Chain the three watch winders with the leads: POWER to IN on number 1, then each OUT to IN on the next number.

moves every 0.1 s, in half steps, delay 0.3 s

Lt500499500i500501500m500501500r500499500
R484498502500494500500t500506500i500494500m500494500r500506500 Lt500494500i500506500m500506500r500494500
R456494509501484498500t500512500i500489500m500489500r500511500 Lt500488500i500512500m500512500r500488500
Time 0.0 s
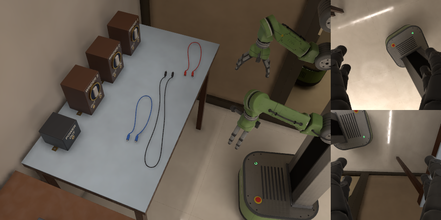C553 R605787523491599495404493529126t518426647i518574647m482574647r482426647e679757513 L585805443499600507566495575126t518574647i518426647m482426647r482574647e658757416

R430490516503474497500i500489500m500489500r500511500 Lt500488500i500512500m500512500r500488500
R413488520504466495500t500509499i500490499m500490499r500511499 L500500500t500491500i500511500m500511500r500489500
R410488523504462495500t500506500i500489500m500489500r500511500 Lt500494500i500511500m500511500r500489500
R414486523505460498500t500506500i500489500m500489500r500511500 Lt500495500i500511500m500511500r500489500
R425484522507460498500t500506500i500488500m500488500r500512500e419484516 Lt500495500i500511500m500511500r500489500
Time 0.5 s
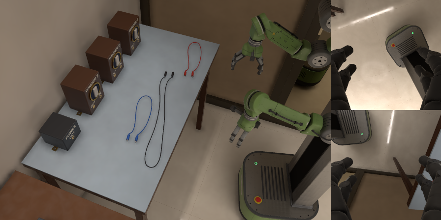C553 R595786526494600495401495516109t518438647i518563647m482563647r482437647e671755515 L585805443499600507566496575108t518562647i518438647m482438647r482562647e658757416

R434484522506460500500t500506500i500489500m500489500r500511500e424486514 Lt500494500i500511500m500511500r500489500
R447486520504462500500t500507500i500489500m500489500r500511500 Lt500493500i500511500m500511500r500489500
R463488518504464500500t500508500i500488500m500488500r500512500 Lt500492500i500511500m500511500r500489500
R480490512504448500500t500509500i500488500m500488500r500512500e475492503 Lt500491500i500512500m500512500r500488500
R494494504502420501500t500509500i500488500m500488500r500512500e489500502 L503498499t500491500i500512500m500512500r500488500
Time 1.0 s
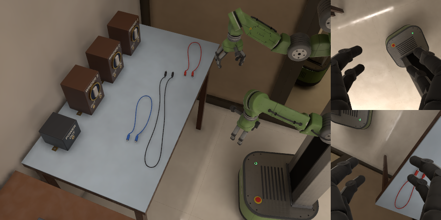C553 R575783532499600498402499481084t518447647i518546647m482546647r482454647e648748519 L585805443499600507566495575083t518553647i518454647m482454647r482546647e658757416

R500498500502400501500t500509500i500488500m500488500r500512500 Lt500491500i500512500m500512500r500488500
R503498499499392502500t500510500i500488500m500488500r500512500e502500501 Lt500490500i500512500m500512500r500488500
R503498499500392500500t500512500i500488500m500488500r500512500e502504501 Lt500488500i500512500m500512500r500488500
R502500501500392500500t500512500i500494500m500494500r500506500 Lt500488500i500506500m500506500r500494500
R500498500500392500500t500512500i500495500m500495500r500505500 Lt500487500i500505500m500505500r500495500
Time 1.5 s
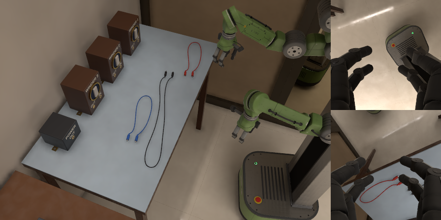C553 R571782534500600500433500426054t518460647i518530647m482530647r482471647e642745520 L585805443499600507566495575054t518540647i518470647m482470647r482530647e658757416

R503500499500392500500t500509500i500499500m500499500r500501500 Lt500494499i500502499m500502499r500498499
R503498499500392500500t500509497i500483494m500483494r500517494 Lt500490497i500517494m500517494r500483494
R503498499500392500500t500502500i500498500m500498500r500501500 Lt500497500i500501500m500501500r500499500
R503498499500392500500t500505499i500493498m500493498r500507498 Lt500493498i500509497m500509497r500491497
R503498499500390500500t500515495i500484493m500484493r500516493 Lt500483494i500519491m500519491r500481491
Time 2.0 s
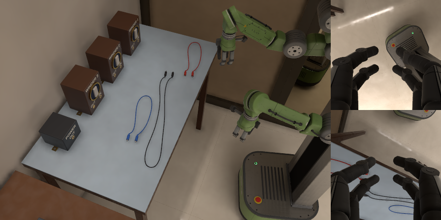C553 R571782534500600500523500403027t518477647i518520647m482520647r482480647e642745520 L585805443499600507566495575028t518524647i518480647m482480647r482520647e658757416

R502498501500390500500t500501500i500505501m500505501r500495501 Lt500499500i500498501m500498501r500502501
R502500501500392500500t500497502 Lt500504503i500490504m500490504r500510504
R502500501499418502500 Lt500509504
R503498499499460502500r500494502
R503498499500490500500e498508499 Le500498500
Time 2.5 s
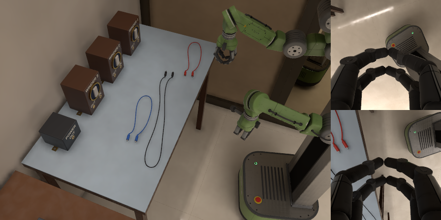C553 R571782534500600500593500463006t518487644i518508643m482509643r482491643e642745520 L585805443499600507566495575003t518512644i518494642m482492643r482508643e658757416

Li500499500m500499500r500501500
hold
hold
hold
hold
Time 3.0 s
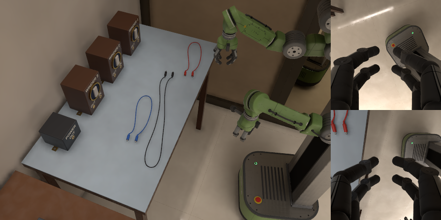C553 R571782534500600500599500490022t518481647i518519646m482519646r482481647e642746520 L585805443499600507566495575022t518519647i518481647m482481647r482519647e658757416

R504498500 L504498500
hold
R504498500
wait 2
R501498515504494500500 L490494505502498505500
R499496532511488500500 L473490509507494509500
R497492552517480500500 L453482516512490518500
R495492569521474502500 L438476523517486524500
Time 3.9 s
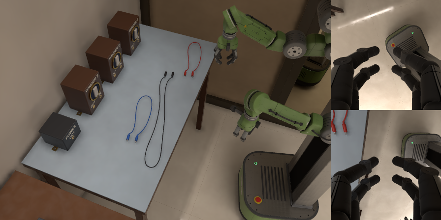C553 R571782534500600500599500489022t518481647i518519646m482519646r482481647e642746520 L585805443499600507566495575022t518519647i518481647m482481647r482519647e658757416

R495492580523470502500 L427474528520484527500
R496492582525470503500 L422472530519482529500
R497492580526468506500 L420472529518482531500
R497492580526468506500 L422472525517482532500
R497492580525470508500 L424472518517482532500
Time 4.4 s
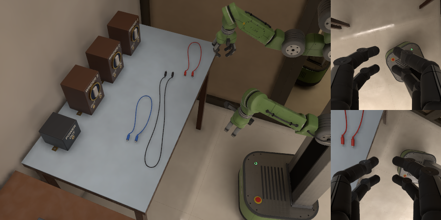C553 R570780549499599514600500508022t518481647i518519646m482519646r482481647e641745522 L572801448483597517560496580022t518519647i518481647m482481647r482519647e654761417

R497492580524470509500 L425472512517482534500
R499492581524470509500 L425474505515482534500
R499492579524470511500 L425474501515482534500
R500492571519472512500 L426474497514482535500
R501494558517476511500 L427476493512482537500
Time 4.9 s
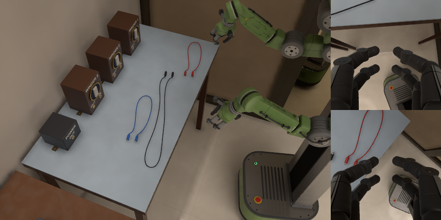C553 R569779570488594533594500535022t518481647i518519646m482519646r482481647e643750524 L551794455455585527547497588022t518519647i518481647m482481647r482519647e649766419

R501496541512484507500 L431476490510482536500
R503498527509490505500 L432476487510482536500
R501496513 L438478483510482536500
L443478476508480535500e500508500
L449478472505480536500
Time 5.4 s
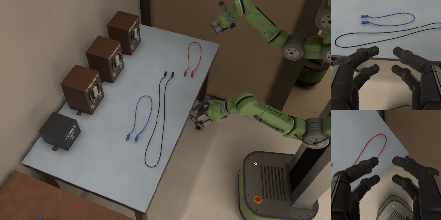C553 R568777588472586542584500555022t518481647i518519646m482519646r482481647e647755526 L531787455429565527533498594022t518519647i518481647m482481647r482519647e646771420

L451478470505482538500
Re489534506 L454482474505484538500
Re486532508 L458482482505488538500e496508500
L469486503503498537500
L481490523502508535500
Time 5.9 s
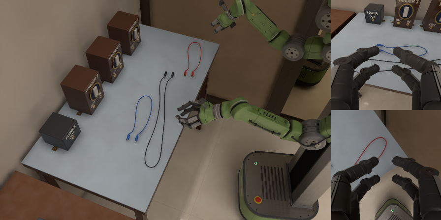C553 R568777589470585544582500557022t518481647i518519646m482519646r482481647e648755526 L515780450409539518518499598022t518519647i518481647m482481647r482519647e644774420

L492496527503512525500
L502498522503510514500
L506498517502510507500
L508498518500510506500
L506498517502512507500
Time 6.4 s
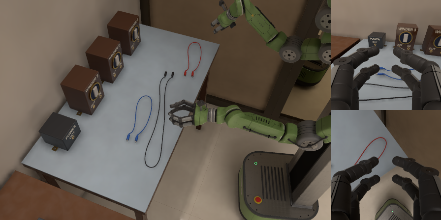C553 R568777589470585544583500557022t518481647i518519646m482519646r482481647e646759527 L507777452402510519519500598022t518519647i518481647m482481647r482519647e643776420

L508502518502514505500
Re489532506 L509500527502518507500
L514502546502526511500
L517500562504532512500e477476504
L521498568502536505500
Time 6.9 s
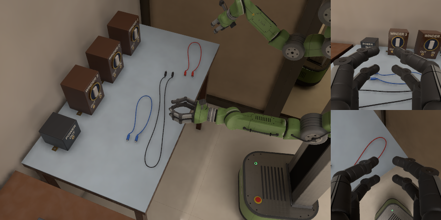C553 R568777589470585544583500556022t518481647i518519646m482519646r482481647e648754526 L508776457404504526526500596022t518519647i518481647m482481647r482519647e642760421

L522496564498538495500
L525494557492536488500e487476501
L527494547489534483500e499498497
L526494538486530480500e501506496
L524490533483528478500e496498499
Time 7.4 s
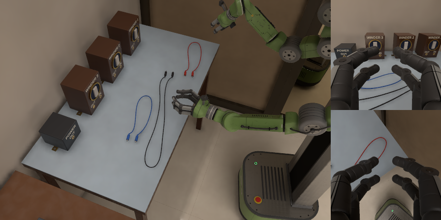C553 R568777589470585544583500556022t518481647i518519646m482519646r482481647e646759527 L513776472414499551551500586022t518519647i518481647m482481647r482519647e636748422

L528494528481528478500e494498500
L532494523480528479500e492496499
L536496518479526481500e489494500
L537494514479526481500e487494501
L539494511479528483500e484494502
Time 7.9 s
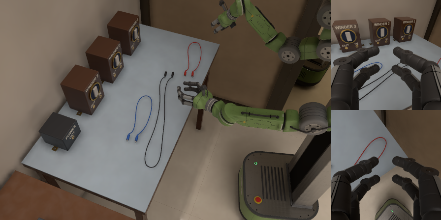C553 R568777589470585544583500557022t518481647i518519646m482519646r482481647e645761528 L520775483433520571573500569022t518519647i518481647m482481647r482519647e636748421

L541496505476528484500e480494501
L541496499475528486500e480492503
L541496494475528486500e478492502
L542496491477530487500e478492502
L542494486476530489500e478494502
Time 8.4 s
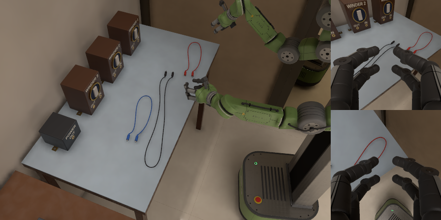C553 R568777589470585544583500556022t518481647i518519646m482519646r482481647e645762528 L530776487455544578587500550022t518519647i518481647m482481647r482519647e634747422

L543496482476528491500e480494503
L538496485477524493500e481496504
Re516472491 L528496487482518495500e486496503
L518498492491512496500e489498502
L510498497496506499500
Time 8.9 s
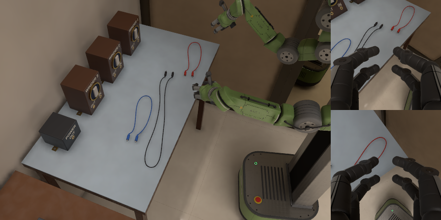C553 R568777589470585544583500556022t518481647i518519646m482519646r482481647e644763528 L541776483478564574596500528022t518519647i518481647m482481647r482519647e630745422

Re514476492
Re514476492
hold
hold
hold
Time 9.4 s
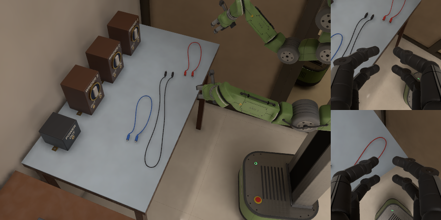C553 R568777589470585544583500557022t518481647i518519646m482519646r482481647e645761528 L545776482486571569598500519022t518519647i518481647m482481647r482519647e628745423

B502500499
B508501495
B518503488
B528505481
B537507476
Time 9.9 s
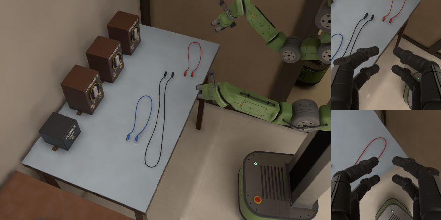C553 R568777590470585544583500556022t518481647i518519646m482519646r482481647e646760527 L545776482486571569598500519022t518519647i518481647m482481647r482519647e628745423

B545508471
B551508467
B555508465
B556509464
B555509464
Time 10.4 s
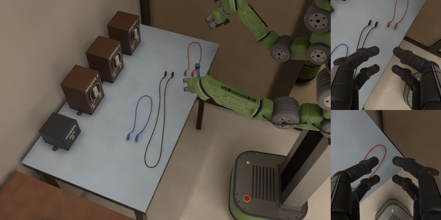C553 R561777597473585546587500550022t518481647i518519646m482519646r482481647e635760529 L529776492492571570599500511022t518519647i518481647m482481647r482519647e610745426

B553508465
B549507468
B542507472
B534506477
B526504483
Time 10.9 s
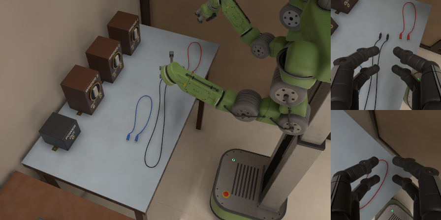C553 R550777611480585549592500538022t518481647i518519646m482519646r482481647e615760534 L505776511501571571600500498022t518519647i518481647m482481647r482519647e577745435

B516502490
L508496497
hold
hold
hold
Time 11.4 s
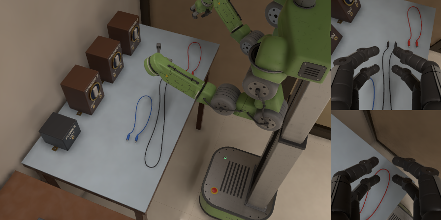C553 R545777619483585550595500532022t518481647i518519646m482519646r482481647e604760538 L494776522506571570600500492022t518519647i518481647m482481647r482519647e559745442

hold
hold
hold
hold
hold
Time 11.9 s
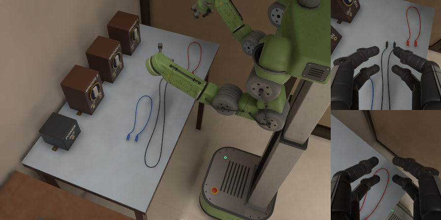C553 R546777619483585550595500532022t518481647i518519646m482519646r482481647e604760539 L495776521505571571600500492022t518519647i518481647m482481647r482519647e559745442

hold
R503504497 L503504497
R501518498e497518501 L501518498e497518501
R498534499e497534501 L498536499e497534501
R498550499e500546500 L500550500e497546501
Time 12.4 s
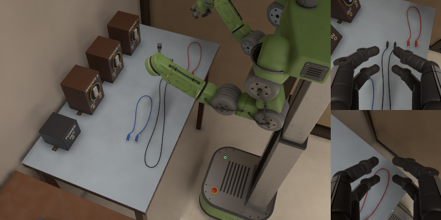C553 R546777619483585550595500532022t518481647i518519646m482519646r482481647e604760538 L495776521505571571600500492022t518519647i518481647m482481647r482519647e559745442

R501550498e501546498 L501550498e500546500
R503548497e501546498 L503548497e500546500
R505540498e499544502 L503542497e498544499
R503540499e497544501 L503540499e497544501
R501540498e497544501 L501540498e497544501
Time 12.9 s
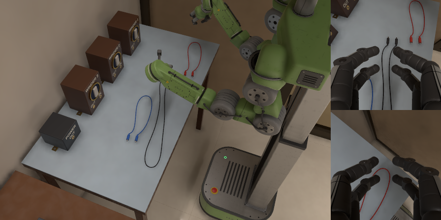C553 R545788619483585550595500532022t518481647i518519646m482519646r482481647e604768538 L494787521506571570600500492022t518519647i518481647m482481647r482519647e559753442

R501538498e497542503 L501538498e497542501
R501526498e497536503 L501528498e497536501
R503510499 Le497520501
hold
hold
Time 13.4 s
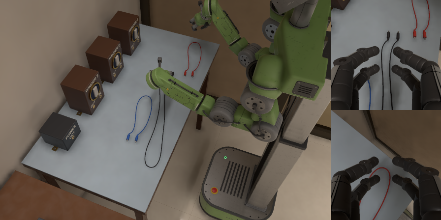C553 R546798619483585550595500532022t518481647i518519646m482519646r482481647e604779538 L494797521506571570600500492022t518519647i518481647m482481647r482519647e559764442

hold
R501500498
L502502501
L502508507504500500500
Re500498500 L504516517511502500500e497522503
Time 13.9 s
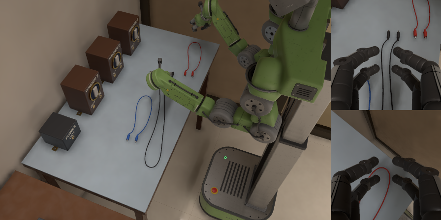C553 R546799619483585550595500532022t518481647i518519646m482519646r482481647e604782539 L495798521505571571600500492022t518519647i518481647m482481647r482519647e559767442

L506526530517504500500
L507536543522506498500
L505540549524506499500
L505542549524506499500
L506538541522504498500
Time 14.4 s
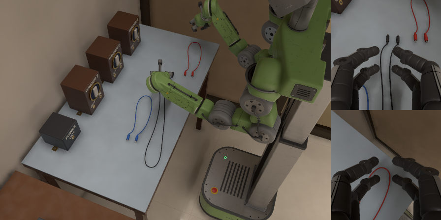C553 R546799619483585550595500532022t518481647i518519646m482519646r482481647e604782538 L495802526507565576600500490022t518519647i518481647m482481647r482519647e558770443

L505530532520504499500
L505520521513502499500
L503512514509500499500
L502504505504500500500
hold
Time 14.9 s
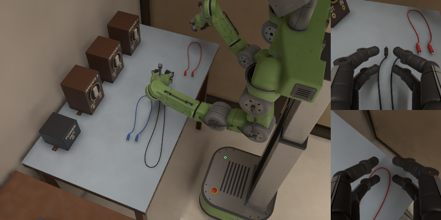C553 R546799619483585550595500532022t518481647i518519646m482519646r482481647e604782538 L497811538513549586599500485022t518519647i518481647m482481647r482519647e556777445

hold
L500500500
L503506510
L505514521502500501500
L507522537
L508528546504500501500
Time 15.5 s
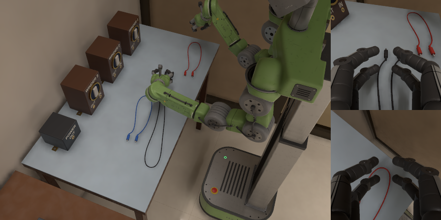C553 R546799619483585550595500532022t518481647i518519646m482519646r482481647e604782538 L497812539513547587599500485022t518519647i518481647m482481647r482519647e555778446

L506530541504500500500
L506528530
L504524519503498499500
L505524510504500501500
L502520505504500501500
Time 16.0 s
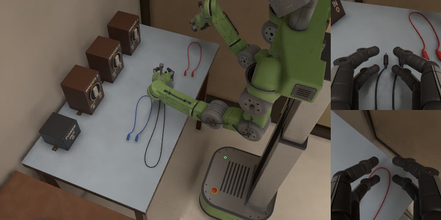C553 R546799619483585550595500532022t518481647i518519646m482519646r482481647e604782538 L498818549514545588599500485022t518519647i518481647m482481647r482519647e553780450

L502516505
hold
hold
hold
hold
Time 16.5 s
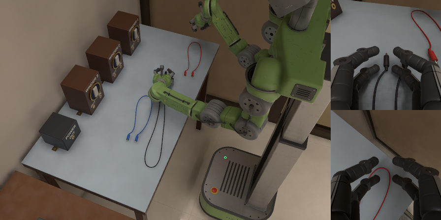C553 R546799619483585550595500532022t518481647i518519646m482519646r482481647e604782538 L499824552514543589599500485022t518519647i518481647m482481647r482519647e552782452

hold
hold
L501498496
hold
hold
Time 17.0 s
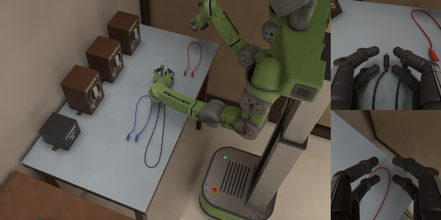C553 R546799619483585550595500532022t518481647i518519646m482519646r482481647e604782538 L499824553514543589599500485022t518519647i518481647m482481647r482519647e552782452

L501498498
hold
L501500498
L501504498
L501504498
hold
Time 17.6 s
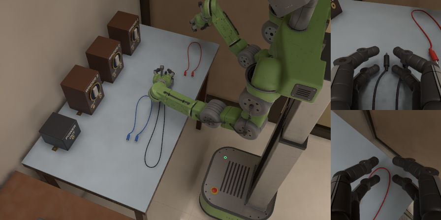C553 R546799619483585550595500532022t518481647i518519646m482519646r482481647e604782538 L499824552514543589599500485022t518519647i518481647m482481647r482519647e552782452

hold
L503502497
L503506497
hold
L501504498
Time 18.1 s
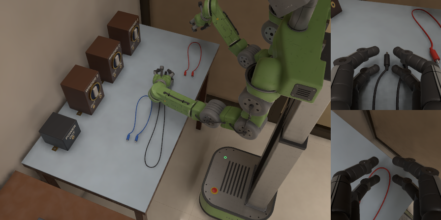C553 R546799619483585550595500532022t518481647i518519646m482519646r482481647e604782538 L499825552514543589599500485022t518519647i518481647m482481647r482519647e552782452

hold
hold
hold
L504498501
L505494504
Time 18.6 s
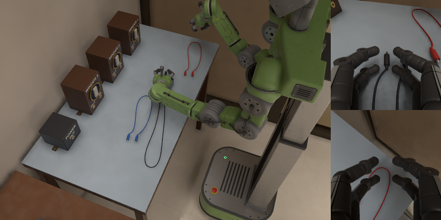C553 R546799619483585550595500532022t518481647i518519646m482519646r482481647e604782538 L499825552514543589599500485022t518519647i518481647m482481647r482519647e551782452

L504496506
L503500503
hold
hold
L501500498
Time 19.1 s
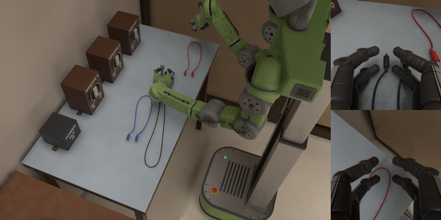C553 R546799619483585550595500532022t518481647i518519646m482519646r482481647e604782538 L499825553514543589599500485022t518519647i518481647m482481647r482519647e552782453

hold
Lt500498500i500503500m500502500r500498500
Lt500495500i500505500m500505500r500495500
Li500505500m500505500
Lt500495500i500505500m500505500r500494500
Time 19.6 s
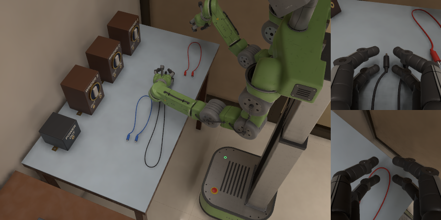C553 R546799619483585550595500532022t518481647i518519646m482519646r482481647e604782538 L499825554514543589599500485022t518519647i518481647m482481647r482519647e551782453

Lt500495500i500505500m500505500r500494500
Lt500495500i500505500m500505500r500494500
Lt500495500i500506500m500505500r500493499
Lt500495500i500506500m500505500r500493499
Lt500495500i500506500m500503500r500496499
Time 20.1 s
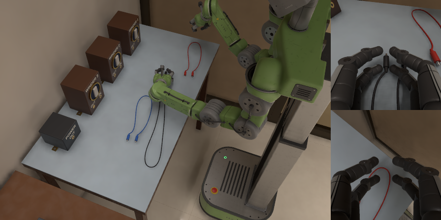C553 R546799619483585550595500532022t518481647i518519646m482519646r482481647e604782538 L499825554514543589599500485008t518512647i518488647m482488647r482514647e551782453

Lt500495500i500506499m500500499r500499499
Lt500495500i500507499m500500499r500499499
Lt500494499
Lt500493496i500512495m500511496r500489496
Lt500492496i500512494m500512496r500488496
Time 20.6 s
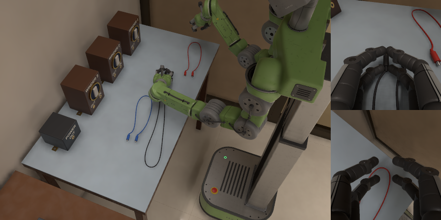C553 R546799619483585550595500532022t518481647i518519646m482519646r482481647e604782538 L499825554514543589599500485000t518506647i518493648m482490647r482512647e551782453

hold
Lt500500498i500501497m500511496r500488495
Lt500512499i500492499
hold
Li500491500
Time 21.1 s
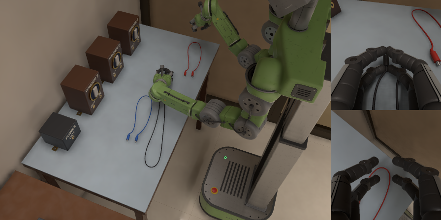C553 R546799619483585550595500532022t518481647i518519646m482519646r482481647e604782538 L499825554514543589599500485000t518505647i518494648m482492647r482511647e551782453

Li500492500
Li500495500
hold
hold
hold
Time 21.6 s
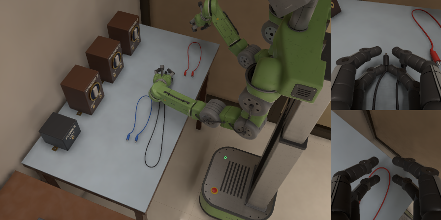C553 R546799619483585550595500532022t518481647i518519646m482519646r482481647e604782538 L499825554514543589599500485017t518517646i518484646m482492647r482511647e551782453

hold
L501486496500496500500
L500472496497492501500
L493458484493488502500
L482458469491486501500
L464466443491482501500
L449474422489476500500
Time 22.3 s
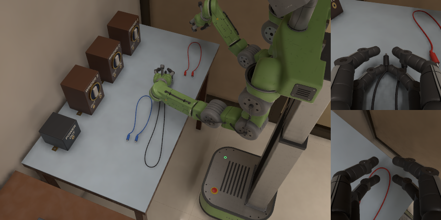C553 R546799619483585550595500532022t518481647i518519646m482519646r482481647e604782538 L499823553511544589599500488019t518517646i518482647m482492647r482511647e553781452

L442478411488474498500
L440480410488474498500
L438480410489474500500
L438480410489474500500
L440482410490474498500
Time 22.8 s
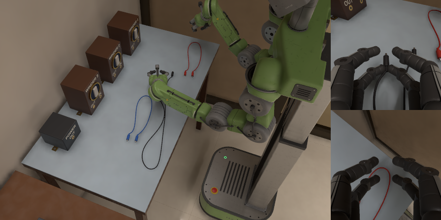C553 R546799619483585550595500532022t518481647i518519646m482519646r482481647e604782538 L488815539495552585600500505019t518517646i518482647m482492647r482511647e557779445

L440484410491474496500
L438486410493472497500
L438486410494472500500
L440490410496474500500
L440490410498474499500
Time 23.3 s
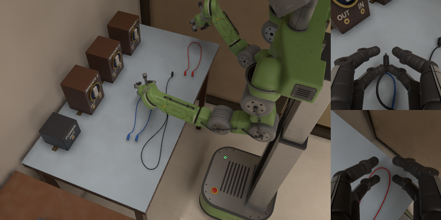C553 R546799619483585550595500532022t518481647i518519646m482519646r482481647e604782538 L471811516478559577596500528019t518517646i518482647m482492647r482511647e557776440

L439494408500474500500
L439496408500472500500
L441500409501472503500
L443500409503474503500
L444502407506474507500
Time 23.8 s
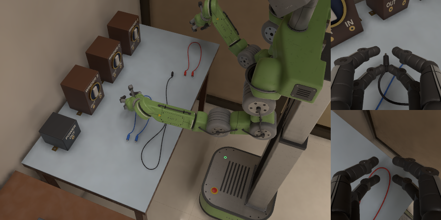C553 R546799619483585550595500532022t518481647i518519646m482519646r482481647e604782538 L454809493461561569587500550019t518517646i518482647m482492647r482511647e554774435

L444504407506472507500
L443506409505472508500
L441504409507472509500
L444506407507472509500
L445506410506474511500
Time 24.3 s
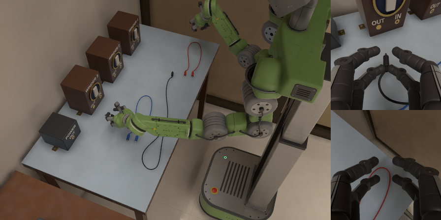C553 R546799619483585550595500532022t518481647i518519646m482519646r482481647e604782538 L437810470444558560573499568019t518517646i518482647m482492647r482511647e549775430

L446510419505474510500
L449512433505474510500
L456518459505478510500
L463524484504482512500
L475520499505486510500
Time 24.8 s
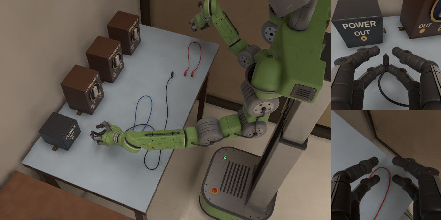C553 R546799619483585550595500532022t518481647i518519646m482519646r482481647e604782538 L421811447428549549556500583019t518517646i518482647m482492647r482511647e543777425

L485514505503490508500
L493506506
hold
hold
hold
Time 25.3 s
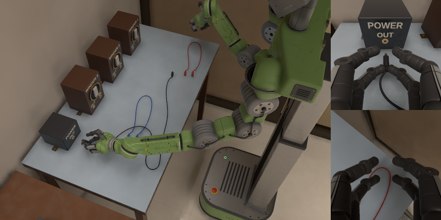C553 R546799619483585550595500532022t518481647i518519646m482519646r482481647e604782538 L412816441418541539543500590019t518517646i518482647m482493647r482511647e539779425

L502498501
hold
L501498503
L501498503
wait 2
L490500505
L477502508
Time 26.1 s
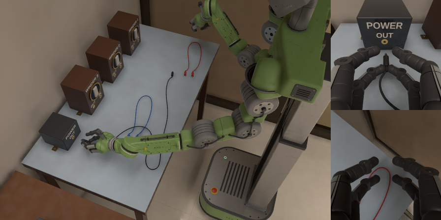C553 R546799619483585550595500532022t518481647i518519646m482519646r482481647e604782538 L411816442417541539542500591019t518517646i518482647m482493647r482511647e539779425

L467504513500498500500
L465506514
L467502513
L475498510
L482498508499500502500
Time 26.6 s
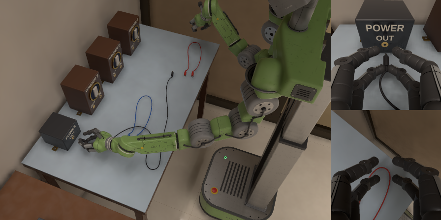C553 R546799619483585550595500532022t518481647i518519646m482519646r482481647e604782538 L407817444417541539542500591019t518517646i518482647m482493647r482511647e535778426

L484498507
L486498508
L486496508
L486494509
L483494511
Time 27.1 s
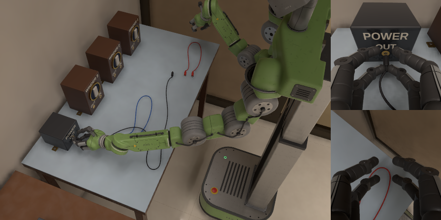C553 R546799619483585550595500532022t518481647i518519646m482519646r482481647e604782538 L400818447417540538542500591019t518517646i518482647m482493647r482510647e527776427

L480494512
L480492512m500508497
L480492512r500490497
hold
hold
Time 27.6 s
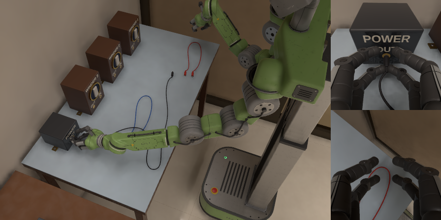C553 R546799619483585550595500532022t518481647i518519646m482519646r482481647e604782538 L398818447417541538542500591019t518517646i518482647m482493646r482511646e524774427

L496494505
L501496503
L504496501
L504498500
L504498500
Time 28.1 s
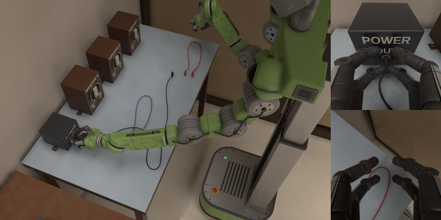C553 R546799619483585550595500532022t518481647i518519646m482519646r482481647e604782539 L397818448417541538542500591019t518517646i518482647m482493646r482510646e524773427

hold
hold
Lm500510496
Lm500490500r500508500
Lt500502500i500499500m500486500r500511499
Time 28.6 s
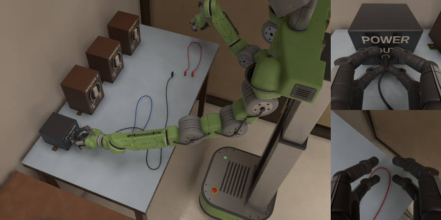C553 R546799619483585550595500532022t518481647i518519646m482519646r482481647e604782539 L398818448417540538542501591019t518517646i518482647m482492646r482510647e525775427

Lm500484500r500513499
Lm500492500r500507500
Li500499500m500499500r500501500
Lr500498501
hold
hold
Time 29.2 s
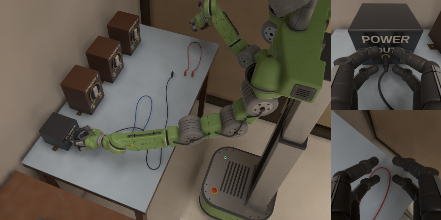C553 R546799619483585550595500532022t518481647i518519646m482519646r482481647e604782538 L398818448417540538542500591022t518519646i518482647m482478646r482521646e525775427

Lm500501500
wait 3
L504496500
hold
L503498499
hold
hold
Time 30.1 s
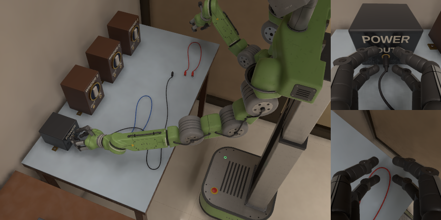C553 R546799619483585550595500532022t518481647i518519646m482519646r482481647e604782538 L398818447417540538542500591022t518519646i518481647m482481646r482519647e526775427

R497498486502502501500 L512490496499500497500
R488496470502504501500 L524484492498500495500
R479492445504508501500 L539478487497500492500
R471490425506512502500 L550474487497500490500
R464490409506514502500 L561472487494498487500
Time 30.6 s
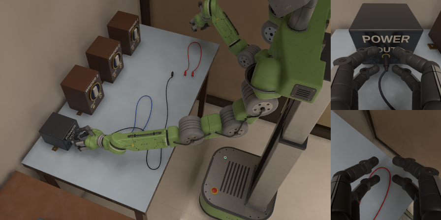C553 R545799618483585550595500532022t518481647i518519646m482519646r482481647e604782538 L398818447417541538542500591022t518519646i518481647m482481646r482519647e526775427

R460492403506514502500 L568472490494498483500
R458496398506516502500 L582472493492500477500
R456500397506516500500 L594472496490500475500
R456502397506516500500 L600472496489500472500
R458504398506516502500 L602472497489500472500e559486508
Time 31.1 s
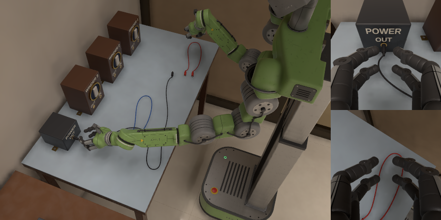C553 R537797599487582556598500522022t518481647i518519646m482519646r482481647e604782531 L412812444421550535541500591022t518519646i518481647m482481646r482519647e538773427

R458508398506516502500 L602472497487500472500e553502508
R457514400506514500500e477490487 L600474498487500472500e545514507
R457518400506514500500e457484473 L591476497491500473500e535512505
R457518400506516500500e448484469 L582478498492500476500e526510504
R457520400506516500500 L569482499493500480500
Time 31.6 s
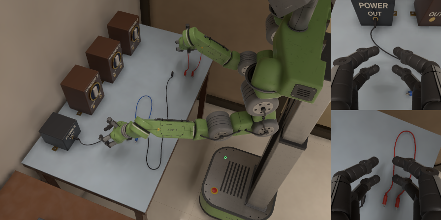C553 R525798573495578562600500507022t518481647i518519646m482519646r482481647e598780524 L437805442434570528540500592022t518519646i518481647m482481646r482519647e555770428

R458526402506514500500 L556488500494502483500
R461526408504514500500 L540490501496502488500
R467526414504512501500 L528494500497500490500
R472522429504510501500 L515496499
R477518444502508501500
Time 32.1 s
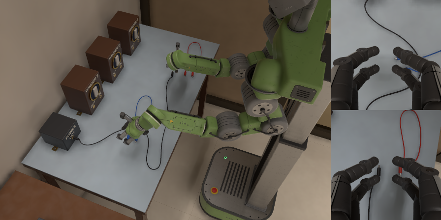C553 R513803547505573568600500493022t518481647i518519646m482519646r482481647e584775516 L456800440448582522539501592022t518519646i518481647m482481646r482519647e563771429

R485512462500506500500e469480480 L504498501500502500500
R492508476500504500500e482484486
R498504489e492492493
Re498500499
hold
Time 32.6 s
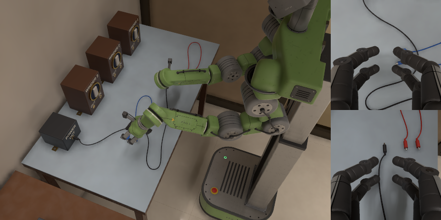C553 R505808530511571570599500484022t518481647i518519646m482519646r482481647e573770508 L459800439451585521539500592022t518519646i518481647m482481646r482519647e564770429

hold
Re502500501 Le489524500
hold
R503498503
hold
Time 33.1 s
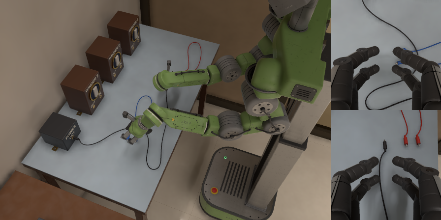C553 R505809529512571570599500484022t518481647i518519646m482519646r482481647e571769507 L460800440451585521540500592022t518519646i518481647m482481646r482519647e564770429

hold
hold
R503506514506498500500
R504514527513498499500
R510528547520496497500
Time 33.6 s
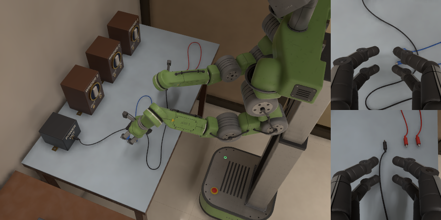C553 R505809529512571570599500484022t518481647i518519646m482519646r482481647e572769507 L460800440451585521540500592022t518519646i518481647m482481646r482519647e563773429

R510534562527496497500
R512540569531494497500
R512536564530494499500
R510534551524496499500
R508528535517498500500
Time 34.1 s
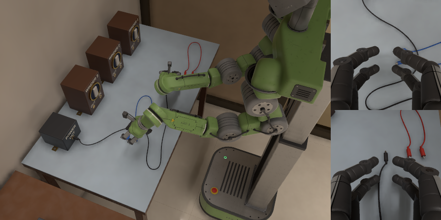C553 R506815540512558580599500486022t518481647i518519646m482519646r482481647e573775509 L460800440451585521540500592022t518519646i518481647m482481646r482519647e563773429

R506526524511498500500
R504526517506498500500
R504522512504498500500
R503516508
R502508505
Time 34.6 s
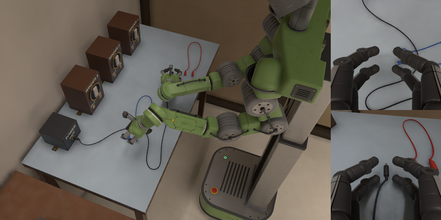C553 R508823550510544589599500489022t518481647i518519646m482519646r482481647e576783511 L460800440451585521540500592022t518519646i518481647m482481646r482519647e563773429

R503502503
hold
hold
R504502506t500504499i500498500m500498500r500502500
R503502508t500506499i500496500m500496500r500505500
R503502508t500506500
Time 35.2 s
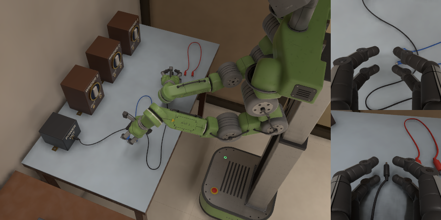C553 R508825552509542590599500489022t518481647i518519646m482519646r482481646e576784512 L460800439451585521540500592022t518519646i518481647m482481646r482519647e563773429

Rt500504500i500496500m500496500r500505500
Rt500504500i500496500m500496500r500505500
Rt500505500i500496500m500496500r500505500
Ri500496500m500496500r500505500
Rt500504500i500496500m500496500r500506499
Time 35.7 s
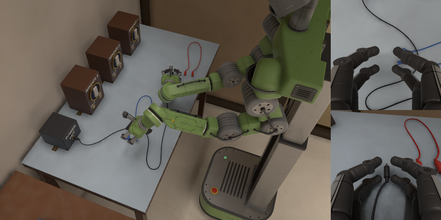C553 R508825553509542590599500489012t518487646i518515646m482516646r482485647e576784512 L460800440451585521540500592022t518519646i518481647m482481646r482519647e563773429

Rt500505500i500496500m500496500r500506499
Ri500496500m500495500r500506499
Ri500496500m500501500r500501499
Ri500495500m500501500r500501499
Rt500504498i500494497m500493497r500507497
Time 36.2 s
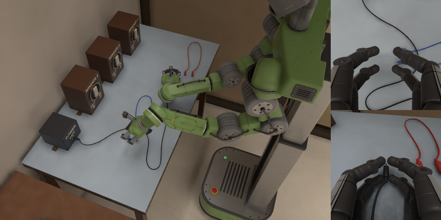C553 R508825553509542590599501489001t518493646i518510646m482511647r482488647e576784512 L460800440451585521540500592022t518519646i518481647m482481646r482519647e563773429

Rt500507497i500492496m500490496r500511496
Rt500492499i500508499
Rt500487500i500509500m500492497r500509497
Ri500510500r500508497
hold
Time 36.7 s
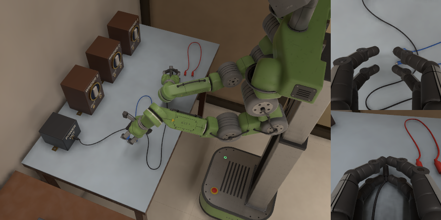C553 R508825553509542590599500489000t518495647i518508646m482510646r482490646e576784512 L460800440451585521540500592022t518519646i518481647m482481646r482519647e563773429

Rr499507497
Rm499492497
Rm499492497r499507498
Rm499492497r499507498
Rm499492497r499506498
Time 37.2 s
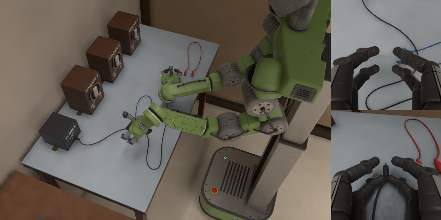C553 R508825553509542590599500489020t518482647i518518646m482509646r482490646e576784512 L460800440451585521540500592022t518519646i518481647m482481646r482519647e563773429

Rm499492497r499506498
Rm499492497r499506498
Rm499493497r499506498
Rm499493497r499506498
R504498501m499493497r499505498
R504486501498494499500m499493497r499505498
R501472503496486500500m499493497r499505498
R492458505491478501500m499493497r499505498
R481454510487472499500m499493497r498506498
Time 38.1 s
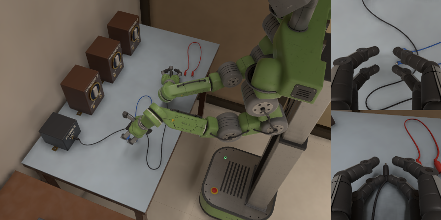C553 R508825553509542590599500490020t518482647i518518646m482509646r482490647e576784512 L460800440451585521540500592022t518519646i518481647m482481646r482519647e563773429

R467456513485466499500m499493497r498506498
R456464515484464498500m499493497r498506498
R449468517482464497500m499493497r498506498
R449470517484464498500
R447472516488462498500
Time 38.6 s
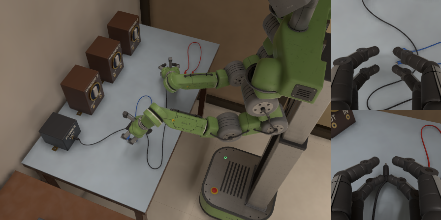C553 R502815555489551585599500513020t518482647i518518646m482509646r482490647e585786515 L460800440451585521540500592022t518519646i518481647m482481646r482519647e563773429

R447474516491462496500
R445476515496460499500
R443480514501460503500
R446486513506460507500
R448486512510462508500
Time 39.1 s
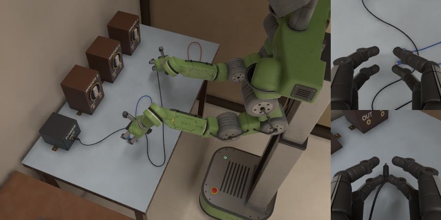C553 R487809559465562571590500544020t518482647i518518646m482509646r482490647e585785519 L460800440451585521540500592022t518519646i518481647m482481646r482519647e563773429

R453490512511462511500
R453492510512464513500
R455500511511464515500
R457504511511464515500
R460514515509462514500
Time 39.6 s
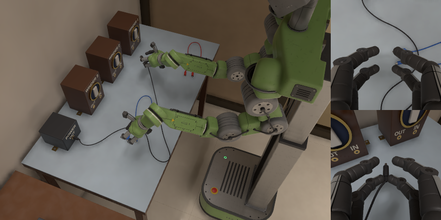C553 R472805562440554559570500572020t518482647i518518646m482509646r482490647e585786522 L460800440451585521540500592022t518519646i518481647m482481646r482519647e563773429

R465520514508464514500
R474522511506472513500
R484516509503482510500
R494510504500490504500
hold
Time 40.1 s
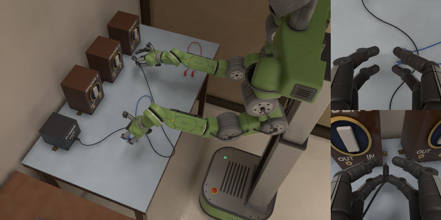C553 R461807564419541541545500589020t518482647i518518646m482509646r482490647e587789526 L460800440451585521540500592022t518519646i518481647m482481646r482519647e563773429

hold
hold
B500499500
B499493500
B498480500
B496466500
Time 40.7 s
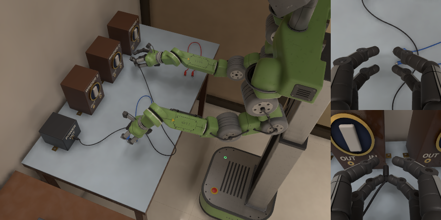C553 R459809565415538536539500592020t518482647i518518646m482509646r482490647e588790528 L460800440451585521540500592022t518519646i518481647m482481646r482519647e563773429

B494453500
B493444500
B492438500
B492438500
B493441500
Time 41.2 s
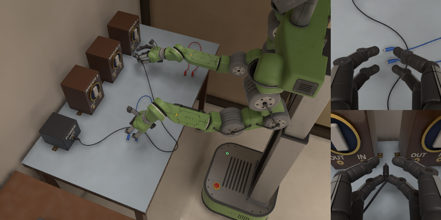C553 R464809575415539536539500592020t518482647i518518646m482509646r482490647e594790538 L465800449451585521540500592022t518519646i518481647m482481646r482519647e569773440

B494448500
B495458500
B496471500
B498486500
hold
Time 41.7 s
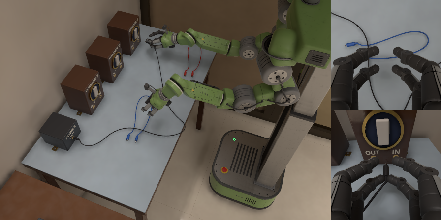C553 R480809603415539536539501592020t518482647i518518646m482509646r482490647e609790565 L481799478451585521540501592022t518519646i518481647m482481646r482519647e584773467

hold
hold
hold
hold
hold
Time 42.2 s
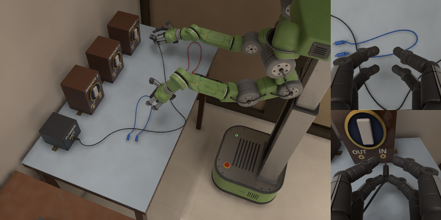C553 R484809609415539536539500592020t518482647i518518646m482509646r482490647e613790572 L485800484451585521540500592022t518519646i518481647m482481646r482519647e588773473

hold
hold
hold
hold
hold
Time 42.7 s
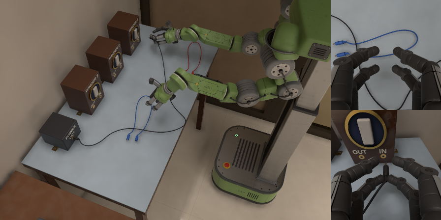C553 R484809610415539536539501592020t518482647i518518646m482509646r482490647e613790572 L485800484451585521540500592022t518519646i518481647m482481646r482519647e588773473

hold
hold
hold
R492506503
R480514507
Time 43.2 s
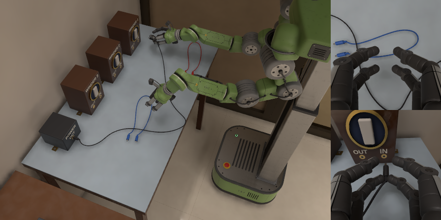C553 R484809609415539536539500592020t518482647i518518646m482509646r482490647e613790572 L484800484451585521540500592022t518519646i518481647m482481646r482519647e588773473

R468522511499498497500
R463526512
R462528511499496497500
R466528510
R470516510
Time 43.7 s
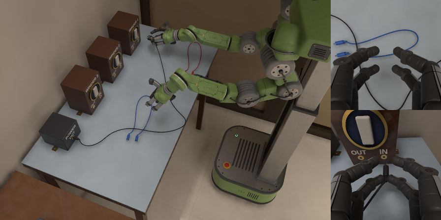C553 R480812611415539536539500592020t518482647i518518646m482509646r482490647e609789573 L485800484451585521540500592022t518519646i518481647m482481646r482519647e588773473

R477510508
R480502507
R484502509
R484496509
R486498508
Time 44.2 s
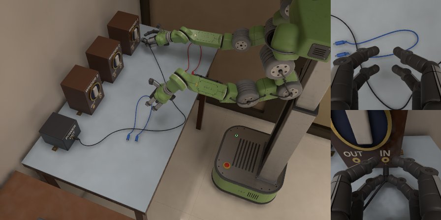C553 R471818613415540534537500593020t518482647i518518646m482509646r482490647e599786576 L485800484451585521540500592022t518519646i518481647m482481646r482519647e588773473

R487494506
R486494508
R484494509
R484494509
R488494508
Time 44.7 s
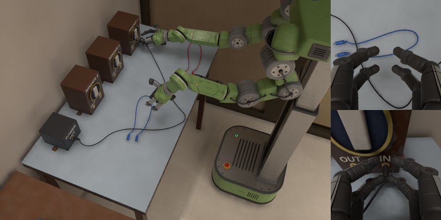C553 R467818615415541534537500593020t518482647i518518646m482509646r482490647e595783577 L485800484451585521540500592022t518519646i518481647m482481646r482519647e588773473

Rm500495498
Rt500499500
hold
hold
R499494504
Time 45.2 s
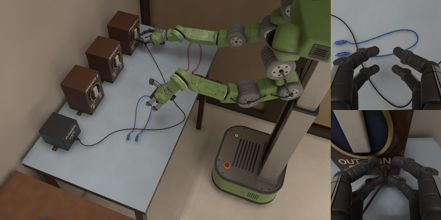C553 R465818615416542534537501593020t518482647i518518646m482508645r482490646e593782578 L485800484451585521540500592022t518519646i518481647m482481646r482519647e588773473

R504496501
R504498500
R506498500
hold
hold
hold
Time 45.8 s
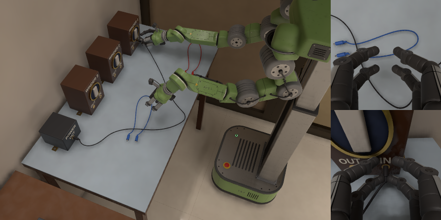C553 R466818615415541534537500593021t518482646i518518646m482509645r482490647e594782577 L484800484451585521540500592022t518519646i518481647m482481646r482519647e588773473

Ri500501500m500512501r500490499
Rm500515501r500488499
Rm500516501r500487499
Rm500505501r500494500
Rm500499500r500500501
Rr500503501
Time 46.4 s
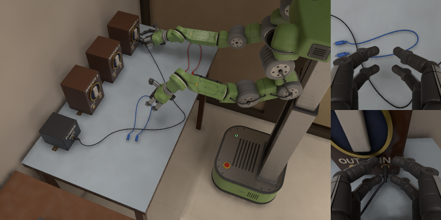C553 R466818615415541534537500593021t518482646i518519646m482518646r482482646e594783577 L484800484451585521540500592022t518519646i518481647m482481646r482519647e588773473

hold
hold
Rm500499500
hold
hold
R503498499
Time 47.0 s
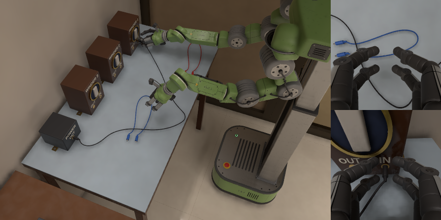C553 R466818615415541534537500593022t518481647i518519646m482519646r482481647e594783577 L485800484451585521540500592022t518519646i518481647m482481646r482519647e588773473

hold
R504498500
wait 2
R512490496
R527480491501500503500
R538470489502500505500
R543462495503502508500
R535446514505506515500
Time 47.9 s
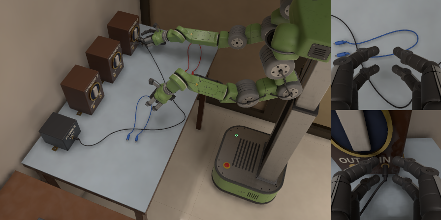C553 R467818615415541534537500593022t518481647i518519646m482519646r482481647e595783577 L484800484451585521540500592022t518519646i518481647m482481646r482519647e588773473

R523436530507508520500
R507436531510504525500
R497446514511496526500
R489466483510484525500
R486484458508476523500
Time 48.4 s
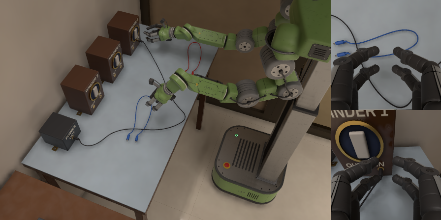C553 R475806616413531538540501592022t518481647i518519646m482519646r482481647e605788575 L485800484451585521540500592022t518519646i518481647m482481646r482519647e588773473

R487496461505480515500
R494498472503486510500
R498498478502488507500
R500500478502486507500
R500496478500486504500
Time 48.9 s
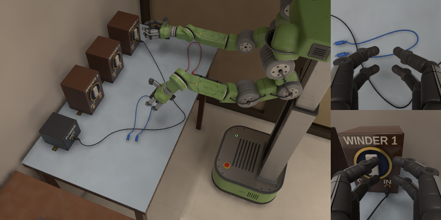C553 R472798612405511529529500596022t518481647i518519646m482519646r482481647e607789575 L485800484451585521540500592022t518519646i518481647m482481646r482519647e588773473

R499500476500486504500e481436505 Le498502499
R495502468502482507500e483472504
R492502454501474509500e483492506
R494504442500466504500e488500508
R502504441501462498500e492500510
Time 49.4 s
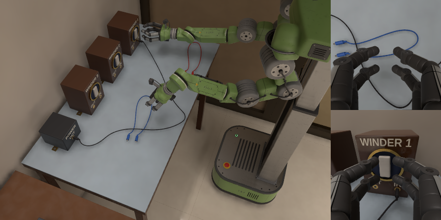C553 R471798606402505519519500598022t518481647i518519646m482519646r482481647e604771576 L485800484451585521540500592022t518519646i518481647m482481646r482519647e588773473

R510504446501462492500e498494512
R517506451501462485500e499488513 Le498500499
R523504457503464482500e499486513 Le498502499
R527504463503466482500
R530506467505466481500e498486512
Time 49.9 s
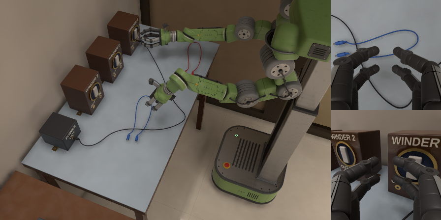C553 R469798592400504491491499600022t518481647i518519646m482519646r482481647e602769578 L484800484451585521540500592022t518519646i518481647m482481646r482519647e588773473

R533504470507466481500e497492514
R539504472509466482500e499496513
R544502474508466484500e499494513 Le498494499
R550502476510464485500e499496513
R553500480510464485500e498496512
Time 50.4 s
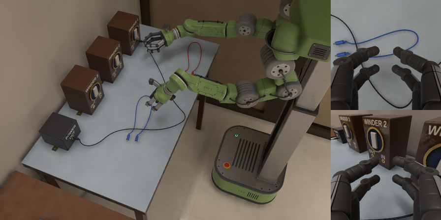C553 R476801581409520463462500592022t518481647i518519646m482519646r482481647e603766580 L485800484451585521540500592022t518519646i518481647m482481646r482519647e587774473

R555502485512466485500e498500512
R557502490514466486500e498504512 Le500492500
R560504495513464488500e497512514 Le502488501
R562502500513464488500
R565504504515464489500
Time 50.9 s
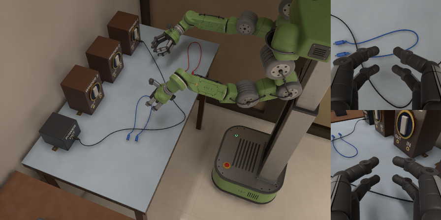C553 R489803575428536441436500577022t518481647i518519646m482519646r482481647e604765583 L485800484451585521540500592022t518519646i518481647m482481646r482519647e587774473

R566500506516464491500
R567504511516466491500
R566502517516466491500
R567502521516464493500
R566502528517464494500
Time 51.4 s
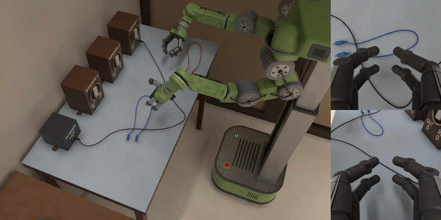C553 R505806574453552428416500554022t518481647i518519646m482519646r482481647e604765585 L485800484451585521540500592022t518519646i518481647m482481646r482519647e588772473

R562504528517466496500
R556502526516468498500
R545502522511474498500
R533500515509482499500
R519498507504490500500
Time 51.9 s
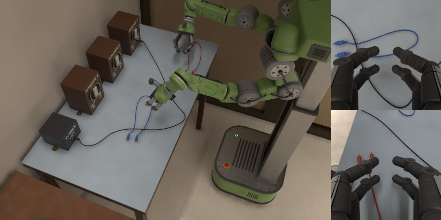C553 R523808580479565427404500528022t518481647i518519646m482519646r482481647e604760588 L485800484451585521540500592022t518519646i518481647m482481646r482519647e588772473

R508498501
hold
hold
hold
hold
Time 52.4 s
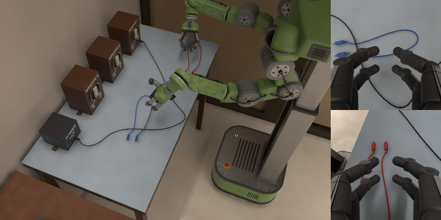C553 R530809583489570430401500515022t518481647i518519646m482519646r482481647e604757589 L485800484451585521540500592022t518519646i518481647m482481646r482519647e588772473

hold
R503498499
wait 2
R501506487496500500500e498516499 Le498498499
R497514473489500502500
R495528453480498503500
R492534437473498504500
R492540431471500504500
R493538435471500504500
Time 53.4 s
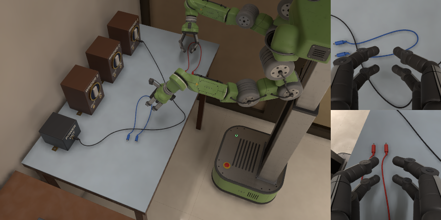C553 R530810580489568427401500515022t518481647i518519646m482519646r482481647e604760589 L485800484451585521540500592022t518519646i518481647m482481646r482519647e588772473

R496534449477500504500
R497528463484500502500
R499526476489500502500
R500524483493500502500
R502522490496502500500
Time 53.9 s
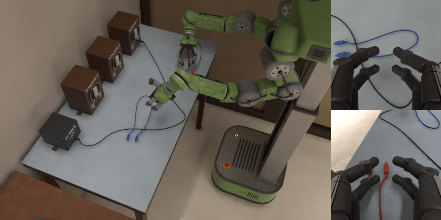C553 R527819564488549413401500513022t518481647i518519646m482519646r482481647e602767587 L485800484451585521540500592022t518519646i518481647m482481646r482519647e588772473

R503518493
R501510496
R503504499500500500500
hold
hold
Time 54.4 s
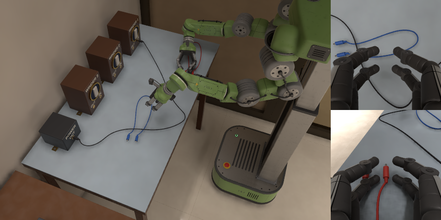C553 R526825560488543410401500514022t518481647i518519646m482519646r482481647e600771586 L485800484451585521540500592022t518519646i518481647m482481646r482519647e588772473

Rt500503500i500498500m500498500r500503500
Rt500505500i500496500m500496500r500505500
Rt500505500
Rt500505500i500496500m500495500r500506500
Rt500505500i500496500m500495500r500506499
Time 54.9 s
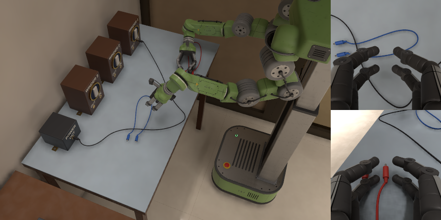C553 R526825560488543410401500514020t518483647i518518646m482519646r482481647e600771586 L485800484451585521540500592022t518519646i518481647m482481646r482519647e588772473

Rt500505500i500496500m500495500r500507499
Rt500505500i500496500m500495500r500507499
Rt500505500i500496500m500495500
R501504498t500505500i500496500m500495500r500507499
Rt500503500i500496500m500495500r500507499
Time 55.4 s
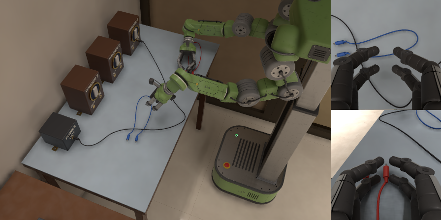C553 R527825560488543410401501514006t518491647i518513646m482512647r482482647e600771586 L485800484451585521540500592022t518519646i518481647m482481646r482519647e588772473

Ri500496500m500495500r500507499
Ri500495500m500499500r500503499
Rt500504498i500495498m500494497r500508497
hold
Rt500505498i500495497m500494497r500509497
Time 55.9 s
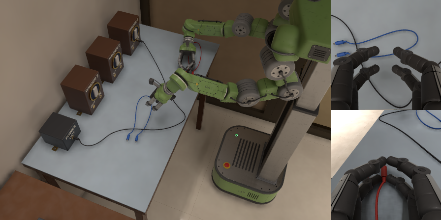C553 R527825560488543410401501514000t518495647i518509647m482507647r482484648e600771586 L485800484451585521540500592022t518519646i518481647m482481646r482519647e588772473

hold
R501502498
R501500498e503506499
Re503508499
Rt500506497i500491496m500493497r500511496
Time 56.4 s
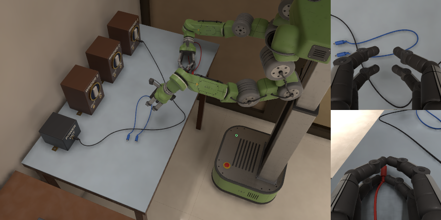C553 R527825560488543410401501514000t518496647i518508647m482505646r482484647e600771586 L485800484451585521540500592022t518519646i518481647m482481646r482519647e588772473

Rt500507497i500490496m500492497r500512496
Rt500508496i500489495m500490496r500513495
Rt500509496i500488495m500489495r500514495
Ri500486494m500488494r500515494
Rt500510495i500485493m500487493r500516493
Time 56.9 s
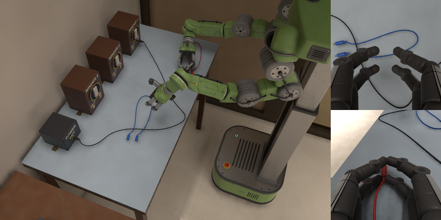C553 R526825560488543410401500514000t518496646i518508646m482505646r482486647e600772586 L485800484451585521540500592022t518519646i518481647m482481646r482519647e588772473

Rt500511494i500484492m500485492r500517492
Rt500512494i500483492m500484492r500519492
Ri500482490m500483491r500520491
Rt500500498i500497498
Rt500485501i500509501r500520491
Ri500510501
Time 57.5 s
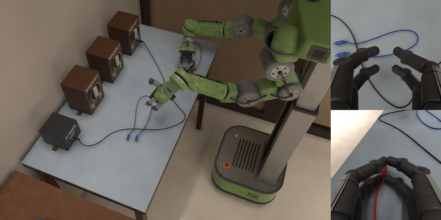C553 R526825560488543410401500514000t518497646i518508646m482504646r482487646e600772586 L485800484451585521540500592022t518519646i518481647m482481646r482519647e588772473

hold
Ri500505500
hold
hold
hold
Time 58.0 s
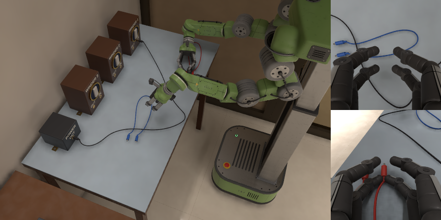C553 R526825560488543410401500514017t518483647i518516647m482504646r482487646e600772586 L485800484451585521540500592022t518519646i518481647m482481646r482519647e588772473

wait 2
R502486501502506501500 Le502490501
R502472501504514500500e533504487
R494460504508522501500e548518480 Le500496500
R486460508510530497500e551526479 Le498500499
R473460515511534498500
R467472519510536495500
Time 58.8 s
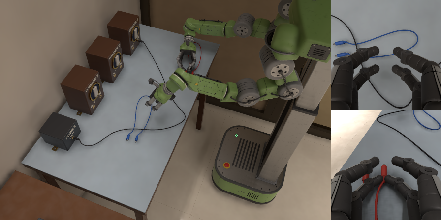C553 R526822560484544412402500518020t518482647i518518647m482504646r482487646e604771585 L484800484451585521540500592022t518519646i518481647m482481646r482519647e588771473

R464478520510538495500
R462480522510538495500
R462480522510536495500
R462482522510536495500
R462482522508538495500
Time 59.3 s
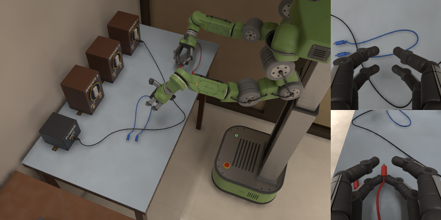C553 R519815564461553425411501546020t518482647i518518647m482504646r482487646e613775580 L485800484451585521540500592022t518519646i518481647m482481646r482519647e588771473

R462486522507540494500
R461486523506540496500
R460490525503538497500
R460492525502538501500
R462494526499540502500
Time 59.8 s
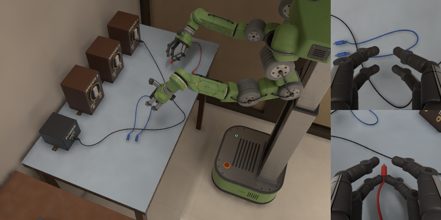C553 R508811571443561445431500572020t518482647i518518647m482504646r482487646e616774577 L485800484451585521540500592022t518519646i518481647m482481646r482519647e588771473

R463498524499540504500
R463498524500538506500
R462502526499538508500
R465502525498538510500
R465506525498538512500
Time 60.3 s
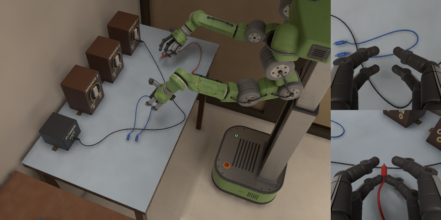C553 R497809578428561468459500591020t518482647i518518647m482504646r482487646e615774575 L485800484451585521540500592022t518519646i518481647m482481646r482519647e588771473

R465508523499538513500
R467510524499538513500
R467510524499538513500
R465512523501538513500
R464516520503538514500
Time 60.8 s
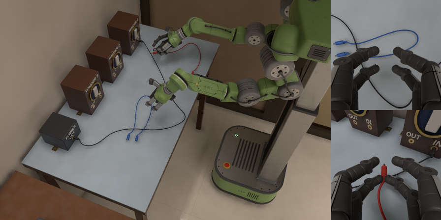C553 R486810586416554493492500600020t518482647i518518647m482504646r482487646e614776573 L485800484451585521540500592022t518519646i518481647m482481646r482519647e588771473

R466522515504536512500
R469524514504534512500
R477520510503526510500
R484516507502518507500
R494508504502510505500
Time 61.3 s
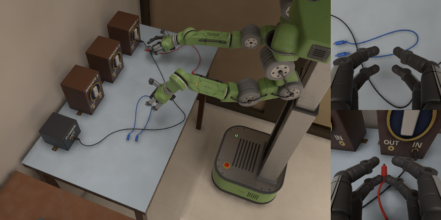C553 R477813592413545521524499597020t518482647i518518647m482504646r482488646e608777570 L485800484451585521540500592022t518519646i518481647m482481646r482519647e588771473

hold
hold
hold
hold
hold
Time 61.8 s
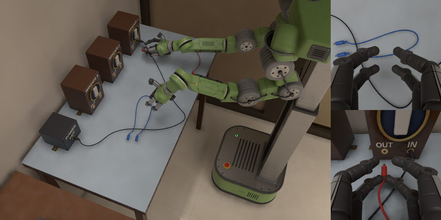C553 R473817594415539534537499593020t518482647i518518647m482504646r482488646e603781568 L484800484451585521540500592022t518519646i518481647m482481646r482519647e588771473

hold
R503500503
hold
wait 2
R490500505499502502500
R477502508500502504500
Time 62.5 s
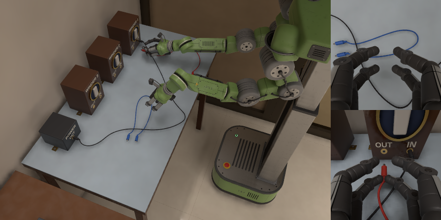C553 R473817594415539534537499593020t518482647i518518647m482504646r482488646e603781568 L485800484451585521540500592022t518519646i518481647m482481646r482519647e588771473

R468502511502502505500
R467504513502502505500
R470500512500502504500
R479500509501502503500
R483496506
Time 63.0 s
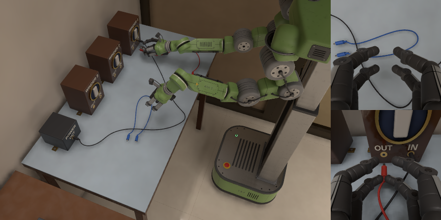C553 R469818596414537536538500592020t518482647i518518647m482504646r482488646e599781569 L485800484451585521540500592022t518519646i518481647m482481646r482519647e588771473

R484498507499500502500
R486496509
R488498508
R486494508
R484494509
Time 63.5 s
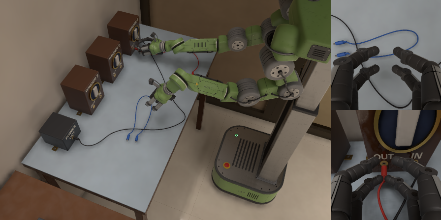C553 R462818598414535537539500592020t518482647i518518647m482504646r482488646e592780570 L485800484451585521540500592022t518519646i518481647m482481646r482519647e588771473

R484494509m500487494r500515494
R483492511
R488496508
hold
hold
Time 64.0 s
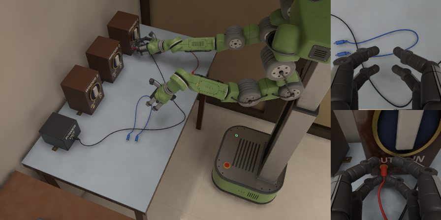C553 R459818600414535537539500592020t518482647i518518647m482504645r482488646e588778570 L485800484451585521540500592022t518519646i518481647m482481646r482519647e588771473

Rr500512496
hold
R496496505
R501498503
R504500501
R506500500e505500498
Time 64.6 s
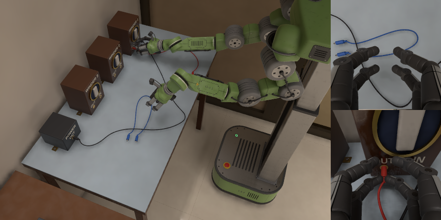C553 R459818600414536536539500592020t518482647i518518647m482504645r482487646e587777571 L485800484451585521540500592022t518519646i518481647m482481646r482519647e588771473

hold
hold
hold
hold
Rm500508500r500495500
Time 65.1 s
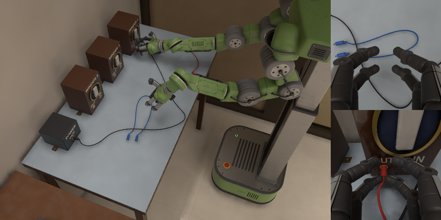C553 R460818600414535537539500592020t518482647i518518647m482504645r482487646e589778570 L484800484451585521540500592022t518519646i518481647m482481646r482519647e588770473

Rt500499499i500501500m500519501r500493500
Rm500521501r500492500
Rt500499500m500513501
Rm500502500r500499500
Rm500497500
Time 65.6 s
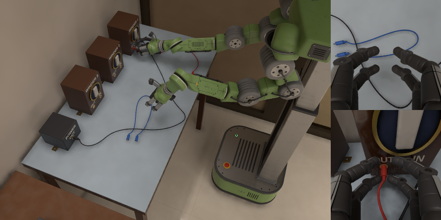C553 R460818599414535537539500592020t518482647i518518647m482514646r482483646e589778570 L484800484451585521540500592022t518519646i518481647m482481646r482519647e589771473

hold
hold
hold
hold
R515490495499496497500
R530482490498490495500
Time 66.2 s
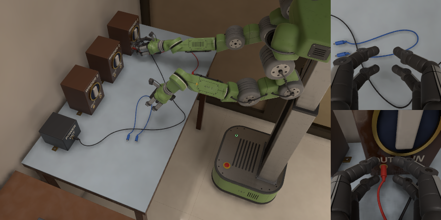C553 R460818599414535537539500592022t518481647i518519647m482520646r482480646e589778570 L485800484451585521540500592022t518519646i518481647m482481646r482519647e589771473

R546478488497484492500
R554476489495478490500
R557478490498470489500
R557484492497464490500e554480516
R558490494497462490500e553504518
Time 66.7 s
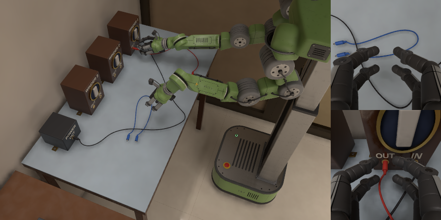C553 R466815597413539529532500595022t518481647i518519647m482519646r482481646e595776570 L484800484451585521540500592022t518519646i518481647m482481646r482519647e589770473

R556492494499460491500
R554490493500460494500
R554494493500460494500
R554494493500458494500
R553494495501458492500
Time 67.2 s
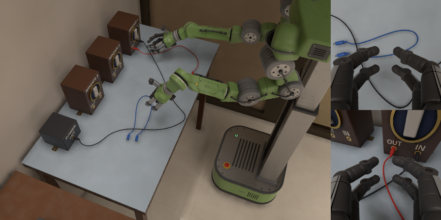C553 R480812594412547501501500600022t518481647i518519647m482519646r482481646e609772574 L485800484451585521540500592022t518519646i518481647m482481646r482519647e588771473

R555494496501458492500
R556496494501460492500
R556496494503460493500
R556496494504460491500
R556496494504460491500
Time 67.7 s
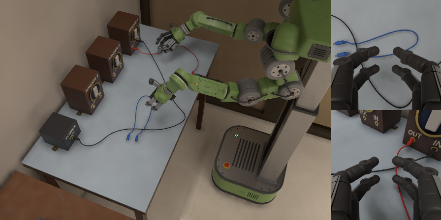C553 R494811591420552472467500594022t518481647i518519647m482519646r482481646e615773578 L485800484451585521540500592022t518519646i518481647m482481646r482519647e588771473

R556496494504460491500
R554496493505458493500
R554496493507458494500
R556498494507460494500
R556496494507460494500
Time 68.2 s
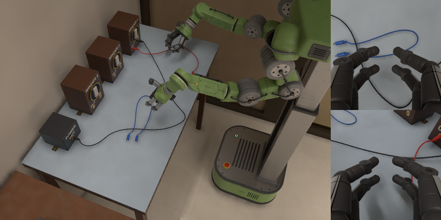C553 R508810588437558449437500578022t518481647i518519647m482519646r482481646e615771582 L485800484451585521540500592022t518519646i518481647m482481646r482519647e588771473

R557498492507460492500
R557496492507460492500
R557496492507460494500e486494509 Le498498499
R557496492507460494500e486494508
R556498494508460497500e490492505 Le496504500
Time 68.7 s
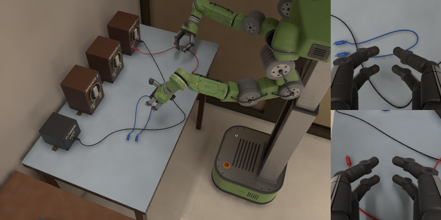C553 R522809585460564434414499551022t518481647i518519647m482519646r482481646e613767585 L485800484451585521540500592022t518519646i518481647m482481646r482519647e589771473

R554496493508462497500e490488503
R543500493508470497500e493492502
R530498494505478498500e494492500
R518500498e493496502
R509500499501494498500
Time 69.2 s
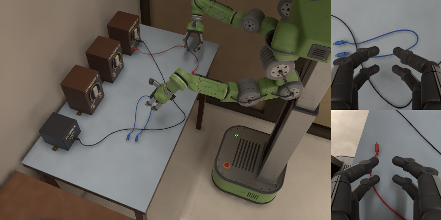C553 R537808583485569429402499520022t518481647i518519647m482519646r482481646e612765586 L485800484451585521540500592022t518519646i518481647m482481646r482519647e588771473

hold
hold
R502498501
hold
R502502494497502501500
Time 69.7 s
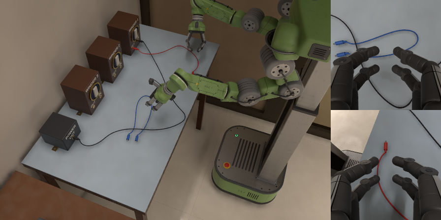C553 R539809582491570430401500512022t518481647i518519647m482519646r482481646e611763586 L485800484451585521540500592022t518519646i518481647m482481646r482519647e589771473

R500510483493502502500
R500520466485502501500
R497530445476502501500
R496538432471504504500
R497540430470504506500
R498536439473504504500
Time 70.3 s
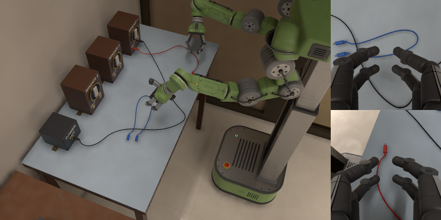C553 R539810579490567426401500513022t518481647i518519647m482519646r482481646e612765585 L485800484451585521540500592022t518519646i518481647m482481646r482519647e589771473

R498532454480504503500
R500528468486502503500
R500526478490500503500
R501524487
R501520492497502501500
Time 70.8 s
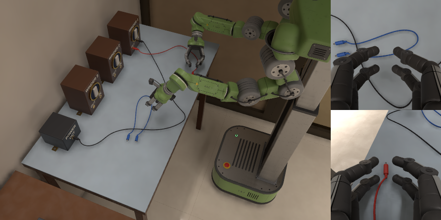C553 R537819563486547413401501516022t518481647i518519647m482519646r482481646e613774582 L485800484451585521540500592022t518519646i518481647m482481646r482519647e589771473

R502514494497502501500
hold
R503502499
hold
hold
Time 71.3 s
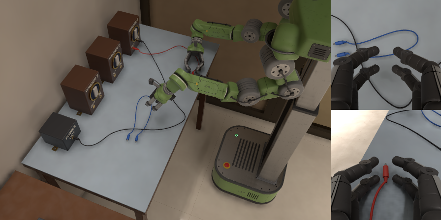C553 R537825559485542411401500517022t518481647i518519647m482519646r482481646e613777582 L485800484451585521540500592022t518519646i518481647m482481646r482519647e589771473

Rt500506500i500495500m500495500r500504501
hold
Rt500506500i500495500
Rt500506500i500495500m500495500r500506500
Rt500506500i500495500m500495500r500507499
Rt500506500i500495500
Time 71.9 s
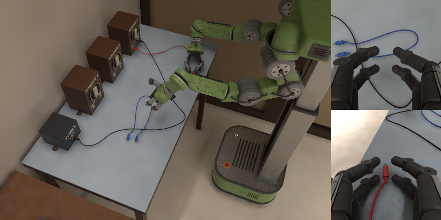C553 R537825559485542411401500517015t518485647i518516647m482517647r482481647e613777582 L485800484451585521540500592022t518519646i518481647m482481646r482519647e588771473

Rt500506500i500495500m500495500r500507499
R501502498i500495500m500495500r500507499
Ri500495500m500495500r500507499
Rm500497500r500504499
Rt500505497i500494497m500495497r500507497
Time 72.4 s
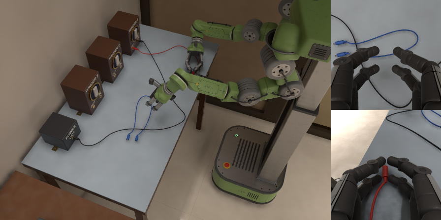C553 R537825559485542411401500517000t518494647i518509647m482510647r482485647e613777582 L485800484451585521540500592022t518519646i518481647m482481646r482519647e588771473

Rm500495497
Rt500506497i500493496m500494497r500509497
Rt500487500i500508499m500496499r500507498
Rm500497499
Ri500509500
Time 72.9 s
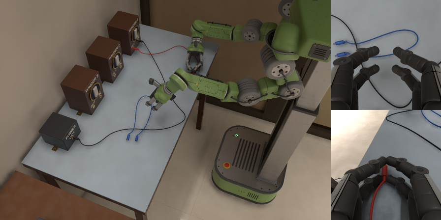C553 R537825559485542411401500517000t518495647i518508647m482507646r482487647e613777582 L485800484451585521540500592022t518519646i518481647m482481646r482519647e588771473

Ri500507501r500506498
hold
hold
hold
hold
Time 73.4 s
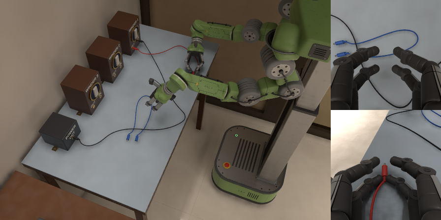C553 R537825559485542411401500517017t518483647i518516646m482507646r482487647e613777582 L485800484451585521540500592022t518519646i518481647m482481646r482519647e588771473

Rr500505499
hold
Rm500497499
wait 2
R502488501503504499500r499504499
R501474503504510500500r499504499
R501460515509520499500r499504499
R501458530510526497500r499503499
R499464553510532497500r499503499
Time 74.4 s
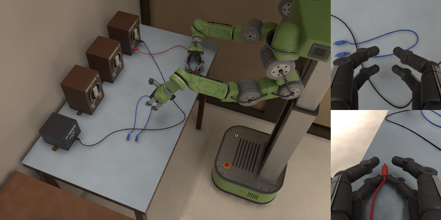C553 R537824559484543411402501518020t518482647i518518647m482507646r482487647e613777582 L484800484451585521540500592022t518519646i518481647m482481646r482519647e588771473

R497474569511536498500r499503499
R493480579512536496500r499503499
R492480581511536494500r499503499e523500502
R491480580511538494500
R493480579511538494500
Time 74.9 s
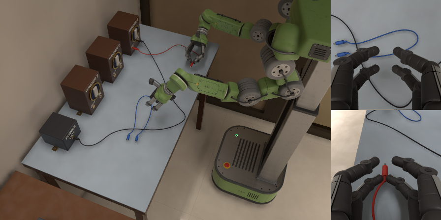C553 R536816571462552423410500544020t518482647i518518647m482507646r482487647e623775579 L485800484451585521540500592022t518519646i518481647m482481646r482519647e588771473

R493478579508538495500
R494480581507538494500
R494484583504538495500
R493484585503538497500
R493486585502540501500
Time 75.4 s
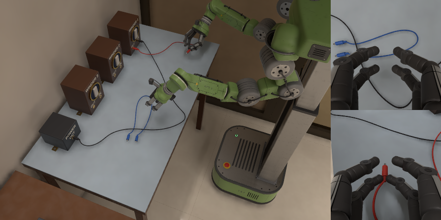C553 R533811593443560443429500571020t518482647i518518647m482507646r482487647e628774579 L485800484451585521540500592022t518519646i518481647m482481646r482519647e588771473

R493486585501540503500
R494490583499540504500
R494488583498538506500
R494490581499538508500
R496492582498538510500
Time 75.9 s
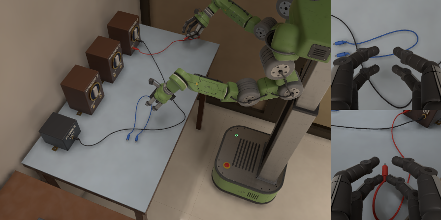C553 R531807616428561466457500590020t518482647i518518647m482507646r482487647e629774582 L485800484451585521540500592022t518519646i518481647m482481646r482519647e588771473

R496494582499538513500
R495494580499538513500
R496494578501538513500
R495496575501538513500
R492500572501538515500
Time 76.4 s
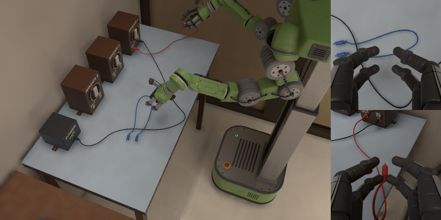C553 R529805638416554491489500599020t518482647i518518647m482507646r482487647e630775584 L485800484451585521540500592022t518519646i518481647m482481646r482519647e588771473

R488504564502538516500
R481512549503536514500
R477520532504532512500
R478522517505524510500
R484516507503518508500
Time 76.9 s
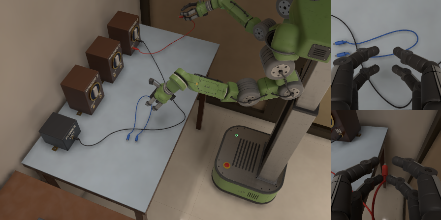C553 R527805658412544519521500598020t518482647i518518647m482507646r482487647e630778585 L485800484451585521540500592022t518519646i518481647m482481646r482519647e588771473

R491508501
hold
hold
hold
hold
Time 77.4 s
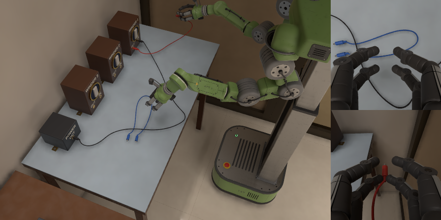C553 R523809662414538534537500593020t518482647i518518647m482507646r482487647e629781584 L485800484451585521540500592022t518519646i518481647m482481646r482519647e588771473

hold
R500498496
hold
R501498496
hold
R503498499
hold
B500504500
B501511500
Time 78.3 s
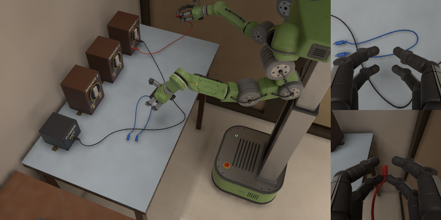C553 R523809661414538534537500593020t518482647i518518647m482507646r482487647e629781583 L485800484451585521540500592022t518519646i518481647m482481646r482519647e588771473

B502520500
B504528500
B505536500
B505543500
B506549500
B507555500
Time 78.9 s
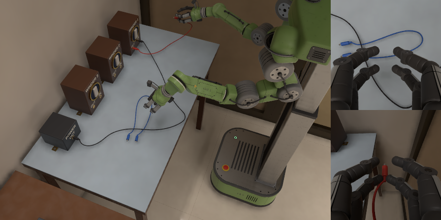C553 R520809656414537534537500593020t518482647i518518647m482507646r482487647e626781577 L482799479451585521540501592022t518519646i518481647m482481646r482519647e585771467

B507560500
B507564500
B508567500
B509569500
B509570500
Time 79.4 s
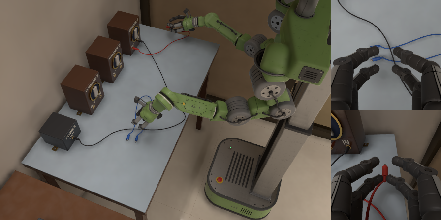C553 R507809633414538534537500593020t518482647i518518647m482507646r482487647e613781554 L469800455451585521540501592022t518519646i518481647m482481646r482519647e572771444

B508570500
B508570500
B508568500
B508564500
B507561500
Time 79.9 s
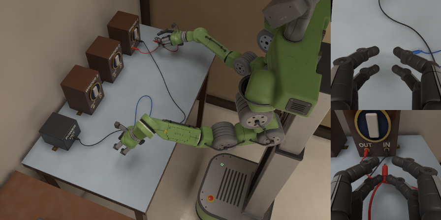C553 R489809601414538534537500593020t518482647i518518647m482507646r482487647e595781523 L451800424451585521540500592022t518519646i518481647m482481646r482519647e555771413

B506556500
B506550500
B506544500
B505537500
B503529500
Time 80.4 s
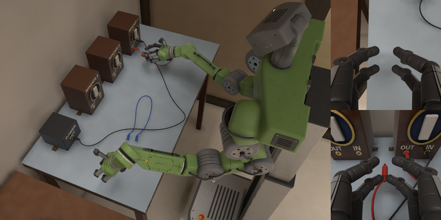C553 R473809572414538534537500593020t518482647i518518647m482507646r482487647e580781494 L435800395451585521540500592022t518519646i518481647m482481646r482519647e539771384

B502521500
B502513500
hold
hold
B500500500
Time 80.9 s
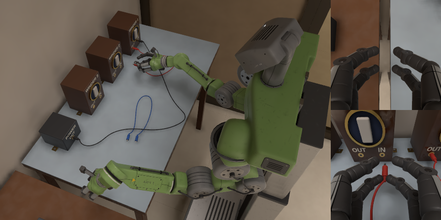C553 R464809556414538534537500593020t518482647i518518647m482507646r482487647e571781479 L426800379451585521540500592022t518519646i518481647m482481646r482519647e530771369

hold
hold
hold
hold
hold
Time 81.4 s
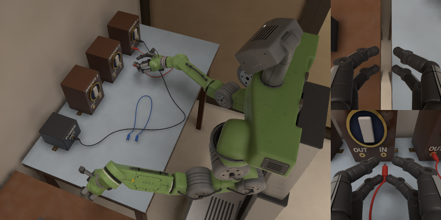C553 R464809556414538534537500593020t518482647i518518647m482507646r482487647e570781478 L426800379451585521540500592022t518519646i518481647m482481646r482519647e529771368

R492506505
R477514508
R466522510501500503500
R460528510
R457528511
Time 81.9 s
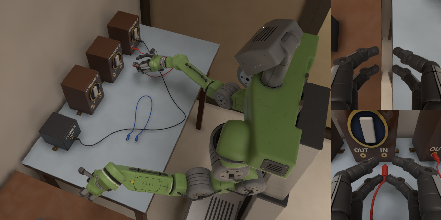C553 R463809556414538534537500593020t518482647i518518647m482507646r482487647e569781478 L425800378451585521540500592022t518519646i518481647m482481646r482519647e529771368

R460524510
R467520509
R474512507
R477504508501500503500
R480500507
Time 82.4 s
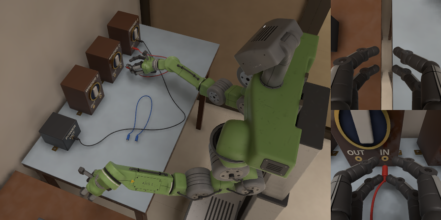C553 R452816559413536534537500593020t518482647i518518647m482507646r482487647e561782484 L425800378451585521540500592022t518519646i518481647m482481646r482519647e529771368

R483498506
R485496505
R485494505
R481494505
R479494505m500498500
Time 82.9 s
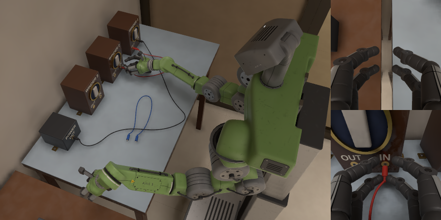C553 R446818562413536534537500593020t518482647i518518647m482507646r482487647e556782488 L426800378451585521540500592022t518519646i518481647m482481646r482519647e529771368

R479494505m500499501
R481494505m500498500
Rm500498500
hold
Rt500499500
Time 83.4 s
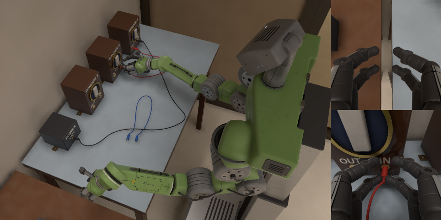C553 R444817562413536534537500593020t518482647i518518647m482506645r482486647e554780490 L426800378451585521540500592022t518519646i518481647m482481646r482519647e529771368

hold
R493498502
R500500500t501498500
R503500499t501499500
R503500497
hold
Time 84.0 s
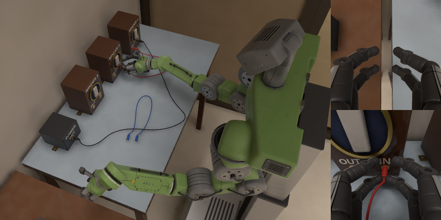C553 R444818562413536534537500593020t518482646i518518647m482506645r482486647e554780490 L426800378451585521540500592022t518519646i518481647m482481646r482519647e529771368

hold
R503500499t499501500
hold
Rt499500500m500513501r500494499
Ri500501500m500516500r500493499
Rm500518500r500492499
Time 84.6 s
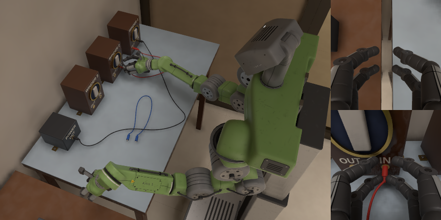C553 R444818562413536534537500593021t519481646i518518647m482507646r482487647e555781489 L426800378451585521540500592022t518519646i518481647m482481646r482519647e529771368

Rm500507500r500496500
Rm500500501r500499500
Rm500497500r500501500
Rm500497500
hold
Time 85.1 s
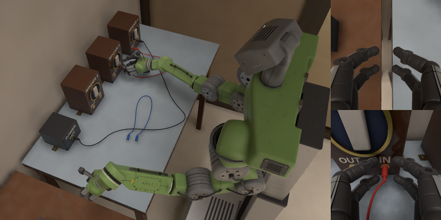C553 R444818562413536534537500593022t518481646i518519647m482522646r482480646e555781489 L425800378451585521540500592022t518519646i518481647m482481646r482519647e529771368

hold
R513490494499496497500
R525482490498492495500
R537476482497484492500
R539476470497478490500
R533478459498470489500
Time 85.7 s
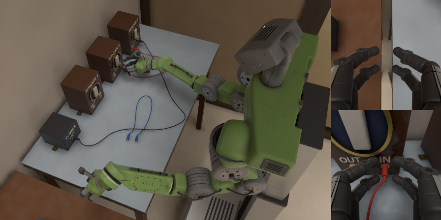C553 R445818562413536533536500593022t518481646i518519647m482519646r482481646e555781489 L425800378451585521540500592022t518519646i518481647m482481646r482519647e529771368

R523482451498464489500
R515488446497462490500
R507492443498462493500
R505494442500460494500
R505494442501460492500
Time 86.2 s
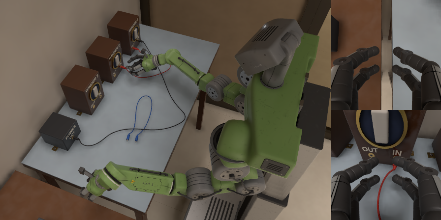C553 R453813553412544514516500599022t518481646i518519647m482519646r482481646e561779487 L426800378451585521540500592022t518519646i518481647m482481646r482519647e529771368

R506494440501462492500
R504494439501462492500
R504494439501460492500
R504494439501460492500
R506494440503460493500
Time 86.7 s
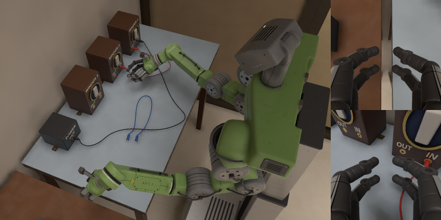C553 R454812538415551486483499599022t518481646i518519647m482519646r482481646e560777489 L425800378451585521540500592022t518519646i518481647m482481646r482519647e529771368

R506494440503462493500
R506494440503462493500
R504492439505462493500
R506494440505462493500
R504494439504462495500
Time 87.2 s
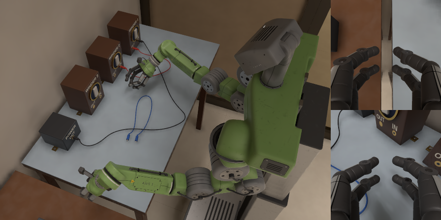C553 R455811522428557460451500587022t518481646i518519647m482519646r482481646e555773492 L425800378451585521540500592022t518519646i518481647m482481646r482519647e529771368

R506496440504462495500
R506494440506462496500
R506494440507462494500
R507494438507462494500
R507494438506462496500e465490491 Le498498499
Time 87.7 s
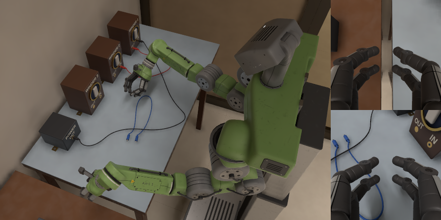C553 R456810506448562442425500567022t518481646i518519647m482519646r482481646e548768492 L425800378451585521540500592022t518519646i518481647m482481646r482519647e529771368

R507494438507462498500e468492488
R508494441507464498500e467488485
R506494445505466498500e469486486
R505496459505474498500e474496490 Le497500501
R504496472504482500500e482500491
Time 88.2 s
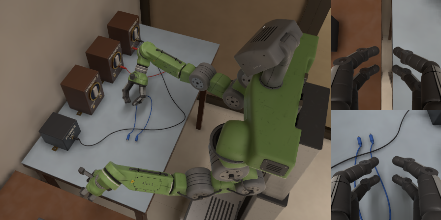C553 R458809490472568432408500538022t518481646i518519647m482519646r482481646e540764490 L425800378451585521540500592022t518519646i518481647m482481646r482519647e529771368

R503498486e491500496
R504500495e494500500
Re497498503
R503498499500500500500
R503500499498500499500
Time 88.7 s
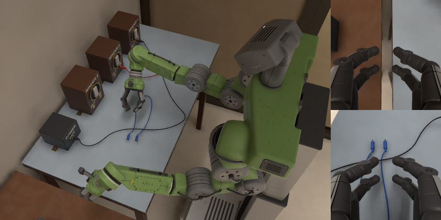C553 R459809481486571431402500519022t518481646i518519647m482519646r482481646e536763487 L425800378451585521540500592022t518519646i518481647m482481646r482519647e529771368

R501504487494500500500
R497512473489500502500
R495524451480498503500
R492534437473498504500
R491540430470498506500
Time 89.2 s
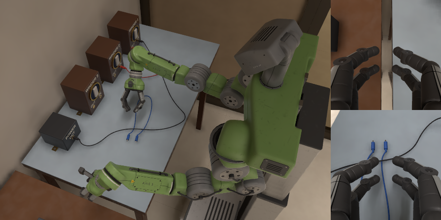C553 R459809480487570429402500519022t518481646i518519647m482519646r482481646e535763487 L425800378451585521540500592022t518519646i518481647m482481646r482519647e530770368

R491538434470500506500
R495532447477500504500
R498528461484500502500
R497526473489500502500
R501526481493500502500
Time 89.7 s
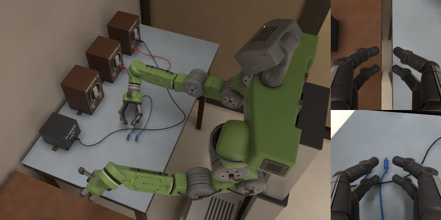C553 R456817464486552416401500517022t518481646i518519647m482519646r482481646e534769485 L425800378451585521540500592022t518519646i518481647m482481646r482519647e530770368

R501522487495500502500
R501516492
R501508496
hold
hold
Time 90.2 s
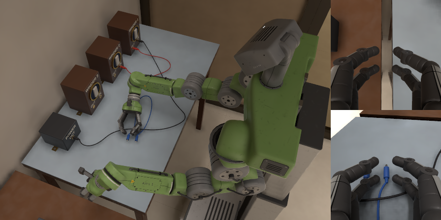C553 R455824457485543411401500517022t518481646i518519647m482519646r482481646e531773484 L425800378451585521540500592022t518519646i518481647m482481646r482519647e530770368

Rt500505500i500494499m500496500r500504500
hold
Ri500494500m500495500r500504500
Rt500505500i500495500m500495500r500505500
Rt500505500i500496500m500495500
Ri500495500m500494500r500505500
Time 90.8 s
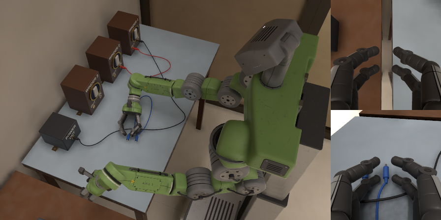C553 R455825457485542411401500517015t518485646i518515646m482517647r482483646e531773484 L425800378451585521540500592022t518519646i518481647m482481646r482519647e529770368

Rt500505500i500495500m500494499r500505500
Rt500505500i500495500m500494499r500505500
Ri500495500m500498499r500500499
Rt500502499i500495498m500493498r500506498
Rt500504497i500492496m500489496r500509496
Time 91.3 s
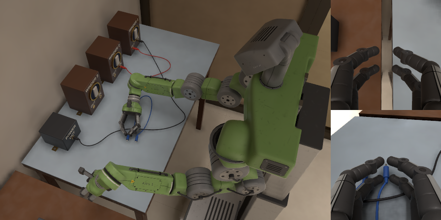C553 R454825457485542411401500517002t518491646i518509647m482513647r482488647e531773484 L425800378451585521540500592022t518519646i518481647m482481646r482519647e529770368

Rt500503498i500494497m500491497r500507498
hold
Rt500507497i500491496m500489495r500510496
Rt500508497i500489495m500487495r500511496
Rt500489501i500509500
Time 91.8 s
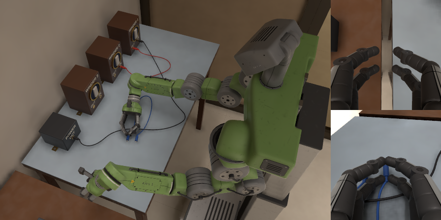C553 R454825457485542411401500517000t518493646i518506646m482510647r482491646e531773484 L425800378451585521540500592022t518519646i518481647m482481646r482519647e529770368

hold
hold
Ri500508501
hold
hold
hold
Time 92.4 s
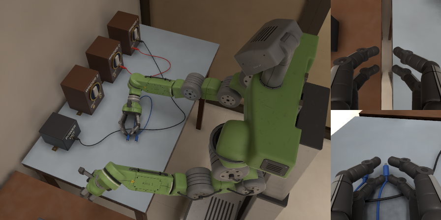C553 R454825457485542411401500517013t518483647i518513646m482510647r482492646e531773484 L425800378451585521540500592022t518519646i518481647m482481646r482519647e529770368

hold
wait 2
R504488500503506499500
R503472503505514498500e535516488
R503460514507522498500
R505456526507530498500
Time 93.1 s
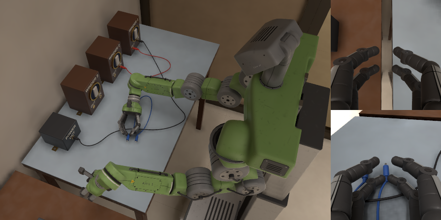C553 R455825457485542411401500517019t518482647i518517647m482510647r482492646e531773484 L425800378451585521540500592022t518519646i518481647m482481646r482519647e529770368

R506464541510534497500
R503472555510536495500
R501478563510536495500
R501480565511536494500
R501480563511536494500
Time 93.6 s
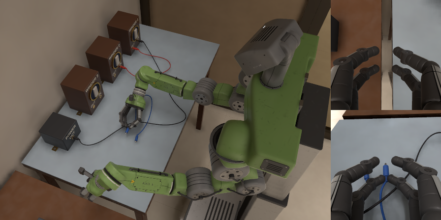C553 R455816464466550420408500540019t518482647i518517647m482509647r482491646e544777480 L426800378451585521540500592022t518519646i518481647m482481646r482519647e530770368

R501480563509536493500
R503482563508538495500
R503484565507538494500
R502488567504538495500
R499488568503538497500
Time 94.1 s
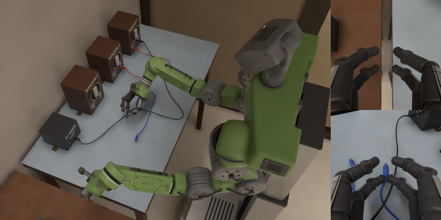C553 R454812481446559440426501567019t518482647i518517647m482509647r482491646e554778479 L425800378451585521540500592022t518519646i518481647m482481646r482519647e529770368

R501492569503540499500
R502494567501540503500
R505498566499538504500
R504498568498538506500
R504500568499538508500
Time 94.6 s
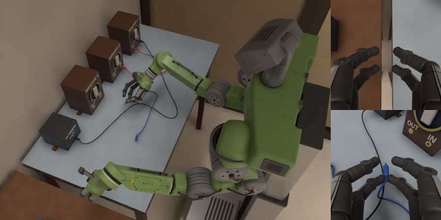C553 R454809499431562463453501588019t518482647i518517647m482509647r482491646e560779478 L425800378451585521540500592022t518519646i518481647m482481646r482519647e529770368

R505504566498538510500
R505506564498538512500
R505508564499538513500
R505506564501538513500
R504508562501538513500
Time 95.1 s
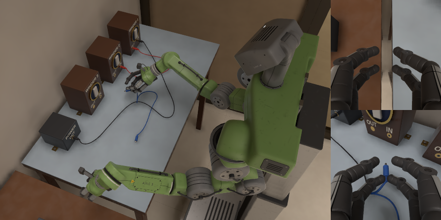C553 R455809517419557487485501599019t518482647i518517647m482509647r482491646e565781477 L425800378451585521540500592022t518519646i518481647m482481646r482519647e529770368

R500512556501536513500
R494514549504536512500
R486520537504536512500
R479524526504534512500
R480522514505528510500
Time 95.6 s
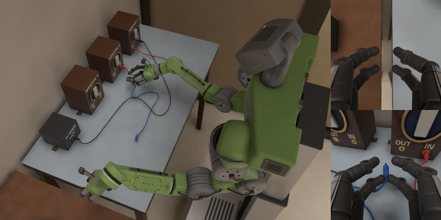C553 R455812534413547515517501599019t518482647i518517647m482509647r482491646e568785475 L426800378451585521540500592022t518519646i518481647m482481646r482519647e529770368

R485514505503518508500
R492508499
R498502499502504501500
hold
hold
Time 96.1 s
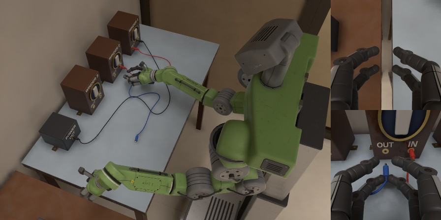C553 R451817540415539536539500592019t518482647i518517647m482509647r482491646e567787473 L425800378451585521540500592022t518519646i518481647m482481646r482519647e529770368

R490500503499500502500
R477502508
R467502513
R466504515502498501500
R472500513
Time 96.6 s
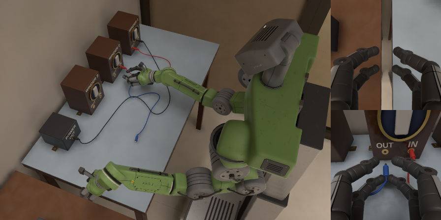C553 R449817541415538537540500592019t518482647i518517647m482509647r482491646e566787473 L426800378451585521540500592022t518519646i518481647m482481646r482519647e529770368

R479498509
R483498506
R483498506
R485498505
R485496505
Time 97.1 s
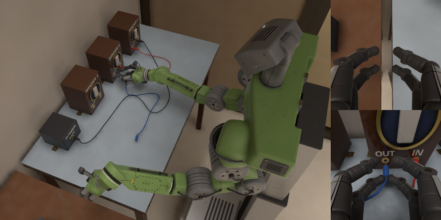C553 R442818544415538537539500592019t518482647i518517647m482509647r482491646e559786478 L425800378451585521540500592022t518519646i518481647m482481646r482519647e529770368

R487496506
R485496505499500502500
R483494504
R483494506
hold
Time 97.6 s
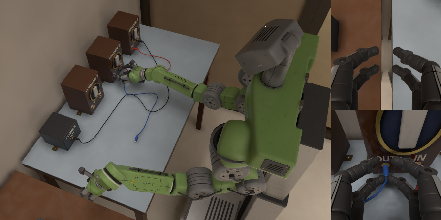C553 R438818545415538537539500592019t518482647i518517647m482509647r482492646e556785480 L426800378451585521540500592022t518519646i518481647m482481646r482519647e529770368

hold
R495496502m500489496
R502498501
R504500500
R505500498
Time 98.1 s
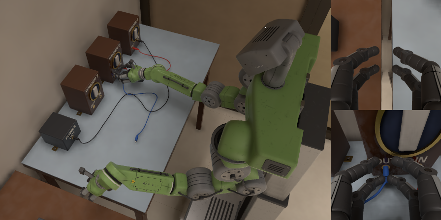C553 R437818546415539536539500592019t518482647i518517647m482509646r482491646e554784481 L426800378451585521540500592022t518519646i518481647m482481646r482519647e529770368

hold
hold
Rt500501499i500499500m500508500r500491500
Rt500499499i500502500m500513499r500487500
Rm500514499r500486500
Rt500498500m500508500r500492500
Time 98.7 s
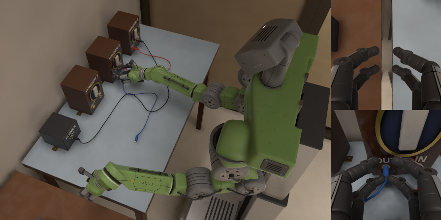C553 R438818546415537536539500592019t518482647i518517647m482509647r482491646e555785480 L425800378451585521540500592022t518519646i518481647m482481646r482519647e529770368

Rm500501500r500499500
Rm500498501
hold
hold
hold
R515492495499496497500
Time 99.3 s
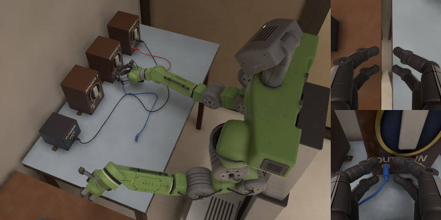C553 R438818545415537536539500592022t518481646i518519647m482520646r482480646e555785480 L425800378451585521540500592022t518519646i518481647m482481646r482519647e529770368

R528484489498490495500
R539476483497484492500
R544474474495476490500
R539478466498470489500
R532484461497464490500
R524490456498460493500
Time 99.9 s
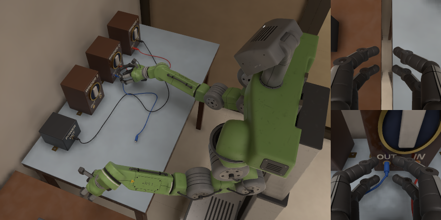C553 R442815543414541531534500594022t518481646i518519647m482519647r482480646e559785479 L425800378451585521540500592022t518519646i518481647m482481646r482519647e529770368

R520494454498460493500
R518496453501460492500
R518494453501460492500
R518494453500460494500
R518494453500460494500
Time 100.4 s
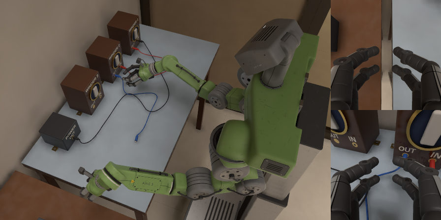C553 R449812532412548504504500600022t518481646i518519647m482519647r482480646e563784480 L425800378451585521540500592022t518519646i518481647m482481646r482519647e529770368

R518494453501460492500
R516494453501460492500
R516496453501460492500
R518496453503460493500
R518494453505460493500
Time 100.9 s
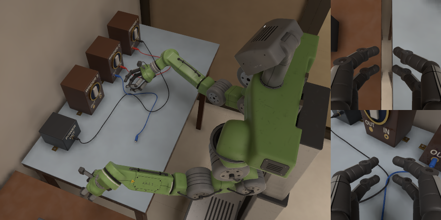C553 R454811520419554475470499596022t518481646i518519647m482519647r482480646e561782483 L426800378451585521540500592022t518519646i518481647m482481646r482519647e529770368

R517494451505460493500
R517494451504460495500
R516494453504460495500
R519494451504460495500
R519494451505460493500
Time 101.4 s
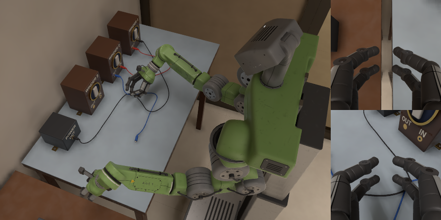C553 R458810507436560452440499580022t518481646i518519647m482519647r482480646e556777486 L425800378451585521540500592022t518519646i518481647m482481646r482519647e529770368

R519494451506462496500
R517494451506462496500
R519496451506460496500
R519494451506460496500
R519496451507462498500
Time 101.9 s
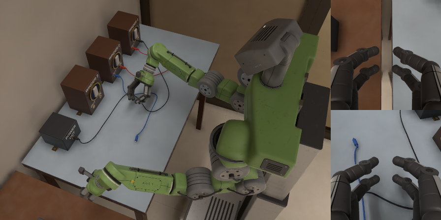C553 R462809494458565436416499555022t518481646i518519647m482519647r482480646e550772487 L425800378451585521540500592022t518519646i518481647m482481646r482519647e529770368

R517494455507466498500
R514496465505472498500
R511496476503480499500
R507498488
R504498495500496500500
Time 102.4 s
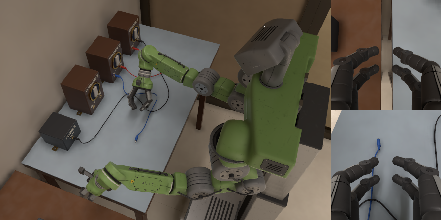C553 R467809481482569430403499524022t518481646i518519647m482519647r482480646e544767485 L425800378451585521540500592022t518519646i518481647m482481646r482519647e530770368

hold
hold
R501506487496502500500
R497514473489502502500
R496526454480500503500
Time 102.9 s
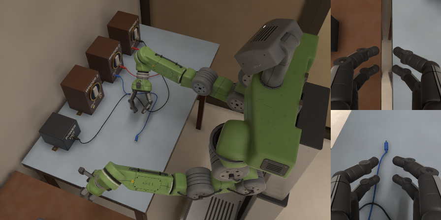C553 R468809478489570430401500515022t518481646i518519647m482519647r482480646e543765484 L425800378451585521540500592022t518519646i518481647m482481646r482519647e530770368

R494536438473500504500
R492540431469500503500
R493538435471502504500
R493534450477502504500e497534490 Le500500500
R497530463483502504500
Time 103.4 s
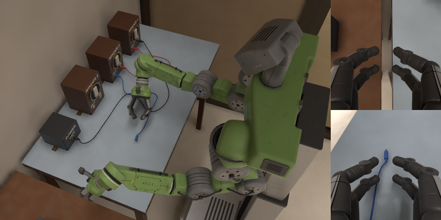C553 R467813469488561422401500515022t518481646i518519647m482519647r482480646e543770483 L425800378451585521540500592022t518519646i518481647m482481646r482519647e530770368

R499526474489500502500
R500524483493500502500
R500522489496500500500
R503518493
hold
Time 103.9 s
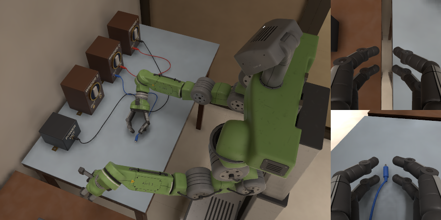C553 R465822457486545412401500515022t518481646i518519647m482519647r482480646e542777480 L425800378451585521540500592022t518519646i518481647m482481646r482519647e530770368

R503502499
R503502499500500500500
hold
Rt500502500i500497500m500497500r500502500
Rt500504500i500495500m500495500r500504500
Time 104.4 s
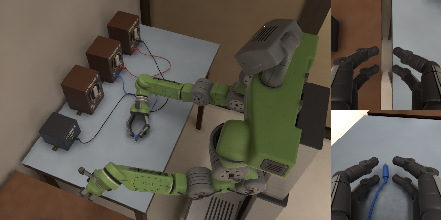C553 R464825455486543411401500516022t518481646i518519647m482519647r482480646e541778480 L425800378451585521540500592022t518519646i518481647m482481646r482519647e530770368

Rt500504500i500495500
Rt500504500i500495500m500494500r500504500
Rt500504500i500495500m500494500r500504500
Rt500504500i500495500m500494499r500504500
Rt500504500i500495500m500493499r500504500
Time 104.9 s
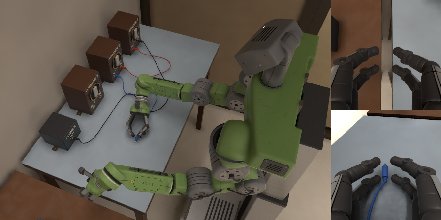C553 R464825455486542411401500516014t518485646i518515647m482517647r482483646e541778480 L425800378451585521540500592022t518519646i518481647m482481646r482519647e529770368

Rt500504500i500495500m500493499r500504500
Rt500504500i500495500m500493499r500504500
Rt500504500i500495500m500493499r500504500
Rt500504500m500498499r500499500
Rt500503499i500494497m500492497r500505498
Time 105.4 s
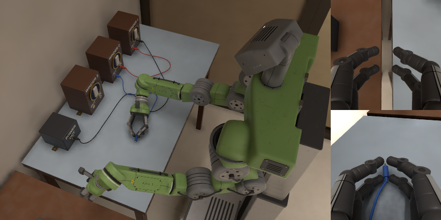C553 R464825455486542411401500516002t518491646i518508647m482512647r482488646e541778480 L425800378451585521540500592022t518519646i518481647m482481646r482519647e530770368

Rt500505497i500491495m500489495r500508496
Rt500503498i500493497m500491497r500507498
Rt500506497i500491496m500489496r500509497
Rt500491500i500508500m500488496r500509497
Rt500489501
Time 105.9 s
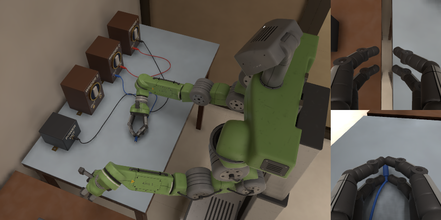C553 R464825455486542411401500516000t518493646i518505646m482510647r482491646e541778480 L425800378451585521540500592022t518519646i518481647m482481646r482519647e530770368

Rt500490501i500508500
Ri500509501
hold
Rm500489495
hold
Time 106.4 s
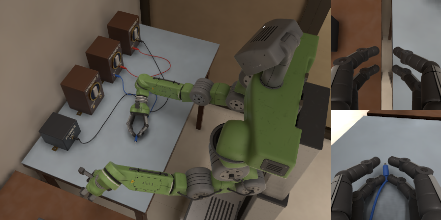C553 R464825455486542411401500516013t518483647i518512646m482510647r482491646e541778480 L425800378451585521540500592022t518519646i518481647m482481646r482519647e530770368

hold
hold
hold
R504488500503506499500
R504474501505514498500
R500460506507524498500
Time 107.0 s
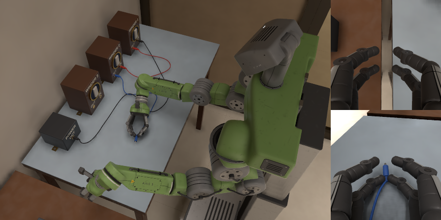C553 R464825455486542411401500516019t518482647i518517647m482510647r482491646e541778480 L425800378451585521540500592022t518519646i518481647m482481646r482519647e530770368

R497458514510530497500
R491462522510536497500
R486472531510538495500
R483478534510538495500m499490496
R481480533510536495500m499490496
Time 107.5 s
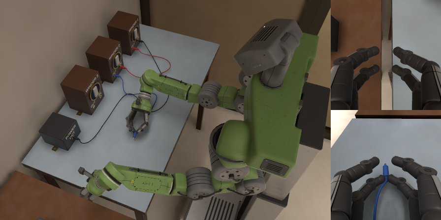C553 R463818457471548417406500533019t518482647i518518647m482509647r482491646e550779477 L426800378451585521540500592022t518519646i518481647m482481646r482519647e530770368

R481480533511536494500
R483480534511538494500
R483482534508538495500
R483486534506538496500
R482488536504540495500
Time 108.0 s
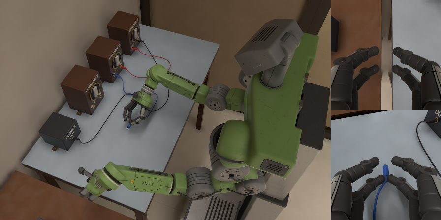C553 R457813467449557436422500562020t518482647i518518647m482509647r482491646e558780473 L425800378451585521540500592022t518519646i518481647m482481646r482519647e529770368

R482488536503540497500
R481492538500540500500
R481494538499538502500
R484496537500540504500
R484498537500540506500
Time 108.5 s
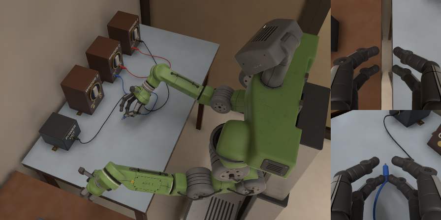C553 R452810477433562459448500585020t518482647i518518647m482509647r482491646e563780470 L425800378451585521540500592022t518519646i518481647m482481646r482519647e529770368

R484500537499538508500
R484504535498538510500
R486506535498538512500
R486508535499538513500
R484506535501538513500
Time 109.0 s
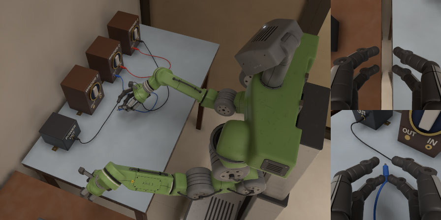C553 R447809487420558483479500598020t518482647i518518647m482509647r482491646e567782468 L425800378451585521540500592022t518519646i518481647m482481646r482519647e529770368

R485508533501538513500
R484514530501538513500
R480518529502538511500
R476520523504538512500
R474522518504536512500
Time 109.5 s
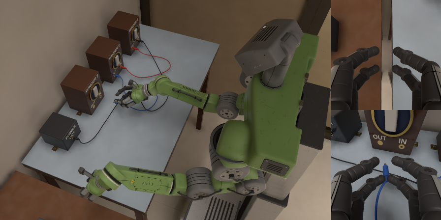C553 R443811497414549511513500599020t518482647i518518647m482509647r482491646e570785466 L425800378451585521540500592022t518519646i518481647m482481646r482519647e529770368

R479522511505528510500
R484516507503518508500
R494508504502510505500
hold
hold
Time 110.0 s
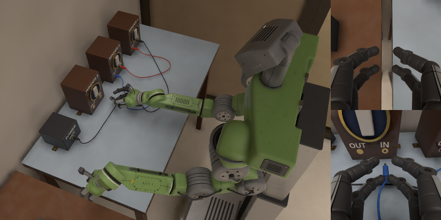C553 R436816503416540537540500592020t518482647i518518647m482509647r482491646e565787464 L425800378451585521540500592022t518519646i518481647m482481646r482519647e529770368

hold
hold
hold
R501500503
hold
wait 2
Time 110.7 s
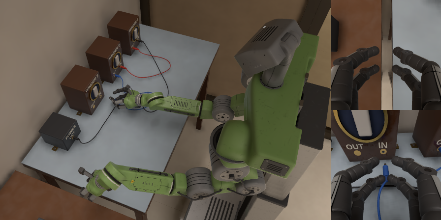C553 R436817503416539539542500591020t518482647i518518647m482509647r482491646e564789464 L425800378451585521540500592022t518519646i518481647m482481646r482519647e529770368

R490500503
R476502506
R466502510
R463502512
R470500510
R478498507
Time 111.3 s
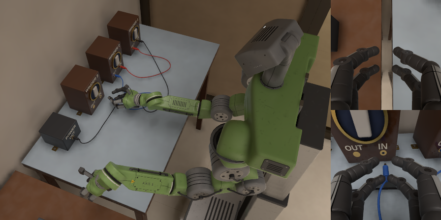C553 R433817504416538539543500591020t518482647i518518647m482509647r482491646e561788465 L426800378451585521540500592022t518519646i518481647m482481646r482519647e529770368

R483500506
R483496506501500503500
R486498508
R487498506
R486496508
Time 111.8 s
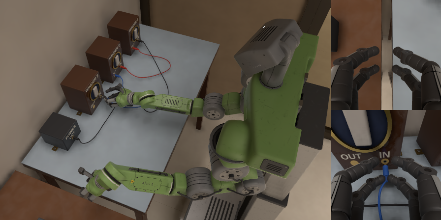C553 R426818507416538539543500590020t518482647i518518647m482509647r482491646e554787466 L425800378451585521540500592022t518519646i518481647m482481646r482519647e530770368

R484496507
R484494509
R484496509
R488494508
R488494508t501499499
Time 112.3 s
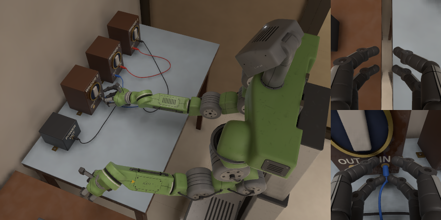C553 R423818508416538539543500591020t518482647i518518647m482510647r482492646e550786467 L426800378451585521540500592022t518519646i518481647m482481646r482519647e529770368

hold
hold
R496496505t500500501
R501498503
R504500500t501500501
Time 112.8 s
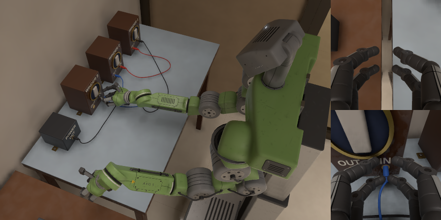C553 R422818508417539539542500591020t518482646i518518647m482510647r482492645e549785468 L426800378451585521540500592022t518519646i518481647m482481646r482519647e529770368

R504500500t501500501
R504500500
hold
hold
Rt500502499i500499500m500507500r500492501
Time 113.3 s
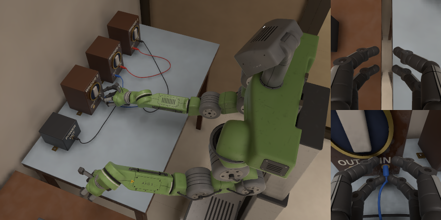C553 R422818508416538539542500591019t519482647i518518647m482510647r482492646e550786467 L425800378451585521540500592022t518519646i518481647m482481646r482519647e529770368

Rt500499499i500501500m500512500r500487501
Rm500513499r500485501
Rm500508499r500491500
Rm500502500r500499500
Rm500499501
Rm500498501
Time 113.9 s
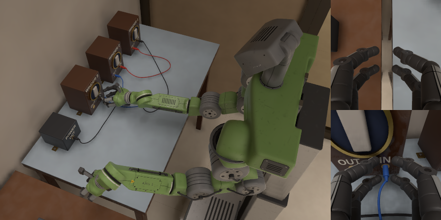C553 R423818508416538539543500590020t519482647i518518647m482518647r482482647e550786467 L425800378451585521540500592022t518519646i518481647m482481646r482519647e529770368

Rm500498500
hold
hold
R515492495499500497500t500495500i500506500m500505500r500495500
R527484491498500495500t500489500i500511500m500511500r500490500
R540472485495500490500t500484500i500516500m500516500r500485500
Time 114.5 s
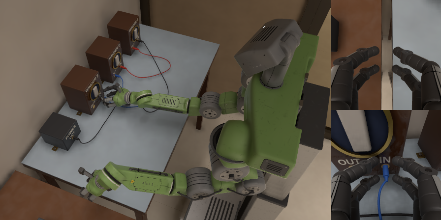C553 R423818508416538539543500590021t519481647i518518647m482519647r482481647e550786467 L425800378451585521540500592022t518519646i518481647m482481646r482519647e530770368

R545464483492500486500t500482500i500518500m500518500r500482500
R550454483490500481500t500485500i500516500m500515500r500484500
R552446482489500474500
R552436482486500469500
R550436481485500466500
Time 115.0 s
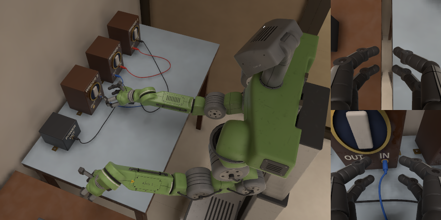C553 R429813505419544538543500590051t519466647i518533647m482533647r482467647e556785466 L425800378451585521540500592022t518519646i518481647m482481646r482519647e530770368

R545442483486500469500
R540452485489500474500
R529466492493500480500e485478505
R519476496494500487500e483492504 Le498502499
R510486497497500492500e490496505
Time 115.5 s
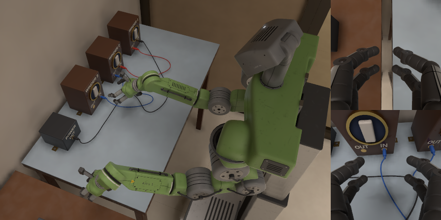C553 R442800500432566532542500591070t519457647i518543647m482542647r482457647e558775465 L425800378451585521540500592022t518519646i518481647m482481646r482519647e529770368

R504494500e495496502
Re497498501
hold
hold
hold
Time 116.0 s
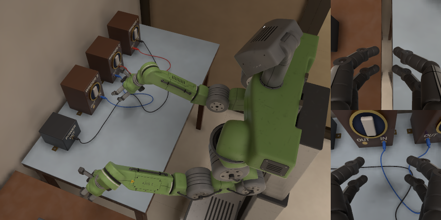C553 R446795498439574528542500591070t519457647i518543647m482542647r482457647e556772466 L425800378451585521540500592022t518519646i518481647m482481646r482519647e529770368

hold
hold
hold
hold
hold
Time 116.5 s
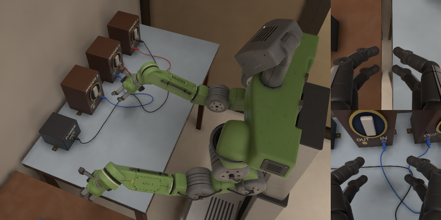C553 R446795499439574528542500591070t519457647i518543647m482542647r482457647e556772466 L425800378451585521540500592022t518519646i518481647m482481646r482519647e529770368

hold
hold
hold
hold
hold
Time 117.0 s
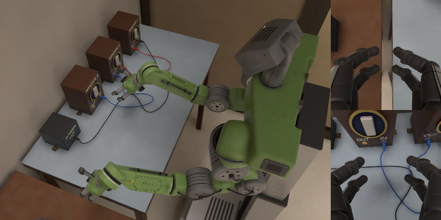C553 R446795499440574528542500591070t519457647i518543647m482542647r482457647e556772466 L425800378451585521540500592022t518519646i518481647m482481646r482519647e529770368

done
